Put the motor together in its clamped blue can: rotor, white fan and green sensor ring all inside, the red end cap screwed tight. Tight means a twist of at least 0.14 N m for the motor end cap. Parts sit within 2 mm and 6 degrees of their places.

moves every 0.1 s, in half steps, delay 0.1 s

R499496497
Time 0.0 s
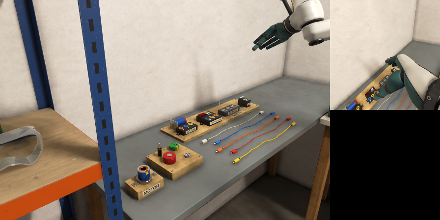C522 R588535511432567529536497593096t515488623i521606624m504606625r487607622l472604602e688502442

B500499503
B501497510
B502493521
B503490531
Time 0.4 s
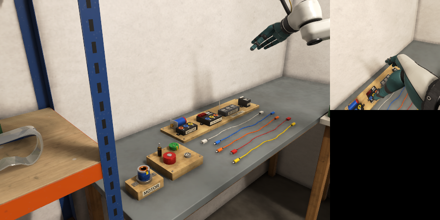C522 R585535511431567527534497594096t515488623i521606624m504606625r487607622l472604602e686502444

B504487541
B505484549
B506481558
B507479565
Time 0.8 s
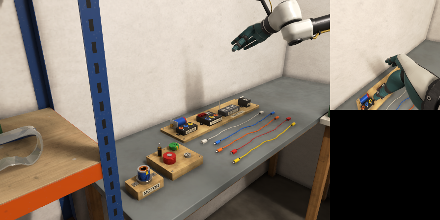C522 R559535508427567516519497598096t515488623i521606624m504606625r487607622l472604602e669502458

B507478569
B508476574
B508476576
B508475579
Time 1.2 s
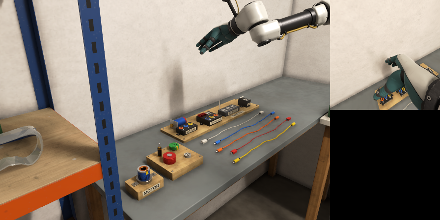C522 R529535499426567502500497600096t515488623i521606624m504606625r487607622l472604602e650502469

B508476578
B508476577
B508476575
B508477571
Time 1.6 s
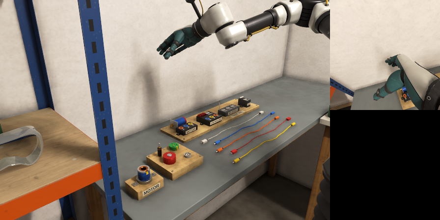C522 R495535480428567484476497597096t515488623i521606624m504606625r487607622l472604602e619501480

B507479565
B506482558
B505484551
B504486543
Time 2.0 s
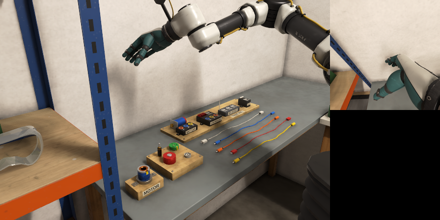C522 R469535457433567469456497590096t515488623i521606624m504606625r487607622l472604602e587501483

B503490532
B502493523
B501496513
hold
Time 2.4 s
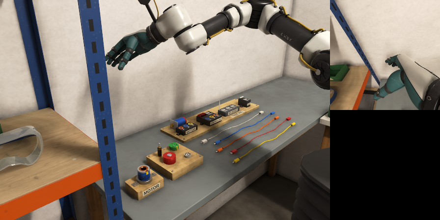C522 R461535448435567464450497586096t515488623i521606624m504606625r487607622l472604602e578501482

hold
hold
hold
hold
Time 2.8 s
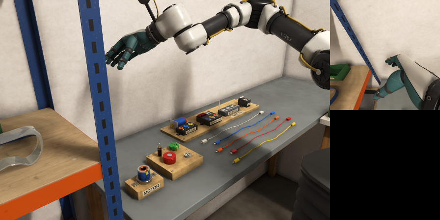C522 R461535447435567464450497586096t515488623i521606624m504606625r487607622l472604602e577502482

R503492499
R504478498e503488502
R505462496e504466501
R504446498e505448496
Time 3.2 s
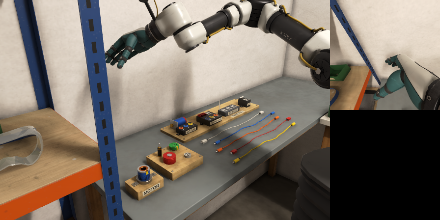C522 R461532447435567464450497586096t515488623i521606624m504606625r487607622l472604602e577498482

R506444499e505446496
R504452498500500500500e502452497
R501458498e501456498
R501462498e501458498
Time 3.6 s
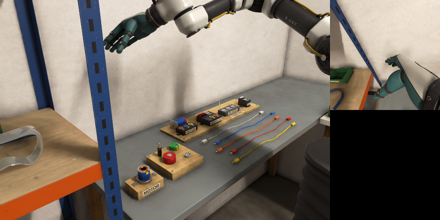C522 R462522447435567464449497586096t515488623i521606624m504606625r487607622l472604602e578489481

R501458498e501456498
R501460496e499456497
R501464496e498458499
R499466497e497460501
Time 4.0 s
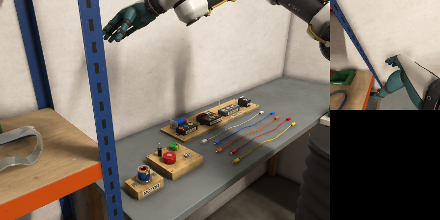C522 R461514447435567464449497586096t515488623i521606624m504606625r487607622l472604602e578476479

R501474498e496470502
R501490498
hold
hold
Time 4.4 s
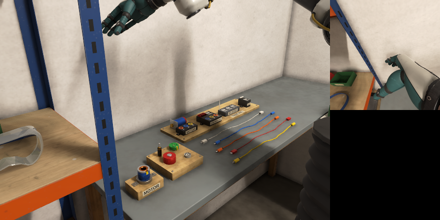C522 R461512448435567464450497586096t515488623i521606624m504606625r487607622l472604602e578471479

hold
hold
hold
R502496497
R503502499
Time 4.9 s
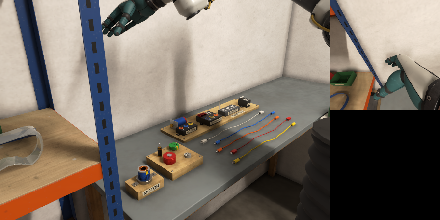C522 R461512448435567464450497586096t515488623i521606624m504606625r487607622l472604602e578472479

R503512502501498498500
R505524503502498497500
R508536505502498497500
R510544507502496497500
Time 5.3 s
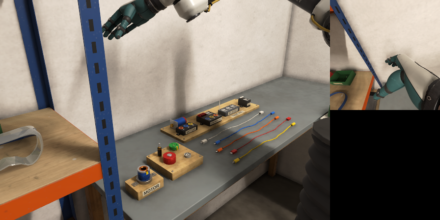C522 R462516448436568464449497586096t515488623i521606624m504606625r487607622l472604602e578476481

R512554508501496496500
R513562506501496496500
R516568505503496495500
R521576504503494495500
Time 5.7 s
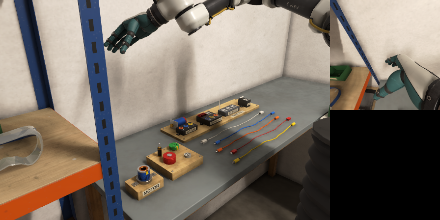C522 R464528450439570463446498584096t515488623i521606624m504606625r487607622l472604602e578489487

R525580502502494497500
R526582500501496496500
R530584498501496496500
R533584493502496497500
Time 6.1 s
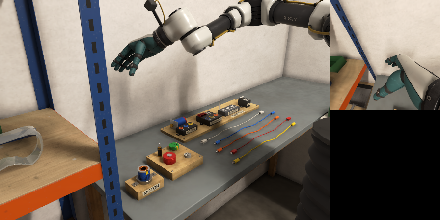C522 R469545451443573462443499582096t515488623i521606624m504606625r487607622l472604602e581508491

R535582490502496497500
R539582488
R542578484499498497500
R543574483e534596489
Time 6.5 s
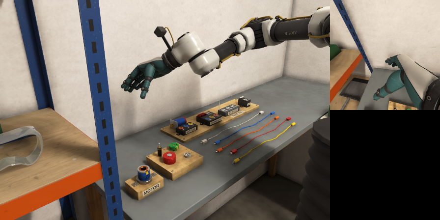C522 R477563450445574461441499581096t515488623i521606624m504606625r487607622l472604602e587529491

R541566481501500498500e538594482
R542566480e541594477
R539556480501502498500
R539552480
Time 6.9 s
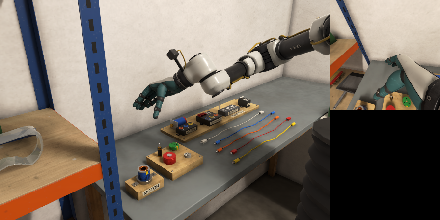C522 R484576447446575461441499581096t515488623i521606624m504606625r487607622l472604602e593544488

R539544480501502498500
R535538483501504498500
R532532485501504498500
R527526484
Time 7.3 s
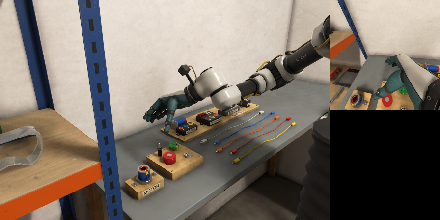C522 R493586444446576463443500582096t515488623i521606624m504606625r487607622l472604602e603562480

R526522486501502498500
R519516489499504497500
R515512491
R509506494
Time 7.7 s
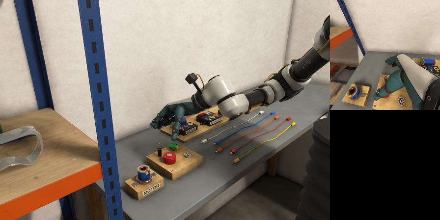C522 R498591442446576465445500583096t515488623i521606624m504606625r487607622l472604602e607566476

hold
hold
R499498497
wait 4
R499496494
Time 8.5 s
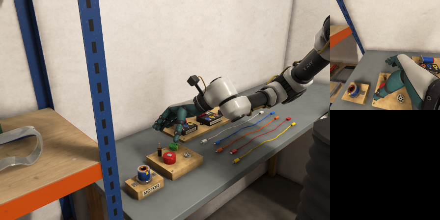C522 R499592441446577465445500584096t515488623i521606624m504606625r487607622l472604602e609567476

R500496493
hold
hold
hold
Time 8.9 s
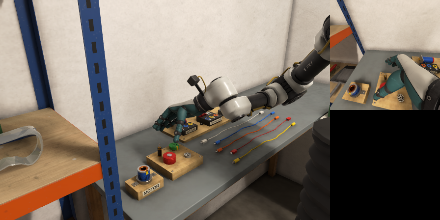C522 R499592441446577465445500584096t515488623i521606624m504606625r487607622l472604602e609568475

Rm500499500
Ri498500500m500485500r500492501l500499501
Ri496500500m500453485r500462496l502480507
Ri495500500m501445465r502438471l505448498
Rm502460454r502448450l507438471
Ri498500500m502484465r503476452l505460452
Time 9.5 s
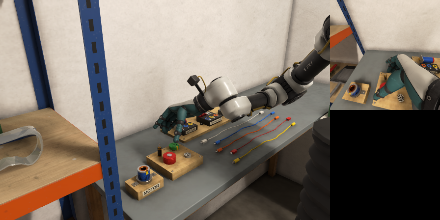C522 R499592441446577465445500584076t515488623i517605624m505552600r488552605l475564606e609568475

Rr501496474
Rl500501483
Rr500500498l501500498
R497500498t500511501i500489501r500500499l500501498
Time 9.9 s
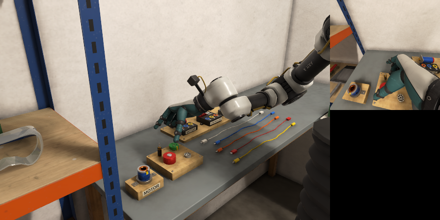C522 R499592441446577465445500584072t515488623i515605624m506544575r490540567l478538562e609568475

R493506500
R491512503t500513500i500487499
R491514503t500510496i500487489
R489514502t500512490i500485483
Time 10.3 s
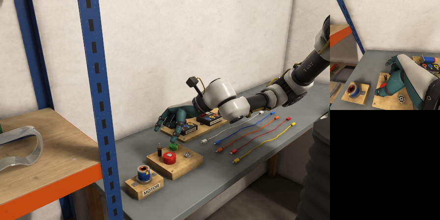C522 R498594442446577465445500584051t515501624i515590624m506544574r490540566l478539560e609570473

R489514502t501512484i501489486
R491514503t501510486i501490493
R491512503t501511492i501490498
R491512503t501510497i501494499
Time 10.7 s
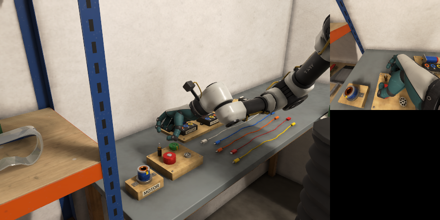C522 R496597443446577465445500584027t517517608i516573608m506544574r490540566l478539560e608572471

R491514503t501510499i501495500
R491514503t499499499i500498499
R491512503t500502498i501493497m500500497r500500498l501500498
R491514503t500500501i500498500m500499500r500500499l501500500
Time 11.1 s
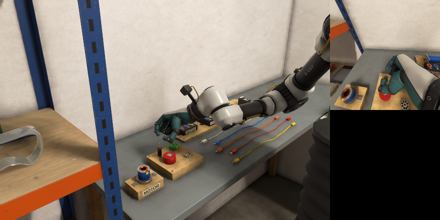C522 R494600444446577465445500584016t517524606i517567607m506544574r490540566l478539560e608574468

R491514503t501502501m500500501
R492516502i500500501r500500501
R496518499t500507497i501493497m500500498r500500499l500500499
R498520499t500502500i500501501m499500500r500500501l500499500
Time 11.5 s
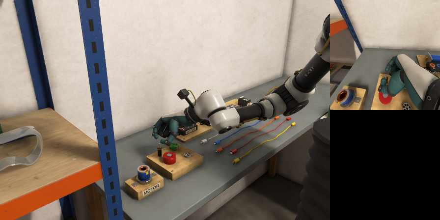C522 R492604445446577465445500584013t518526607i518564607m506544574r490540566l479539560e608576466

R501520498m500500501
R501516498i499504502m500500501r500500501l500500501
hold
hold
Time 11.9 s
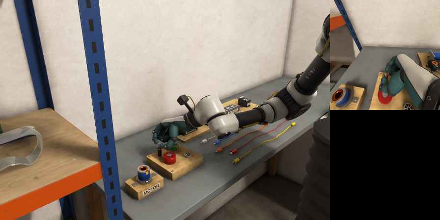C522 R492608445446577464445500584011t517528607i518565608m506543574r490540566l479539560e609578464

hold
hold
hold
R500496500
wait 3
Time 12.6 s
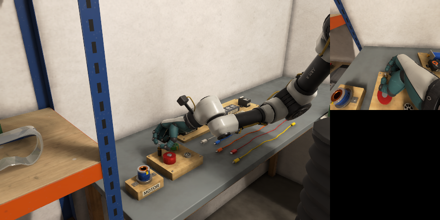C522 R492608445446577465445500584011t517528607i517565608m506543574r490540566l479539560e609578464

Rt500505500i501495500
hold
Ri501495500
Rt500502500i500495500
Ri500495500
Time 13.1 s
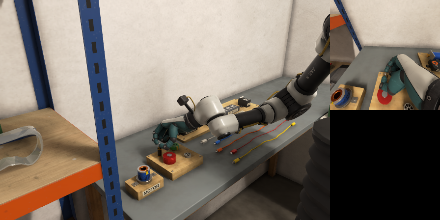C522 R492608445446577465445500584004t517533607i518561608m506543574r490540566l479539560e609578464

Rt500502500i500495500
Rt500503500i501495500
Rt500503499i501495499
Rt500503499
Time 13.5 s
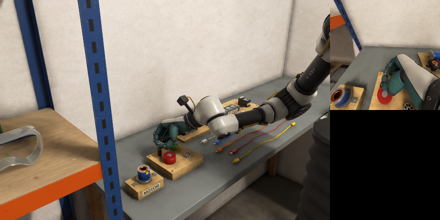C522 R492608445446577465445500584000t517535607i519555608m506543574r490540566l479539560e609578464

Rt500499499i500499499
Rt500501498i500497498m500500498r500500498l500500498
Rm500500497r500500497
Rt501503499m500500497r500500497l501500497
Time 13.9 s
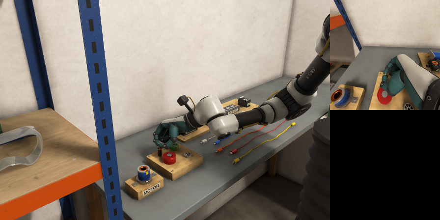C522 R492608445446577465445500584000t517535606i519553608m506543573r490540565l478539559e609578464

Rm500500497r500500497
Rm500500497r500500497l501501498
Rr500501498l500501498
Rm500501498r500501498
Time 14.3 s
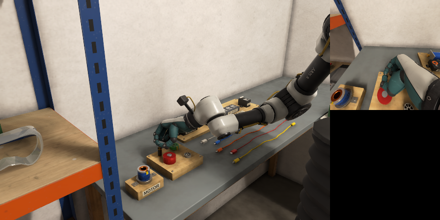C522 R492608445446577465445500584000t518536606i519552607m506543569r490540562l479540556e609578464

R501494498
R501470498
R499444494
R491426477
R484426456
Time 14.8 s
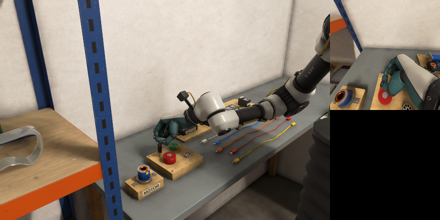C522 R492601445446577465445500584000t518536606i519552607m506544567r490541560l479540555e606575467

R473442428
R468462407
R463476392
R463478392
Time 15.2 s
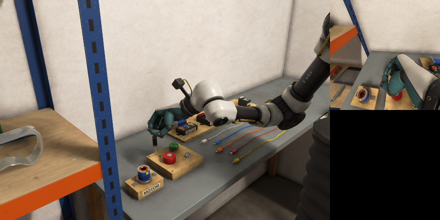C522 R487591433446577464445501584000t518536606i519552607m506544567r490541560l479540555e599584450

R469486408
R478496435
R490502465
R497500486
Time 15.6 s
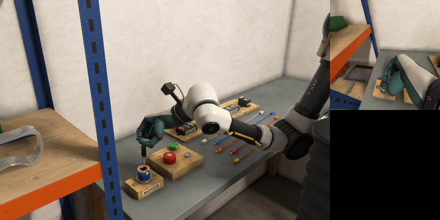C522 R480589413447577465445500584000t518536606i519552607m506544567r490541560l479540555e591590419

hold
R503496499
hold
hold
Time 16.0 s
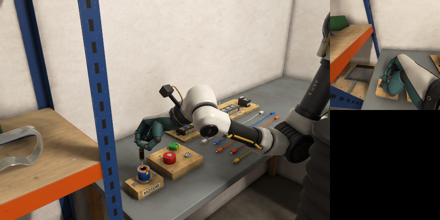C522 R480589412446577465445500584000t518536606i519552607m506544567r490541560l479540555e591590418

hold
hold
R504498498
hold
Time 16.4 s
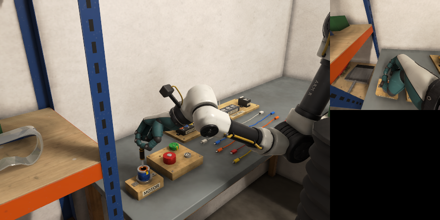C522 R480589412446577465445500584000t518536606i519552607m506544567r490541560l479540555e591590419

hold
hold
R501510498
R501524498
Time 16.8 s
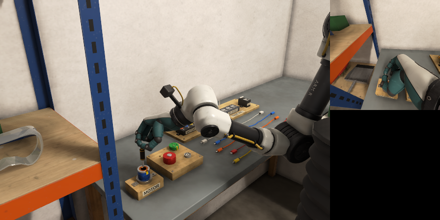C522 R481590412446577465445500584000t518536606i519552607m506544567r490541560l479540555e591590418

R503532499
R503528499
R503526499
R501522498
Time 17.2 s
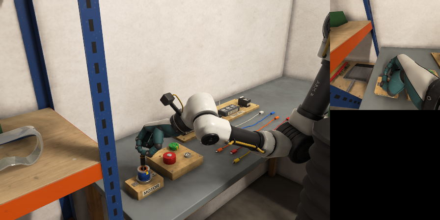C522 R481596412447577465445500584000t518536606i519552607m506544567r490541560l479540555e594591419

R501520498
R501522498
R503522499
R503522499
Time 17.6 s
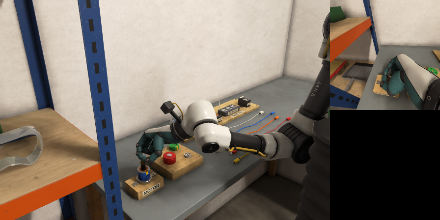C522 R480601412446577465445500584000t518536606i519552607m506544567r490541560l479540555e596592419

R503520499i500498500l500500499
R503520499t499502499
R503512499t499503499
Ri501497498
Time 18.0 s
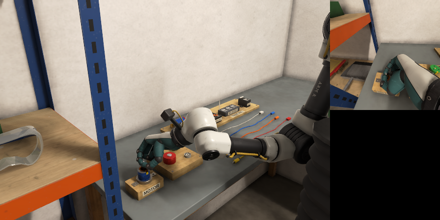C522 R480606412447577465445500584000t518536606i519552608m506544567r490541560l479540554e597592419

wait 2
Rt500501500i500499500
R501494498t500500499i499500500
R501492498t500498500i499502500
R503488499t500496500i499504500
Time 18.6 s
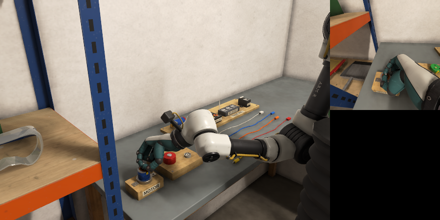C522 R480606412447577465445500584000t517536606i519552608m506544567r490541560l479540554e597592419

R506470502t500490500i499514499m500500502r500500502l500500501
R513454506501502498500t499486501i498517499m500499503l500499503
R538464525502506497500t499491500i498515499m500499505r500500503l500499504
R564488545504508493500m500500504l500499504
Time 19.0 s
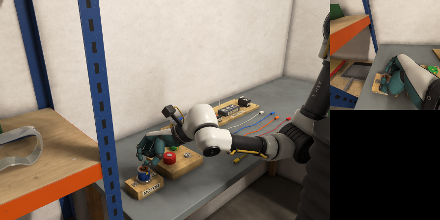C522 R482601413446577465446500584014t517526606i518565607m506544569r490541561l478540555e596592420

R581508556505510492500m500500503r500500502l501500502
R583512559505510492500r500500502l501500501
R583514559505510492500m500500501
R583516559504512491500r500500502l500500501
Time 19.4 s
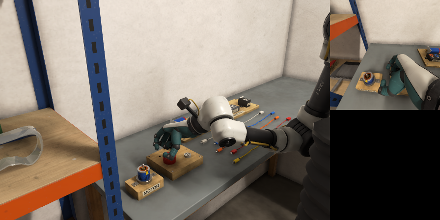C522 R496602424448581471451500587021t516522606i517572607m506543573r490541564l479539559e607592431

R582518557504512491500
R577518553505510492500
R561518542504508493500
R541516529503506495500
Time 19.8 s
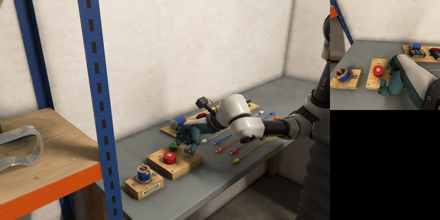C522 R513606437451584478458500591021t516522606i517573607m506544574r490541566l479539560e621587448

R520510513
hold
R499498497
hold
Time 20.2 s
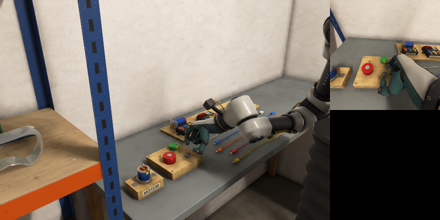C522 R519608441452586480461500592021t516522606i517573607m506544574r490541566l479539560e626583454

hold
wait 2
R497498498
hold
hold
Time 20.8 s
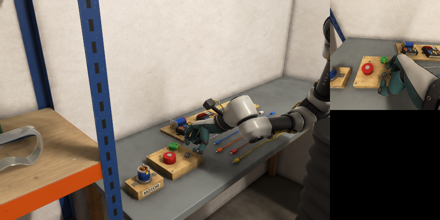C522 R518608441453586480461500592021t516522606i517573607m506544574r490541566l479539560e626583454

hold
R492512504
R488526511
R488532514
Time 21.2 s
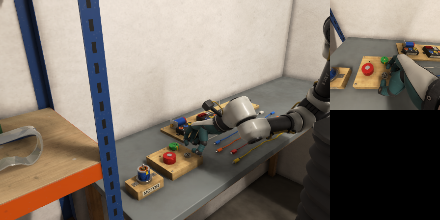C522 R517611443453586480461500592021t516522606i517573607m506544574r490541566l479539560e625583455

R492530509
R496526502
R498520499
R499510497
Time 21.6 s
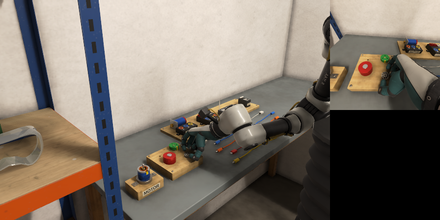C522 R516617444453586480461500592021t516522606i517573607m506544574r490541566l479539560e625583455

hold
hold
Rt501505500i501496500
hold
Ri501496500
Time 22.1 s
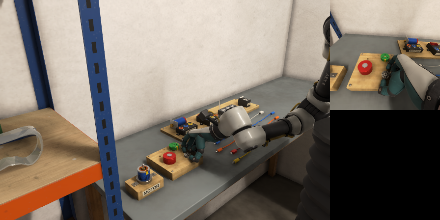C522 R516618444453586480461500592020t517523606i517572607m506544574r490541566l479539560e626583454

Ri500496500
Ri500496500
Rt500501500i500496500
Rt500503500i500496501
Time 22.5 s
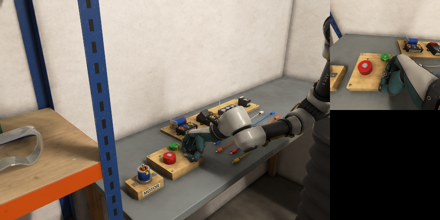C522 R516618444453586480461500592013t517527606i517566607m506544574r490541566l479539560e626583454

Ri500496500
Rt500499500i500499500
Rt500502499i500498498m500500499r500500499l500500499
Rt501505498i501496497m500500497r500500497l501500497
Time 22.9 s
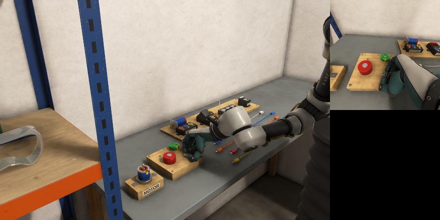C522 R516618444452586480461500592011t517528607i518564608m507544574r490541566l479539560e626583454

Ri501496498
R499494497t500505498i501495498m500500497r500500497l501501497
R498474496i501494498m500500497r499500497l501500497
R493452493m500500497
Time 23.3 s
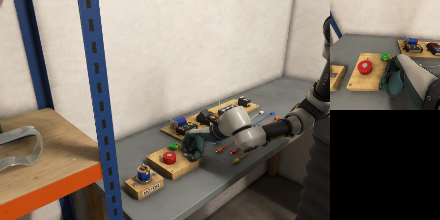C522 R516617444453586480461500592009t518529606i518564607m507544570r491541562l479540556e625583455

R470446473m500500497r500500497l500500498
R446456450
R427466433m500500497r500501497l500500498
R421474427
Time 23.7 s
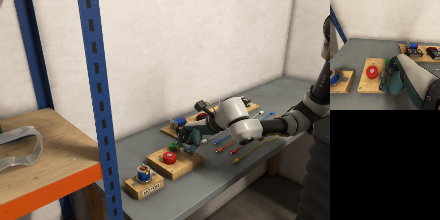C522 R511608440452586480461500592009t518530606i518564608m507544567r490541560l479539554e618587448

R421478427m500500497r500501498l500501498
R422480429
R422480429
R427480433m500501499r499501499l500501499
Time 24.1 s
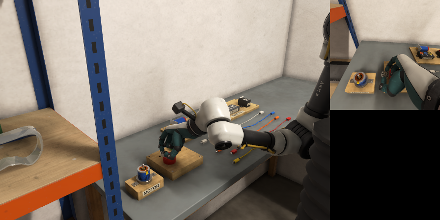C522 R492604423453586480461500592009t518530606i518564608m507544564r490542557l479540552e597592419

R441488444
R460498459
R481502478
hold
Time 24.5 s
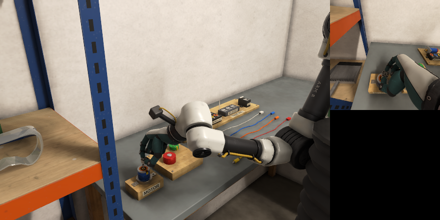C522 R481603413453586480461500592010t518530606i518564608m507545563r490542556l478541551e589590409

hold
hold
hold
hold
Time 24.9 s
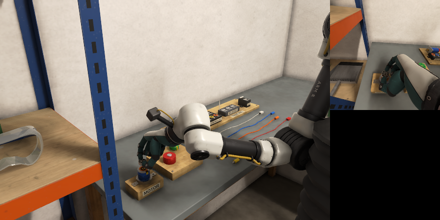C522 R481603413453586480461500592010t518530606i518564608m507545563r490542556l478541551e589590409

R503496499
hold
hold
R503496499
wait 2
R502502497
R504506498
R504510498
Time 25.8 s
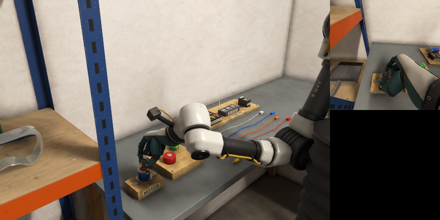C522 R481603413453586480461500592010t518530606i518564608m507545563r490542556l478541551e589590409

R501512498
R501514498
R503512499
R503506499
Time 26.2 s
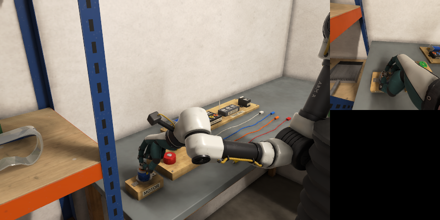C522 R481606412453586480461500592010t518530606i518564608m507545563r490542556l478541551e590590409

hold
hold
hold
R501496498t500502499i500497499
Rt499500500i500499500
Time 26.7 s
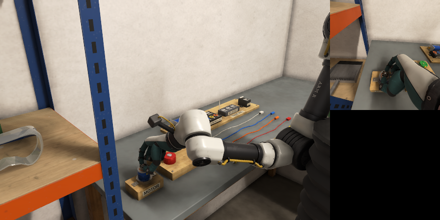C522 R481607413453586480461500592010t518530606i518564608m507545563r490542556l478541551e591590409

R501494498t500498500i500502500
R501488498t500495501i500504500
R504468501t499493499i499509499m500499503r500499502l500499501
R509450508500502500500t499493500i499508500m500499506r500499504l501498505
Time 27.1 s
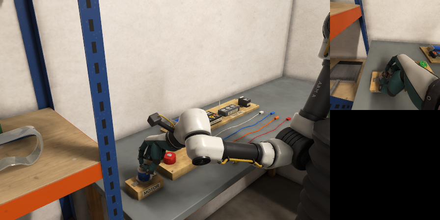C522 R481606413453586480461500592015t517526607i518567608m507545563r490542556l478541551e590590409

R526456536499508497500i499505500m500500506
R544476565501512496500m500500506r500499506
R558492583502516494500m500500505l500500502
R560498587503516492500m500500504r500499504l500500502
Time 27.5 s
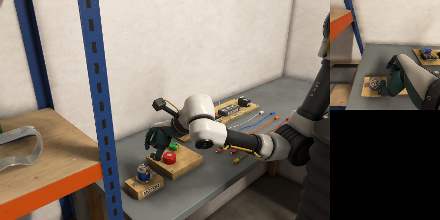C522 R487599422453587483466500594023t516520607i517573608m507544571r490541562l479539556e591590415

R562500588503516492500r500500502
R561502586503516492500r500500502l501500502
R558502583502516494500m500500501
R555504580502516494500l500500502
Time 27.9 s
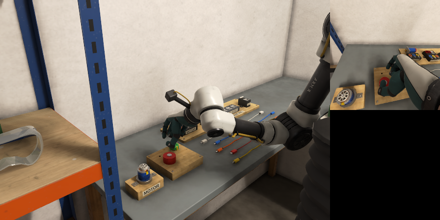C522 R501600443456589490479501598023t516520607i516573608m507544574r490540566l479539558e600588441

R545506566503514495500l500500501
R531510544502510497500
R516506523
hold
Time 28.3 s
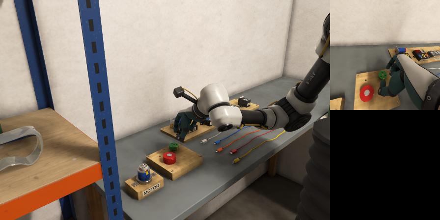C522 R508602453458590494486500599023t516520607i516573608m507544574r490540566l478539559e604584454

hold
hold
R499498497
hold
hold
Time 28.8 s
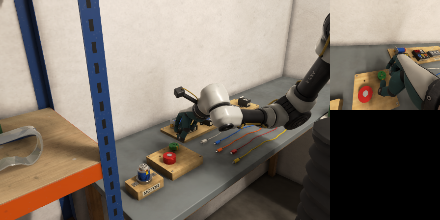C522 R508602454458590494486500599023t516520607i516573608m507544574r490540566l478539559e605583456

R499498497
hold
hold
R499498497
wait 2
Rt501500501i500501502
Rt501496508i499507510
Rt501485516i498519516
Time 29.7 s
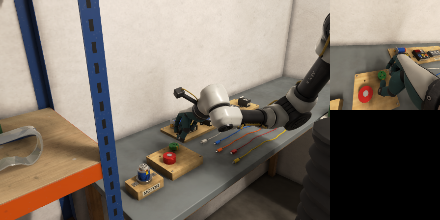C522 R508603454458590494486500599024t517520607i516574609m507544574r490540566l478539559e605583455

Rt501474515i499525513
Rt498474507i500519505
Rt499484501
Rt498494499i501505499
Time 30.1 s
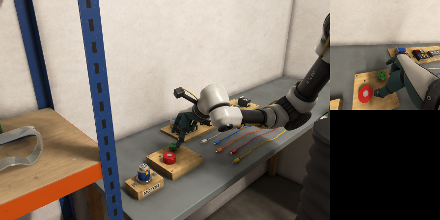C522 R508603454458590494486500599065t517493624i515601624m507544574r490540566l478539559e605583455

Rt499497499
hold
Ri500501500
Rt500506501i500495501
R497508505t500518502i500482502
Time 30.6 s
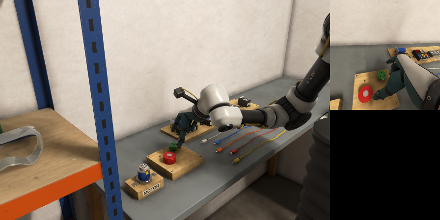C522 R508603454458590494486500599072t515488623i516606624m507544574r490540566l478539559e605583455

R493522514
R492530519t499513500i499487500
R496532514t500502500i500498500
R498530506t500513500i500488500m500500498r500500498l500500499
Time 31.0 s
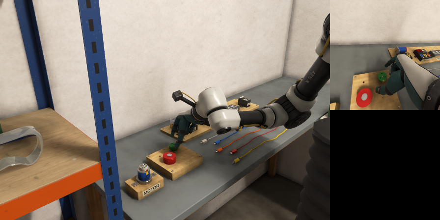C522 R506606456458590494486500599045t515506625i515587626m507544574r490540566l478539559e606582457

R500526500t500504500i500498500m499500500r501500500l501500500
R499516497t501515499i501487499m500500498r500500498l501500499
R501506498t500499500i500501500m500500501r500500501l500500501
Rl500500501
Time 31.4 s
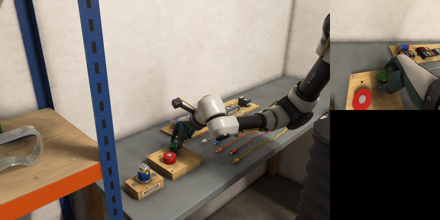C522 R506612457458591494486500599032t515515624i515580625m506544573r490540565l479539559e607583456

hold
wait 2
Rt500504500i500497500
Rt500505500i500495500
Rt500505500
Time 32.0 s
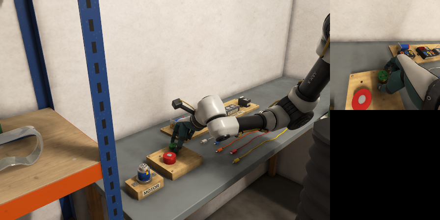C522 R506613457458590494486500599033t515514625i515580626m506544574r490540566l479539560e607583456

Rt500504500i500494500
Rt500504500i500494500
Rt500504500i500494500
Rt500505500i500494500
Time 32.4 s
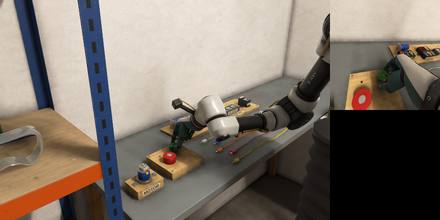C522 R506613457458590494486500599024t515519625i515572626m506544574r490540566l479539560e607583456

Rt500505500i500494500
Rt500505500i500494500
Rt500504499i500495499
Rt500508498i501491497m500500498r500500497l500500498
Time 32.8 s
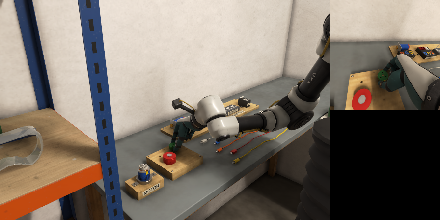C522 R506613457458590494486500599019t515522625i515569626m506544574r490540566l479539560e607583456

Rt501512497i502488496m500500497l501500497
R499496497m500500497r500500497
R499474497t500513497i501488497m500500497r500500497l501501497
R499448494m500500497r500500497
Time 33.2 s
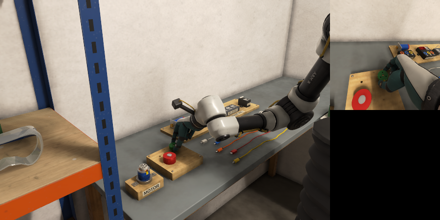C522 R506612457458591494486500599018t515523624i516568625m506544571r490540563l479539557e607582456

R485440471m500500497r500500497l500500498
R470448440m500500497r500500497l500500498
R456466414
R448478401m500500497r500501497l500501498
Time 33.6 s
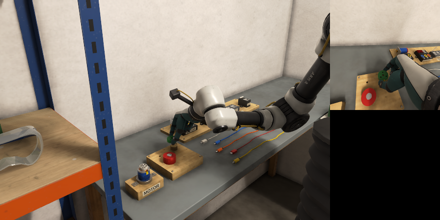C522 R502602450458590494486500599018t515523624i515568625m507544567r490540559l479540554e598587442

R446486397
R446488397m500500497l500501498
R447488398m500501498r499501499
R449488402500500500500
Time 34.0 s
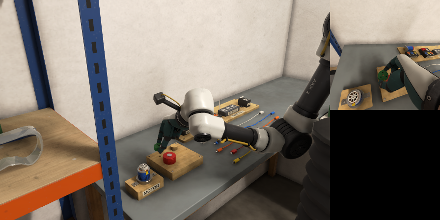C522 R493599431458591494486500599018t515523624i515568625m507544564r490541557l479541552e589590420

R457494417
R469502439r500502499l500501500
R484504466
hold
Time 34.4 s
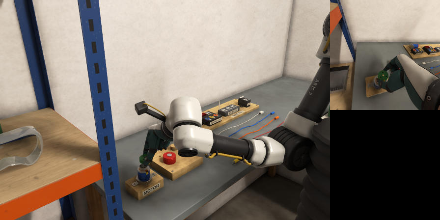C522 R484599414459591494486500599018t515523624i515568625m507545563r490542556l478541551e581586402

hold
R503496499
hold
hold
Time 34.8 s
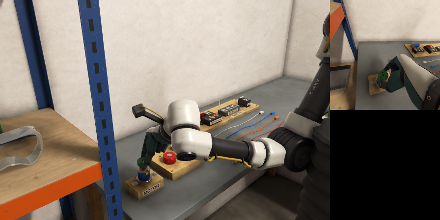C522 R483599413458591494486500599018t515523624i515568625m507545563r490543556l478542551e581585401

hold
R504496501
hold
hold
hold
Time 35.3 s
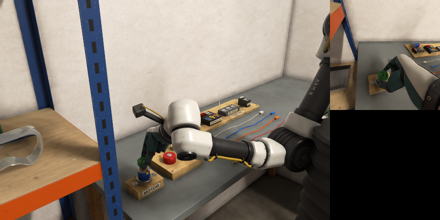C522 R483599413458591494486500599018t515523624i515568625m507545563r490543556l478542551e581586401

R500500500500496500500
R500504500500492500500
R502508501
R503510499
R503514499
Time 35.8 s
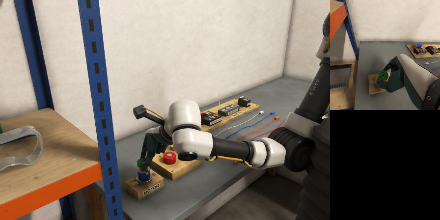C522 R483601413459591492482500598018t515523624i515568625m507545563r490543556l478542551e582586402

R502514497
R501508498500498500500
hold
R503498499
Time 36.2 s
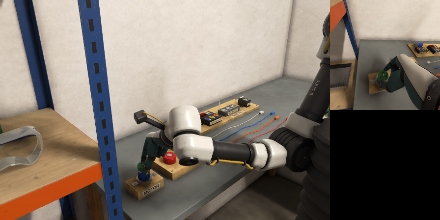C522 R483604413459591492482500598018t515523624i515568625m507545563r490543556l478542551e583587402

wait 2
Rt500506499i501494499
R503496499t500499500i500499500
R501494498t500498500i500502500
R501488498t500496500i500504500
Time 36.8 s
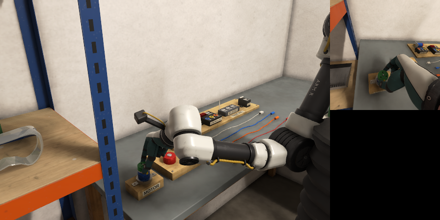C522 R483603413459591492482500598020t515522624i515569625m507545563r490543556l478542551e583587402

R503470499502496501500t500491500i500511500m500499503r500499502l500499501
R506452502503490502500t500493500m500499506r500500504l501498505
R509456508504478501500t500496500i500506500m500500506r500499504l500499503
R511472512507468500500m500500506r500497504l501498503
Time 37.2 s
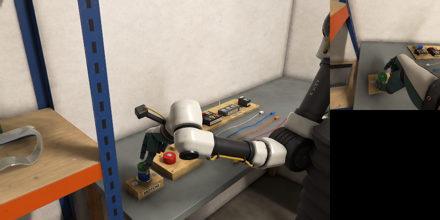C522 R483599413459591492479499598031t515515624i515578625m507544566r490543558l478541553e582586402

R512486515509462501500m500500505r500497504l501498503
R513492513509462501500r500499505
R513494513509462501500m500500502
R511496512509462501500r500500502l500500502
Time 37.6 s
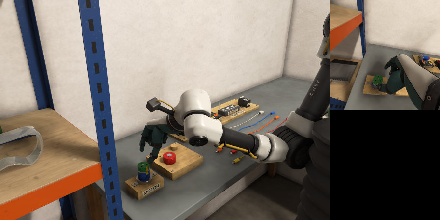C522 R485595416461591487455494589033t515514624i515579625m507544573r490540564l479538557e587589410

R510498514509460501500r500500501
R513500513509460501500
R513500513510460499500l500501501
R511498512510462499500
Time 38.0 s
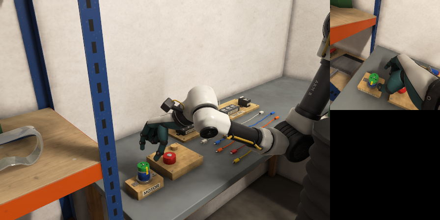C522 R488596419466592482430488570033t515514624i515579625m507544574r490540566l479538559e593590425

R510498514509462501500
R511500512507462500500
R511500512507462500500
R511498512507460500500
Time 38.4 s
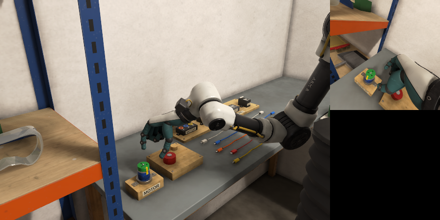C522 R489596422471593479415485551033t515514624i515579625m507544574r490540566l478539560e596589437

R511498512509460501500
R511498512509460501500
R511498512509462501500
R511498512507462500500
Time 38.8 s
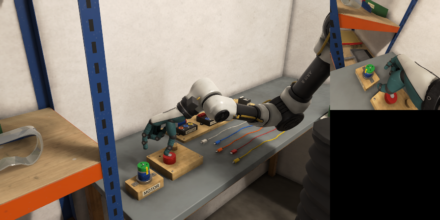C522 R492597425477595478405482524033t515514624i515579625m507544574r490540566l478539560e599581456

R510500511507462500500
R510500511509460501500
R510500511509460501500
R510498511510462499500
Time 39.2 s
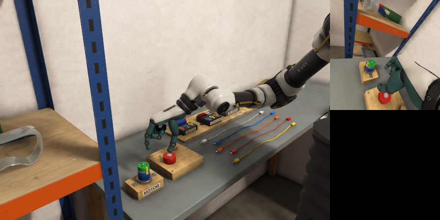C522 R494597428483596478402481492033t515514624i515579625m507544574r490540566l478539560e598564477

R508498513508462498500
R510500511507462500500
R510500511509462501500
R510500511509460501500
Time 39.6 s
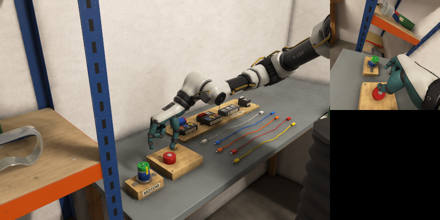C522 R496598431489597480408482465033t515514624i515579625m507544574r490540566l478539560e595548487

R510498511509460501500
R510498511508462498500
R511500509508462498500
R511500509510460499500
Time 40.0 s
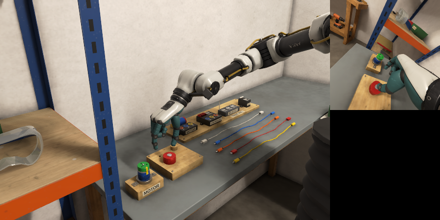C522 R498598434494599484421486440033t515514624i515579625m507544574r490540566l478539560e590536491

R512498510509460501500
R512498510507460500500
R512498510507460500500
R512500508508460498500
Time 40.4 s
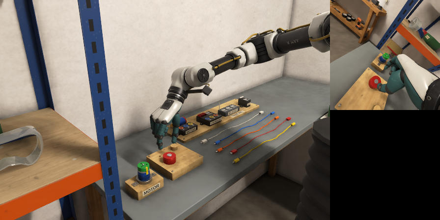C522 R500598436497599488438489422033t515514624i515579625m507544574r490540566l478539560e588535490

R512500508510462499500
R512502508510462499500
R512502510509460501500
R512502510509462501500
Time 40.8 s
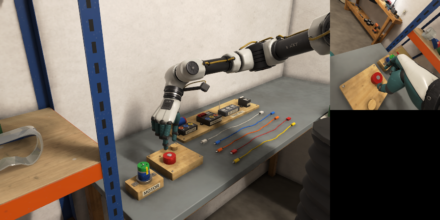C522 R503599439500600495465495406033t515514624i515579625m507544574r490540566l478539560e585544485

R511504509507466500500
R509506508507472500500
R505504503
R503500499503494499500
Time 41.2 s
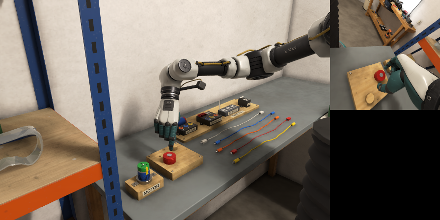C522 R505601441500600499487499401033t515514624i515579625m507544574r490540566l478539560e582549482

hold
hold
hold
Ri501501500m500500501
Rt500494501i502508501m499500512
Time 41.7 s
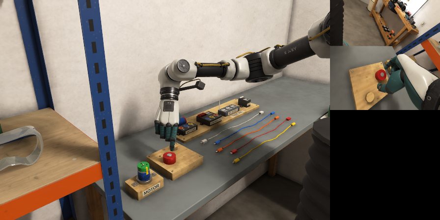C522 R505601441500600500488500401033t515514624i515579625m507544574r490540566l478539560e582550481

Rt500485501i505514501m498510532
Rt500479499i506521499m499539546
Rt500481498i506518498m501559536
Ri504511498m502543517
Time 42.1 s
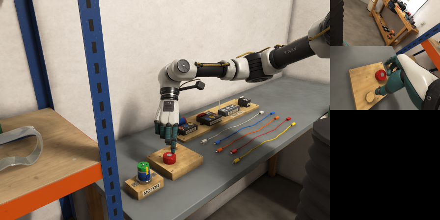C522 R505601441500600500488500401083t515493624i521602625m505579623r490540566l478539560e582550481

Rm501524502
Rm500511500
hold
Rm500503500
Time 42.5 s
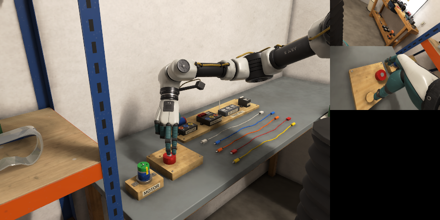C522 R505601441500600500488500401096t515488623i523606624m506605626r490540566l478539560e582550481

R499502494t500516501i500488501m500489499
R492510487
R486518481t500513501i500488500m500489500
R487522480t500505500i500489500m500488500
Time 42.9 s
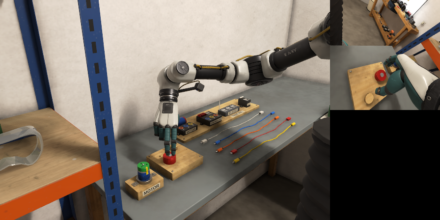C522 R503603440500600500488500401075t515504624i523593625m506595625r490540566l478539560e581555477

R491524485t500506500i500495500m500489500
R497524491i500496500m500495500
R499526497t500504500i500497500m500497500
R503526499t500507500i500496500m500496500l501500499
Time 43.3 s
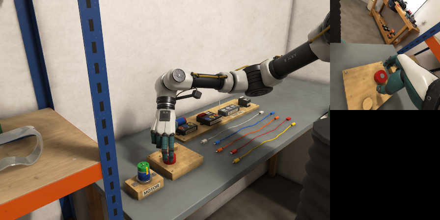C522 R502608438500600500488500401062t515509624i523586625m506585625r490540566l478539560e580560473

R503518499t500501500m500498500l501500500
R501508498t501509500i500496500m500495500r500500499l500500499
Rt500498500i501500500m500501500r500500501l500500501
Rr500500501
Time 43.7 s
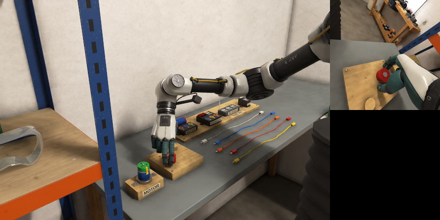C522 R502612438500600500488500401051t515515625i523582626m506581625r490540565l479539559e580562471

Ri500502500
Rt500504500i500495500m500495500
Rt500505500i500495500m500495500
Rt500505500i500495500m500495500l500500499
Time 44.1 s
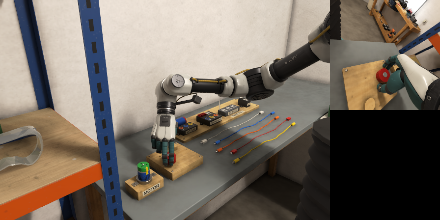C522 R502612438500600500488500401052t515513625i524580626m506580625r490540567l479539560e580562471

Rt500504500i500495500m500495500
Rt500504500i500495500m500495500
Rt500504500i500494500m500495500
Rt500504500i500494500m500495500
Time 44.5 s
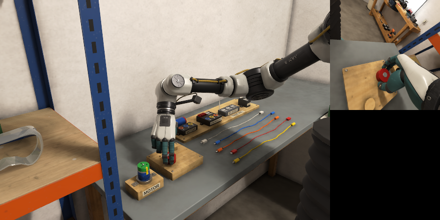C522 R502612438500600500488500401040t515519625i524573626m506574625r490540566l479539559e580562471

Rt500500499i500499500m500498500
Rt500506499i499498499m500498499r500500499
Rt501512498i499496499m500497499r500500497l500500498
R503492499t501516497i499493498m500494498l501500497
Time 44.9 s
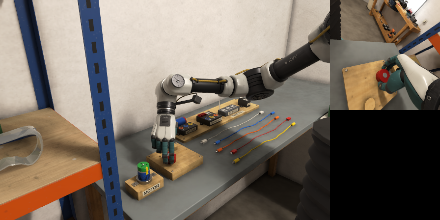C522 R502612438500600500488500401038t515519624i524572625m506572625r490540566l479539559e580562471

R501474498r500500497
R497452493i499492499m500493498r500500497l501501497
R483442475500492500500r500500497
R466444454500486500500r500500497l500500498
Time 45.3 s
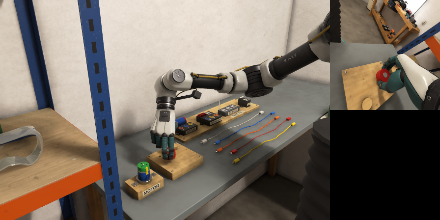C522 R501606437500600500489500401036t515521624i524572625m506572625r490540562l479540555e580560472

R449458433500480500500r500500497l500500498
R441470423500476500500
R440476420500476500500r500501497l500501498
R446478426500476500500
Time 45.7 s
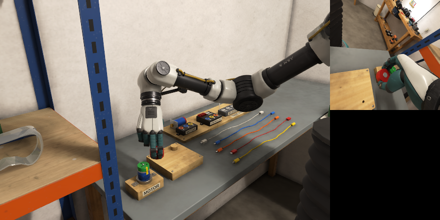C522 R490599424500600499503499400036t515521624i523572626m506572625r490540559l479540553e566565455

R459486442502482501500
R474494459502488501500r499501499l500501499
R489500481502494501500
hold
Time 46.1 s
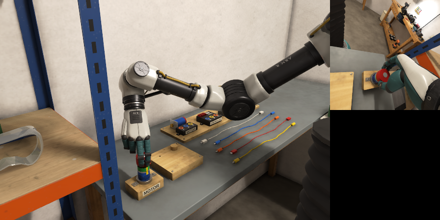C522 R482597413500600500515500401036t515521624i523572626m506572625r490541557l478541551e553563437

Rr500502499
hold
R504496498
hold
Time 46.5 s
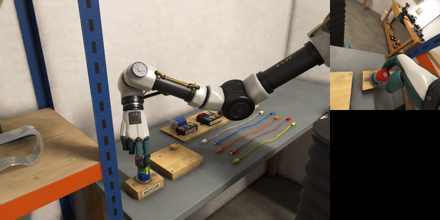C522 R482597413500600500515500401036t515521624i523572626m506572625r490543556l478542551e553563435

hold
R504502498
R504508498
R504514498
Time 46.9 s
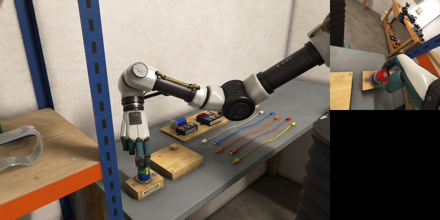C522 R482598413500600500515500401036t515521624i523572626m506572625r490543556l478542551e553563435

R503514499
R503514499
R503512499
R504508498
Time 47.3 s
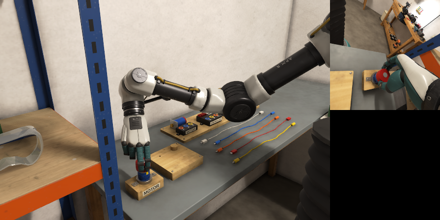C522 R482602413500600500515500401036t515521624i523572626m506572625r490543556l478542551e553564434

hold
hold
R501498498500514500500
R501498498500530500500
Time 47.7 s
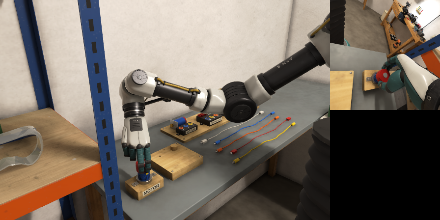C522 R482602413500600500515500401036t515520624i523571626m506572625r490543556l478542551e554564434

R501498498500554500500
R501498498500574500500
R501498498500592500500
R501498498502604501500
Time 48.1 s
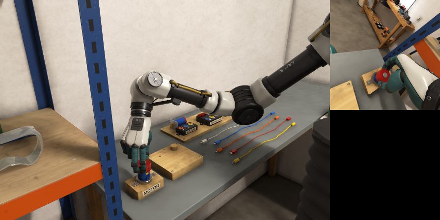C522 R482602412501600500465500406036t515520624i523571626m506572625r490543556l478542551e565572442

R501498498502608501500
R501498498500612500500
R501498498499612502500
R500498500502612501500
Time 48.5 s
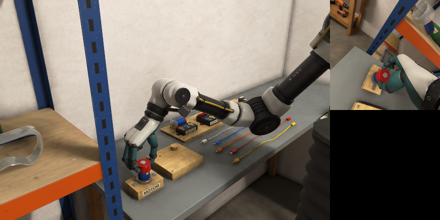C522 R482602412501600500415500448036t515520624i523571626m506572625r490543556l478542551e574579441

R500498500502612501500
R500498500503612499500
R502498501503614499500
R502498501503612499500
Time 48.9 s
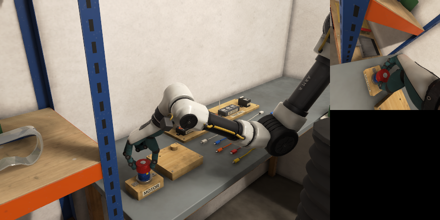C522 R482602412500600499403500523036t515520624i523571626m506572625r490543556l478542551e579586421

R502498501503610499500
R502498501502602501500
R503496499502568501500
hold
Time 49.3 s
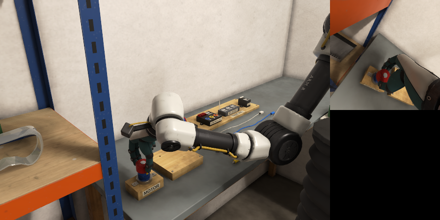C522 R482603413500600500443500582036t515520624i523571626m506572625r490543556l478542551e572582403

hold
R504498501500500500500
hold
R503498499
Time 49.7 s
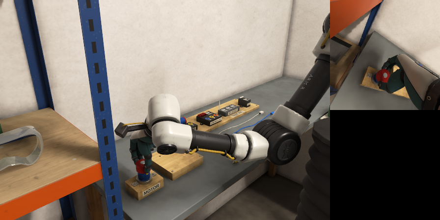C522 R482603413500600500448500585036t515520624i523571626m506572625r490543556l478542551e571580402

Rt500507499i500497499m500497499
Rt500499500i500500501m500499500
R503498499500496500500t500498500i500502500m500502500
R504498498500490500500t500496500i500504500m500504500
R502498497500474500500
R502496497500448500500t500498500
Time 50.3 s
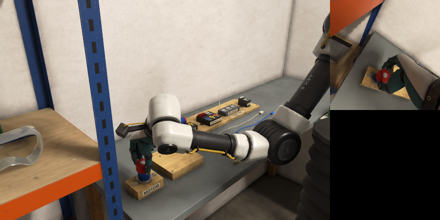C522 R482603413500600500444500583043t515517624i524574626m506575625r490543556l478542551e572581403

R503494499500420500500t500501500i500502500m500501500r500498504l501498502
R503496499500400500500r500499504l501498505
R503496499500388500500r500498507l501498505
R503496499499386502500r500500504l500499502
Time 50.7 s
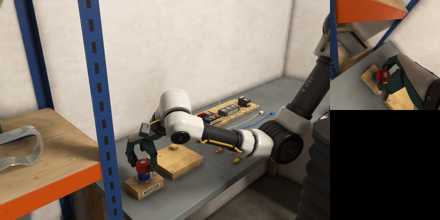C522 R482603413501600500407500538045t516517624i524577626m506576625r490542560l479540554e578586416

R502494497497386501500r500501503l500500502
R502494497498388499500r500500502l500500502
R502494497498390499500r500500502
R503496499497390501500l500500502
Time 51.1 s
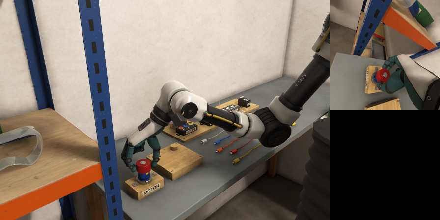C522 R482603412501600501405501468045t516517624i524577626m506576625r490542564l479539557e577583433

R503496499497386501500r500499501
R502494501497388501500r500499501
R500494500498388499500r500499501
R500494500498386499500
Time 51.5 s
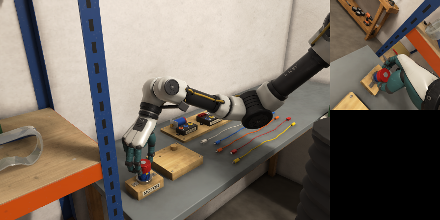C522 R482603413500600501455501411045t516517624i524577626m506576625r490541565l478539559e567574443

R502494497498394499500
R502494497498430499500
R504494498500472500500
hold
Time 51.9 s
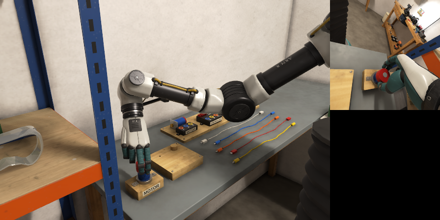C522 R482603412501600500522499402045t516517624i524577626m506576625r490540566l478539559e552563433

hold
hold
Rt499505500i500494499m500495500
hold
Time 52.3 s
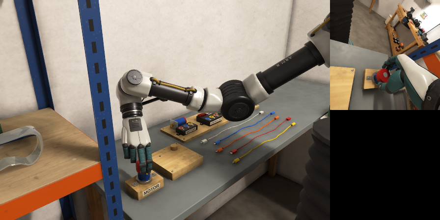C522 R482603413500600500524500403045t516517624i524577626m506576625r490540566l478539559e551562432

Ri500494500m500495500
Rt500502500i500499500m500499500
Rt501509499i499497500m500497499r500500498l501500499
Rt501515497i499494499m500494498r500500497l501500497
R503498499500520500500t501516497r500500497
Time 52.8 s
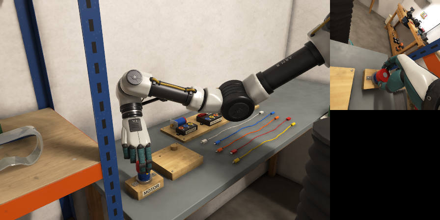C522 R482603413500600500524500403037t515520624i524572626m506573625r490540564l479539558e551562432

R502498497500556500500t501517496i499491498m500492497r500500497l501500497
R504496498502586501500r500500497
R504496498502604501500m500492498r500500497l500501498
R502496497499612502500r500500497l500500498
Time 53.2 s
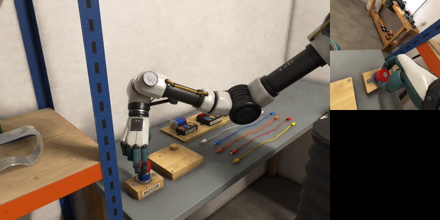C522 R482603413501600501472501404036t515521624i524572625m506573625r490540561l479540555e563571441

R501496498499612502500
R501496498499612502500r500501497l500501498
R501496496502614501500
R501496496502612501500
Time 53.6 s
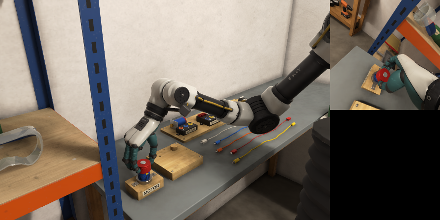C522 R482603412500600500412500452036t515521624i524572625m507572625r491541557l479541552e576581438

R501496498502614501500t502516497r499501499l500501499
R501496498502614501500
R501496498501614498500
R501496498501616498500r500502499
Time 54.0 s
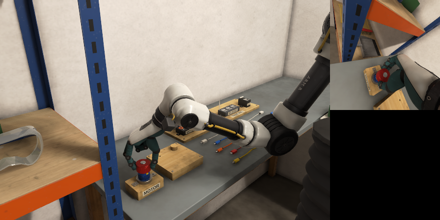C522 R482603412500600499402500520036t515521624i524572625m507572625r490541557l478541551e579586422

R501496498503618499500
R501496498503610499500
R501496498503570499500
hold
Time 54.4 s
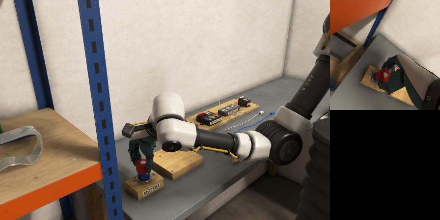C522 R482603412500600500444500583036t515521624i524572625m507572625r490543556l478542551e573582403

hold
Rt503516497i499493499
Rt501508499i499496499m500496499
R501496498500498500500t499500500i500501500m500501500
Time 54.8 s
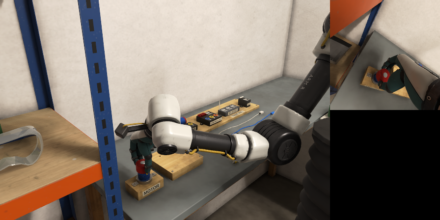C522 R482603413500600500448500585037t515520624i524572625m507572625r490543556l478542551e571580402

R501496498500494500500t499498500i500502500m500503500
R504496498500486500500t500496500i500504500m500504500
R504496498500462500500
R503496499500436500500t500498500r500499501l500499501
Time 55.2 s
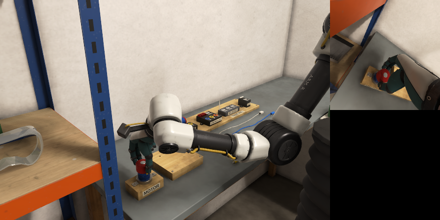C522 R482603412500600500441500581043t515517625i524575625m507576625r490543556l478542551e571581402

R503498499500410500500i500501500r500499502l500499504
R503498499500392500500r500498506l500499503
R503496499499386502500t500501500r500499504l501499506
R504494498499386502500r500497504l501499504
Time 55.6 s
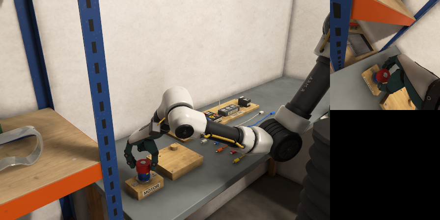C522 R482603412501600500404500528046t515516624i524576625m507577625r490541560l478540554e578585413

R504496498500388500500r500498503l501499504
R504496498498388499500r500499503l500500502
R503496499498388499500
R503494499498388499500l500500501
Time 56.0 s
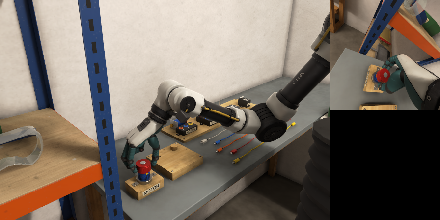C522 R482603412500600501418501442045t515517625i524576625m507577625r490539564l478539559e575580440

R503496499498388499500r500501501
R501496498498388499500r500501501
R500494500498388499500r500501501
R500494500498388499500
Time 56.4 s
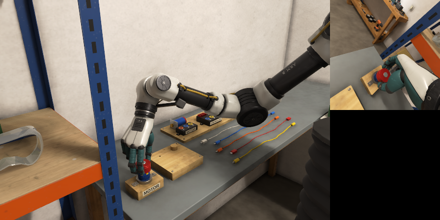C522 R482603413500600501474501404045t515517625i524576625m507577625r490540565l478539560e565572442

R501494498498410499500
R504494498498452499500
R506496499
hold
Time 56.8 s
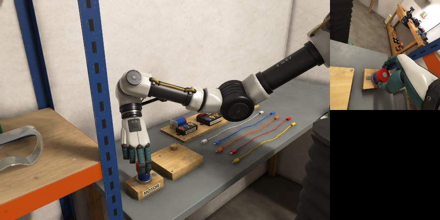C522 R482603413500600500524500403045t515517625i524577625m507577625r490540566l478539560e551562432

hold
Rt500505500i500495500m500495500
hold
Rt500505500i500495500m500495500
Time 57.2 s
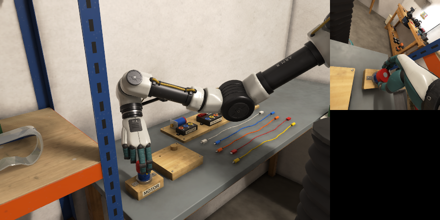C522 R482603413500600500524500403040t515519625i524574625m507574625r490540566l478539560e551562432

Rt500501500i500499500m500499500
Rt501507499i499497500m500497499l500500499
Rt501513497i499495499m500495498r500500497l501500497
R503496499500506500500t501517496i499492498m499492497
R501496498500538500500r500500497l501501497
R501496498501572503500t501517497i499492499m500492498r500500497l501500497
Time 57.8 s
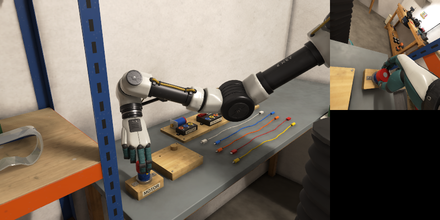C522 R482603413501600500523500403036t515521624i524572625m506572625r490540563l479539557e551563432

R503494499501598503500l500500498
R504496498499606502500i499492498r500500497l500500498
R502496497500610500500
R502496497500612500500i499491498r500501497l500501498
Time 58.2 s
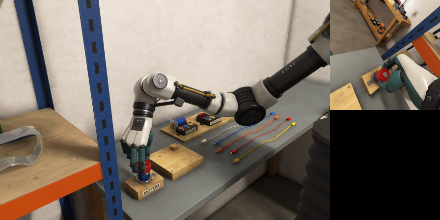C522 R482603413500600500454500411036t514522624i524572625m507573625r490540560l479540554e569575443

R501496496500614500500
R501496496499614502500
R501496498500614500500t502516496r499501498l500501498
R501496498500614500500
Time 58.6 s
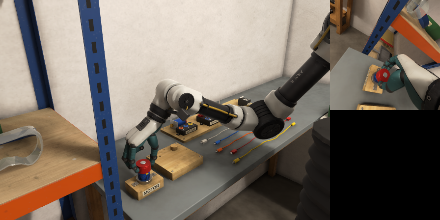C522 R482603412500600499404500471036t514521625i524571625m507572625r490541557l479541552e579584431

R501496498501614498500
R501496498503616499500r500502499
R501496498503618499500
R501496498501618498500
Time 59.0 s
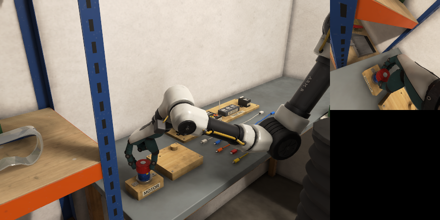C522 R482603412499600499413500549036t514521624i524571625m507572625r490543556l478541551e577585409

R501494498501590498500
R501494498503546499500
R503494499501514498500
Rt504517497
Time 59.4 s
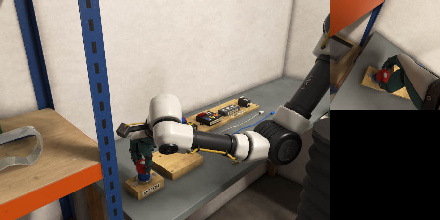C522 R482603413499600500447500585036t514521624i524571625m507572625r490543555l478541551e571581402

hold
hold
R502496497
R502494497
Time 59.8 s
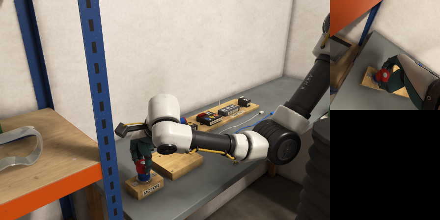C522 R482603413500600500448500585036t515521625i524571625m507572625r490543555l478541551e571580402

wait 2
R502494497500498500500t501512498i499494499m500494499
Rt500503500i500498500m500498500
R501494498500494500500t500499500i500501500m500501500
R501494498500486500500t500497500i500503500m500503500
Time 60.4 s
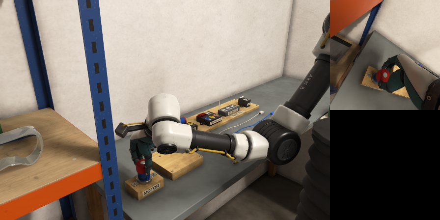C522 R482603412500600500447500585037t515520625i524572626m507573626r490543555l478541551e571580402

R504496498502460501500t500496500i500504500m500504500
R504498498500434500500i500504500
R504498501500408500500
R503496502500392500500m500500499r500499502l501498503
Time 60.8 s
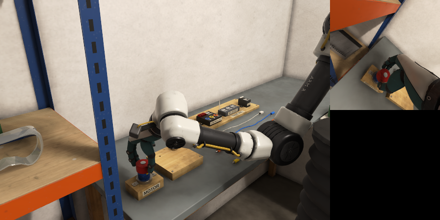C522 R482602412501600500417501555046t515516625i524577626m507577626r490543555l478541551e576584409

R503496499499386502500r500498506l501498505
R504496498499388502500i499500500r500498504l500499504
R504496498500388500500t500501500r500499506l500499502
R504496498498388499500r500499505l500500502
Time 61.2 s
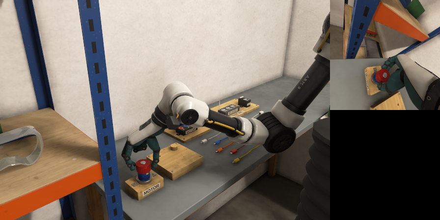C522 R482602412500600501402500479046t515516625i524577626m507577625r490541561l478539555e578584430

R503496499498388499500r500499505
R503496499498388499500r500500502
R503496499498388499500r500500501l500500502
R500496500498388499500
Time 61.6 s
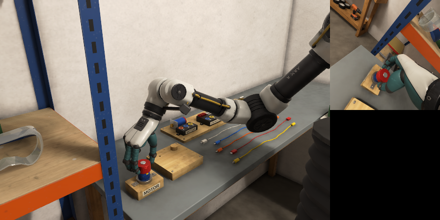C522 R483603412500600501439501421045t515517625i523577626m507577625r490540566l478539557e572577442

R500496500498388499500
R500496500498388499500l501500501
R504494498498410499500
R504494498498452499500
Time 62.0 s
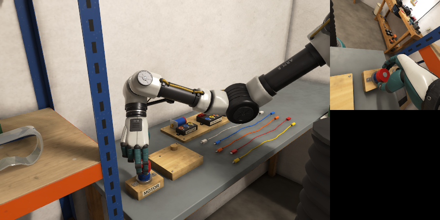C522 R482603413500600500511500401045t515517625i523577626m507577625r490540566l479539559e556566436

R506494499500486500500
R504496501
hold
Rt500506499i500494499m500495500
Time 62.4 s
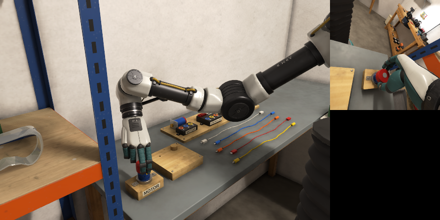C522 R482602413500600500524500403045t515517625i523577626m507577625r490540566l479539559e551563432

hold
Rt500505500i500495500m500495500
Rt500501500i500501500m499500500
Rt500507499i500498500m500498499r500500499
Rt501513497i500495499m500495498r500500497l500500498
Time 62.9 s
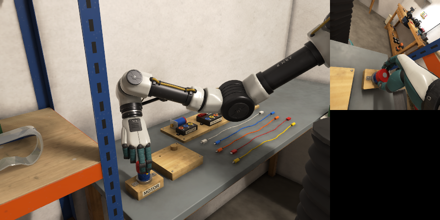C522 R482602413500600500524500403039t515520625i524573625m506573625r490540566l479539559e551563432

R503496499500506500500t501517497i499493499m500493498
R504496498500536500500t501515497r500500497l501500497
R504496498500572500500t501516497i499492499m500492498r500500497
R504496498502596501500r500500497l501501498
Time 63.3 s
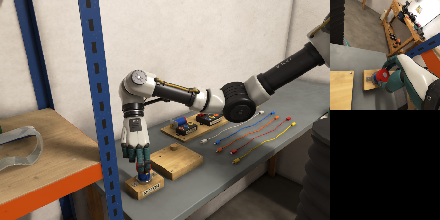C522 R482603413501600500499500400036t515521624i524572625m506572625r490540562l479539556e557567438

R502496497499608502500r500500497l500500498
R502496497499612502500r500500497l500500498
R502496497500614500500
R502496497500614500500r500501498l500501498
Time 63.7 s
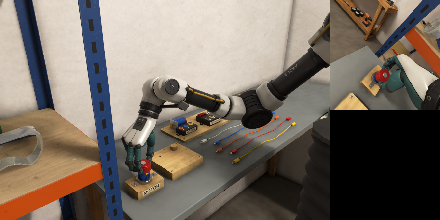C522 R482603412500600500437500422036t514521624i524571626m507573625r490540559l479540554e569575444

R499496497502612501500
R501496498502614501500
R501496498502614501500t504516496r499501499l500501499
R501496498503614499500
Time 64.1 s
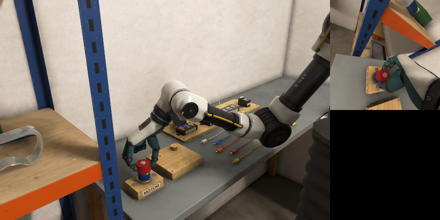C522 R482603412500600499400500490036t514521624i524572626m507573625r491541558l479541552e578584431

R501496498503616499500
R501496498503620499500r500501499
R501496498502618497500
R501494498502588497500
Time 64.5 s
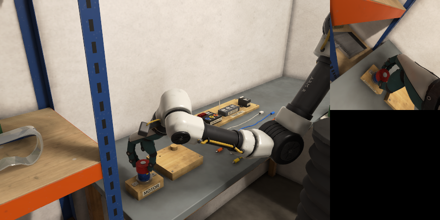C522 R482603413500600499432501573036t516521624i524572626m507572625r490542556l478541551e574583405

R502494497503546499500
hold
hold
Rt502515497r500501499
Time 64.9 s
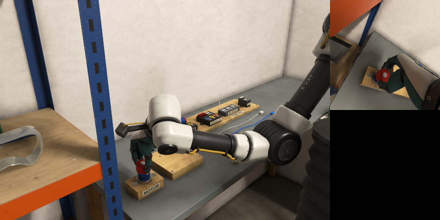C522 R482603413499600500448500586036t515521624i524572626m507572625r490542556l478541551e571581402

R501494498501498498500t501507499i499497499m500496499r500501500
Rt500499500i500501500m500501500r500499500
R501494498500494500500t500498500i500502500m500502500r500499500
R502496497500486500500t500496500i500504500m500504500
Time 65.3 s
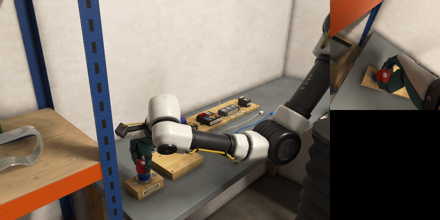C522 R482602412500600500447500585039t515520624i524573626m507574625r490542556l478541551e571580401

R504498498500460500500
R503498499500434500500t500498500
R504496501500410500500i500502500r500500502l500499501
R504496501500392500500i500501500
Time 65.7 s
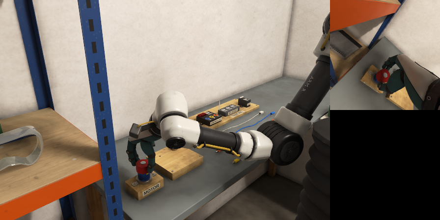C522 R482602412500600500422500563045t515517624i524576626m507577625r490542556l478541551e574583405

R503496499500386500500r500499506l500498505
R503496499500386500500r500499504l500499504
R502496497498388499500
R504496498498386499500r500500502l501500502
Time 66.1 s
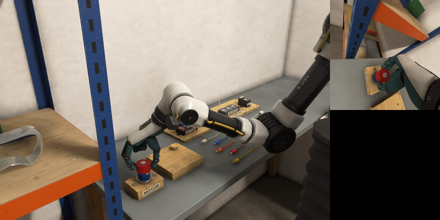C522 R482602413500600501401500489046t515516624i524577626m507577625r490541562l478539556e579585424

R504496498497386501500
R503496499497388501500r500500502
R502496501498388499500r500500502l500500502
R502496501498388499500r500500502
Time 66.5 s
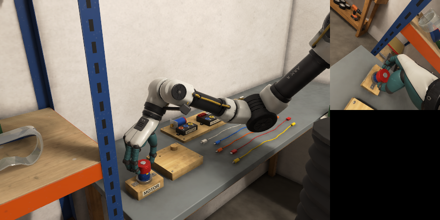C522 R482603413500600501447501415046t515516624i524577626m507577625r490541564l479539558e569575443

R501496498498388499500r500500502
R501494498498388499500
R502494497498412499500
R504494498500454500500
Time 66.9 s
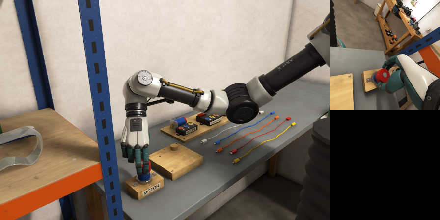C522 R482603412500600500512500401046t515516624i524577626m507577625r490541566l478539559e556566436

R504496501500486500500
hold
hold
hold
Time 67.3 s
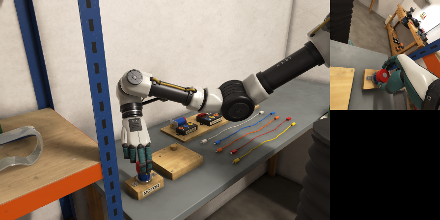C522 R482602413500600500524499403046t515516624i524577626m507577625r490541566l478539559e551563432

hold
hold
R502498497
hold
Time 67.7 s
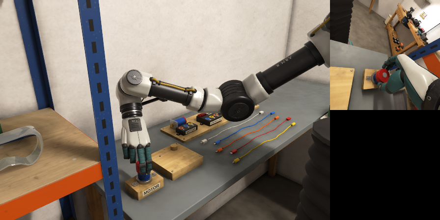C522 R482603412500600500524500403046t515516624i524577626m507577625r490541566l478539559e551562432

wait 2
Rt500505500i500495500m500495500
hold
Rt500505500i500494500m500495500
Rt500499500i500494500m500495500
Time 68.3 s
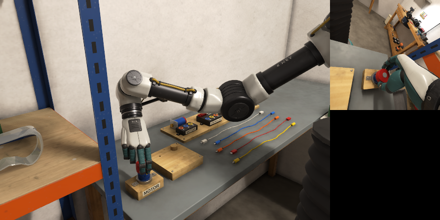C522 R482603412500600500524500403040t515519624i524573626m507573625r490541566l478539559e551563432

Rt500501500i500499500m500499500
Rt500508499i499497499m500497499r500500499
Rt501515497i499495498m499495498r500500497l501500497
Rt501518496i499493498m499493497
R503496499500520500500r500500497
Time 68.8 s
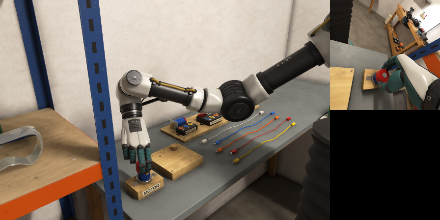C522 R482603412500600500524500403037t515519624i524571625m506572625r490541565l479539558e551563432

R504496498502554501500i499491499m500492498r500500497l500500498
R504496498502586501500l500500498
R504496498500604500500t501516497r500500497l500501498
R503496499500610500500
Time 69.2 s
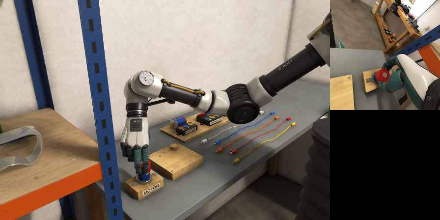C522 R482603412500600501481501402036t514520624i524571626m506571625r490540561l479539555e563571441

R502496497500612500500i499492498r500501497l500501498
R502496497499612502500
R502496497501612503500
R501496498502614501500t504517497r499501498l500501498
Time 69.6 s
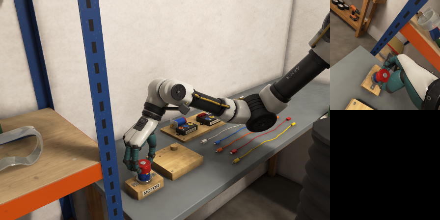C522 R482603412501600500424500436036t513520624i524570626m506572625r491541558l479541553e574578442

R501496498503614499500
R502496497503614499500
R502496497503616499500
R502496497501616498500
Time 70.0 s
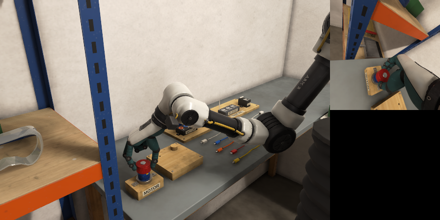C522 R482603412500600499401500510036t514521624i524571626m506572625r490542556l478542551e579586421

R502496497501618498500
R502496497503608499500
R502494497503570499500
hold
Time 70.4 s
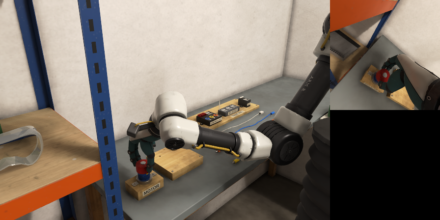C522 R482603413499600499438500578036t514521624i524571626m506572625r490542556l478542551e573582404

R502494497
R502494497501500498500
Rt504515497r500501500
Rt502507499i499496499m500496499
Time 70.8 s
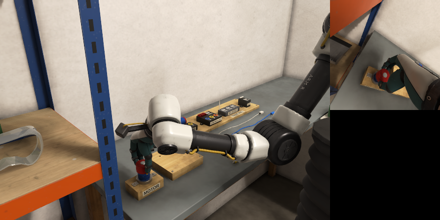C522 R482603413500600500448500585036t515521624i524571626m506572626r490542556l478542551e571580401

R502496497500498500500t499500500i500501500m500501500r500499500
R502496497500496500500t500498500i500502500m500502500r500499500
R502496497500492500500t500496500i500504500m500504500
R502496497500472500500t500496500
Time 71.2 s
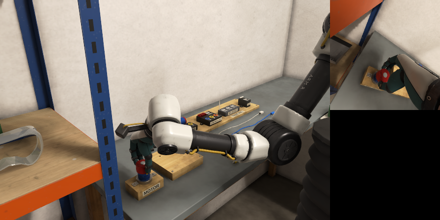C522 R482603412500600500447500585039t514519625i524573626m506574626r490542556l478542551e571580402

R503498499500446500500m500502500
R503496499500418500500i500501500
R504496501500396500500t501500500i500501500r500499502l500499504
R504496501500386500500r500499506l500499503
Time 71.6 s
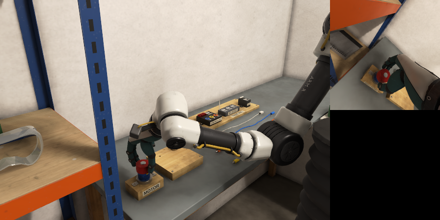C522 R482603412500600500421500561046t514516625i524576626m506577626r490541556l478542551e575584407

R503496499500386500500t501501500r500499505l501498505
R501496498500388500500l500500503
R502496497497388501500r500500502l500500503
R504496498497386501500r500500502l500500502
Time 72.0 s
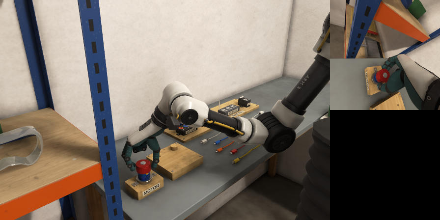C522 R482603412500600501403501477046t515516625i524577626m506577626r490540562l478540556e577583433

R503496499498388499500r500500502
R502496501498388499500r500500502l500500501
R502496501498388499500r500500502l501500501
R502494501498388499500r500500502
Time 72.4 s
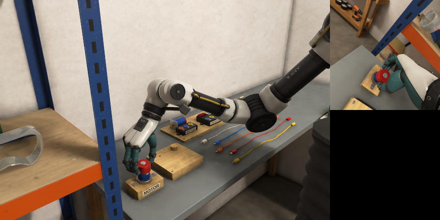C522 R482603412500600501448501415046t515516625i524577626m506577626r490540564l478540558e567573443

R500494500498386499500
R501494498498396499500l500499501
R504494498498434499500
hold
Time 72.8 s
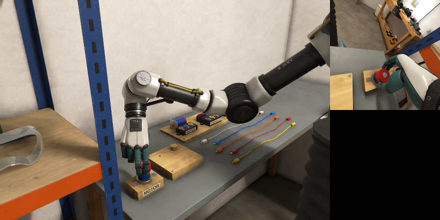C522 R482603413500600500513500401046t515516625i524577626m506577626r490540566l479540559e554564434

R504496501
hold
Rt500501500i500498500m500498500
Rt500505500i500494500m500494500
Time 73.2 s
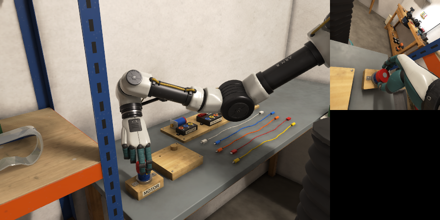C522 R482603413501600500524500403046t515516625i524577626m506577626r490540566l479539559e551562432

hold
Rt500505500i500494500m500494500
Rt500502499i500498499m500498499
Rt500508498i499496499m500496498r500500499l500500499
Rt501514497i499494498m500494497r500500497l501500497
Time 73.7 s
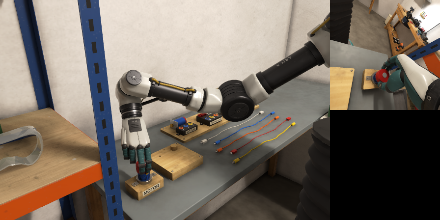C522 R482603412501600500523500403038t515518624i524572625m506572626r490540566l479539559e551562432

Rt501517497i499492499m500492498
Rr500500497l501501497
R504494498499522502500r500500497l501501497
R504496498501558503500i499492498
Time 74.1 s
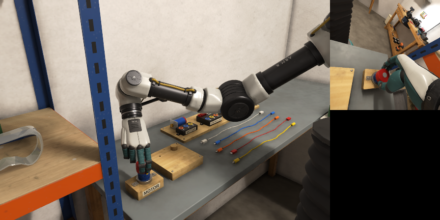C522 R482603412500600500519500402036t515520624i524571626m506571626r490540562l479540555e552563433

R503496499502590501500r500500497l500500498
R503496499500604500500
R504496498500610500500r500501497l500500498
R502496497500612500500
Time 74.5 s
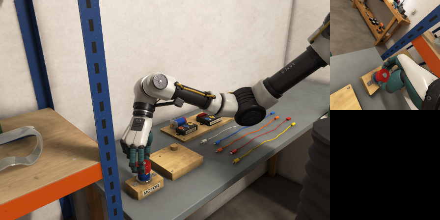C522 R482603412501600500452501412036t514520624i524571625m506572626r490540559l479540553e568574443

R502496497499612502500
R502496497501612503500t504516497m500492497r499501499l500501499
R502496497502612501500
R502496497501614498500
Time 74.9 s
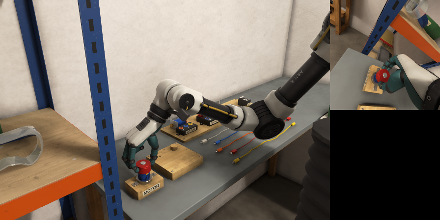C522 R482603412500600499404500472036t514520624i524571625m506572625r490541557l479541552e578584433

R502496497501614498500r500501499l500501499
R502496497503616499500
R502496497503620499500
R502496497503620499500
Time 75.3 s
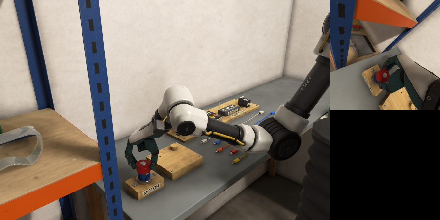C522 R482603413500600499414500551036t514520624i524571625m506572625r490542556l478542551e577585410

R502494497503606499500
R502494497503564499500
hold
hold
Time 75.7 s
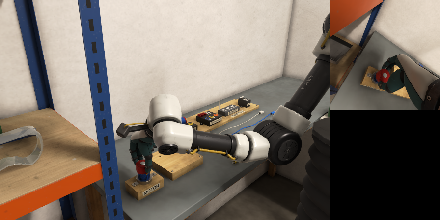C522 R482603413499600500448500585036t514520624i524571625m506572625r490542556l478542551e571581402

Rt504514498i499493499m500492498r500501500
R501494496501498498500t502506499i499497499m500497499
R501494496501494498500t500499500i500501500m500501500r500499500
R502496497500484500500t499497500i500502500m500502500r500499500
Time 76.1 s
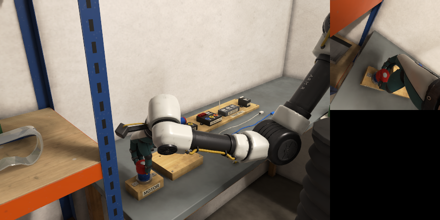C522 R482603412500600500447500585038t515520624i524572625m506573626r490542556l478542551e571580402

R502496497500460500500t500496500i500504500m500504500
R504496498500436500500i500503500
R504498501500410500500t500498500
R504498501500394500500i500501500r500499502l500499502
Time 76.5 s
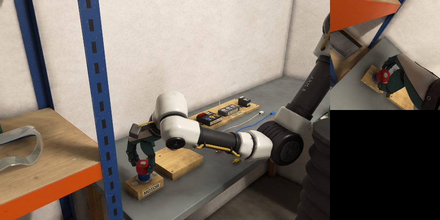C522 R482603412500600500422500563045t515516624i524576625m506577626r490542556l478542551e574583405

R503496499500386500500r500499503l500499503
R503496499500386500500t500501500r500499507l501498506
R503496499500386500500l500500504
R504496498498386499500r500500504l500500502
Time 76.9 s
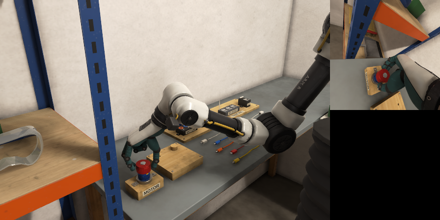C522 R482603412500600501402500478045t515516624i524577625m506577626r490540562l478540556e578584430

R504496498498388499500r500500502l500500502
R503496499497390501500r500500502
R502496501497390501500r500500502
R500496500498390499500l500500501
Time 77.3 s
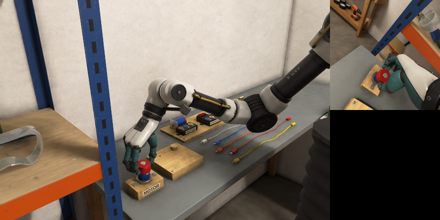C522 R482603412500600501438501421045t515517624i524577625m506577626r490540565l478540558e572577442

R500494500498386499500
R500494500498386499500l501500501
R503494499498410499500
R504494498500454500500l501499501
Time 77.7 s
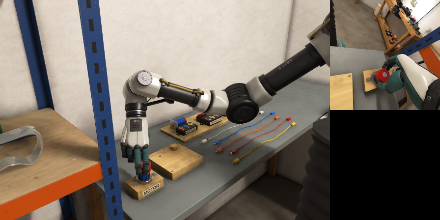C522 R482603412500600500518500402045t515517624i524577625m506577626r490540566l479540559e553564433

R506496499
R504496501500498500500
hold
hold
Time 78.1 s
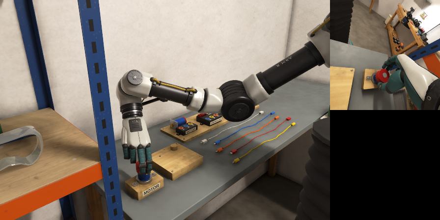C522 R482603413500600500524500403045t515517624i524577625m506577626r490540566l479539560e551563432

Rt500505500i500495500m501494500
hold
Rt500505500i500495500m500494500
Rt500499500m500499500
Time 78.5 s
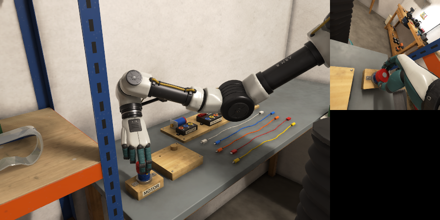C522 R482603412500600500524500403039t515518625i524572626m506572626r490540566l479539560e551562432

Rt501509498i499496499m500495498r500500499l500500499
Rt502518496i499492498m500491497r500500497l500500497
R504496498500506500500t502525494i499489498m499488496
R504496498500538500500r500500497l501500497
R504496498502572501500i499489497r500500497l501501497
R503496499502594501500t503524494r500500497
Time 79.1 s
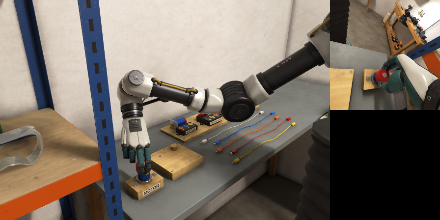C522 R482603412500600500514500401036t514520624i524571625m506571625r490540563l479539557e554564434

R504496498500600500500r500500497l500500498
R504496498500602500500i498490498r500500497l500500498
R502496497500604500500
R502496497499602502500
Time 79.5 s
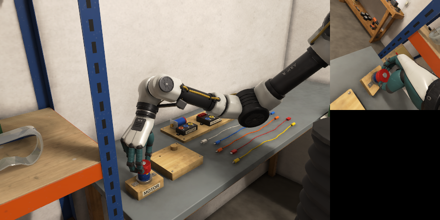C522 R482603412501600500448501414036t513520624i524571625m506571625r491540559l479540553e568574443

R502496497501604503500m500488496r499501498l500501499
R502496497502604501500
R502496497503604499500
R502496497501602498500i499489497r500502499l500501499
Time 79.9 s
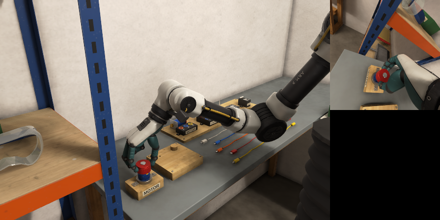C522 R482603412500600499405500470036t514520624i523571625m506571625r490541557l479541552e578583433

R501496498503602499500
R501496498503598499500
R501494498503594499500t508523495
R503494499503582499500t510523495i498490498m500487496
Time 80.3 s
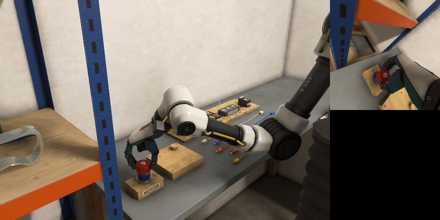C522 R482603412500600499408500539035t509521624i524570625m506572625r490542556l478542551e578586413

R503494499503570499500t512523495
R504494501501558498500t515523495m499486495
R502494497500546500500t517523495
R501494496500528500500
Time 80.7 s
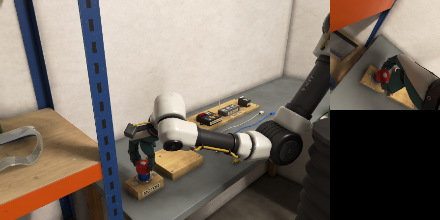C522 R482603413500600500441500581033t506523623i525571625m507571625r490542556l478542551e572581403

R500494493t519523494i497488497m499489496
hold
Rt520522494i497487496m500491497
R496494492500502500500
hold
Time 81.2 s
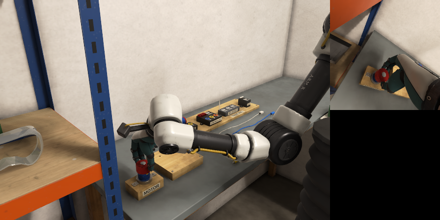C522 R483603413500600500447500585032t507523623i524571625m506569625r490542556l478542551e571581402

hold
Rt510511499i499493499m500495499
R494492491t499500500i500499500m500499500
R494490491t500498500i500502500m500502500
R497486491t501496500i500504500m500504500
R500468493t505490500i500510500m500510500r500499502l500499501
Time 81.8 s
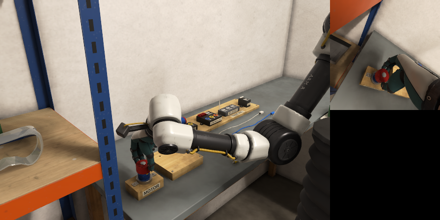C522 R482602413500600500448500585038t505520624i524573625m506572625r490542556l478542551e570580401

R504450498500498500500t507486500i500513500m500514499r500497503l501497503
R517436504496494507500t506490501i500508500r500499506l501498505
R529434510490488512500t504496501m500505500r500499504
R543446514485484519500r500500503l500500502
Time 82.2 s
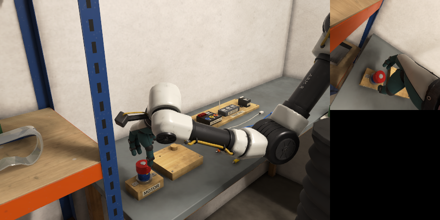C522 R483592412496600498446500584063t513508624i524585625m506586625r490540561l479539555e571581403

R548458517484480521500t502501500r500500502l500500502
R544470512487482520500m500499500r500500502
R532476509490486515500r500500502l500500502
R519486503495492508500r500500502
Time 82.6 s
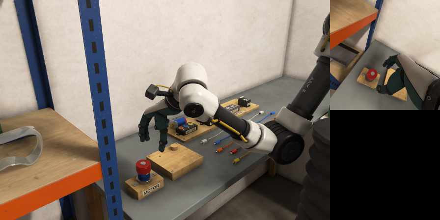C522 R491585415485598487437500577062t515509624i524585625m506586625r490540563l478539557e578585410

Rr500500502l501500502
hold
hold
hold
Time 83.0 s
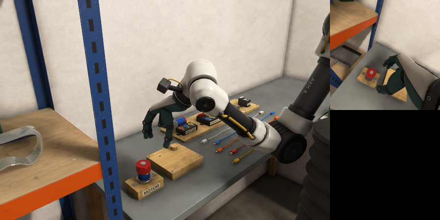C522 R493584416482597484434500575062t515509624i524585625m506586625r490540566l479539559e581587413

hold
hold
hold
hold
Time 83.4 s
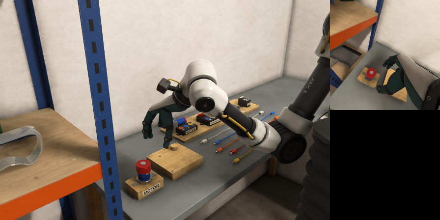C522 R493584416482597484434500575062t515509624i524585625m506586625r490540566l479539560e581587413

hold
hold
hold
hold
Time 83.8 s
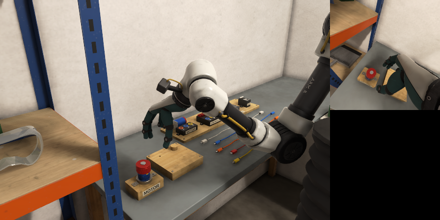C522 R493584416482597484434500575062t515509624i524585625m506586625r490540566l479539560e581587413

done
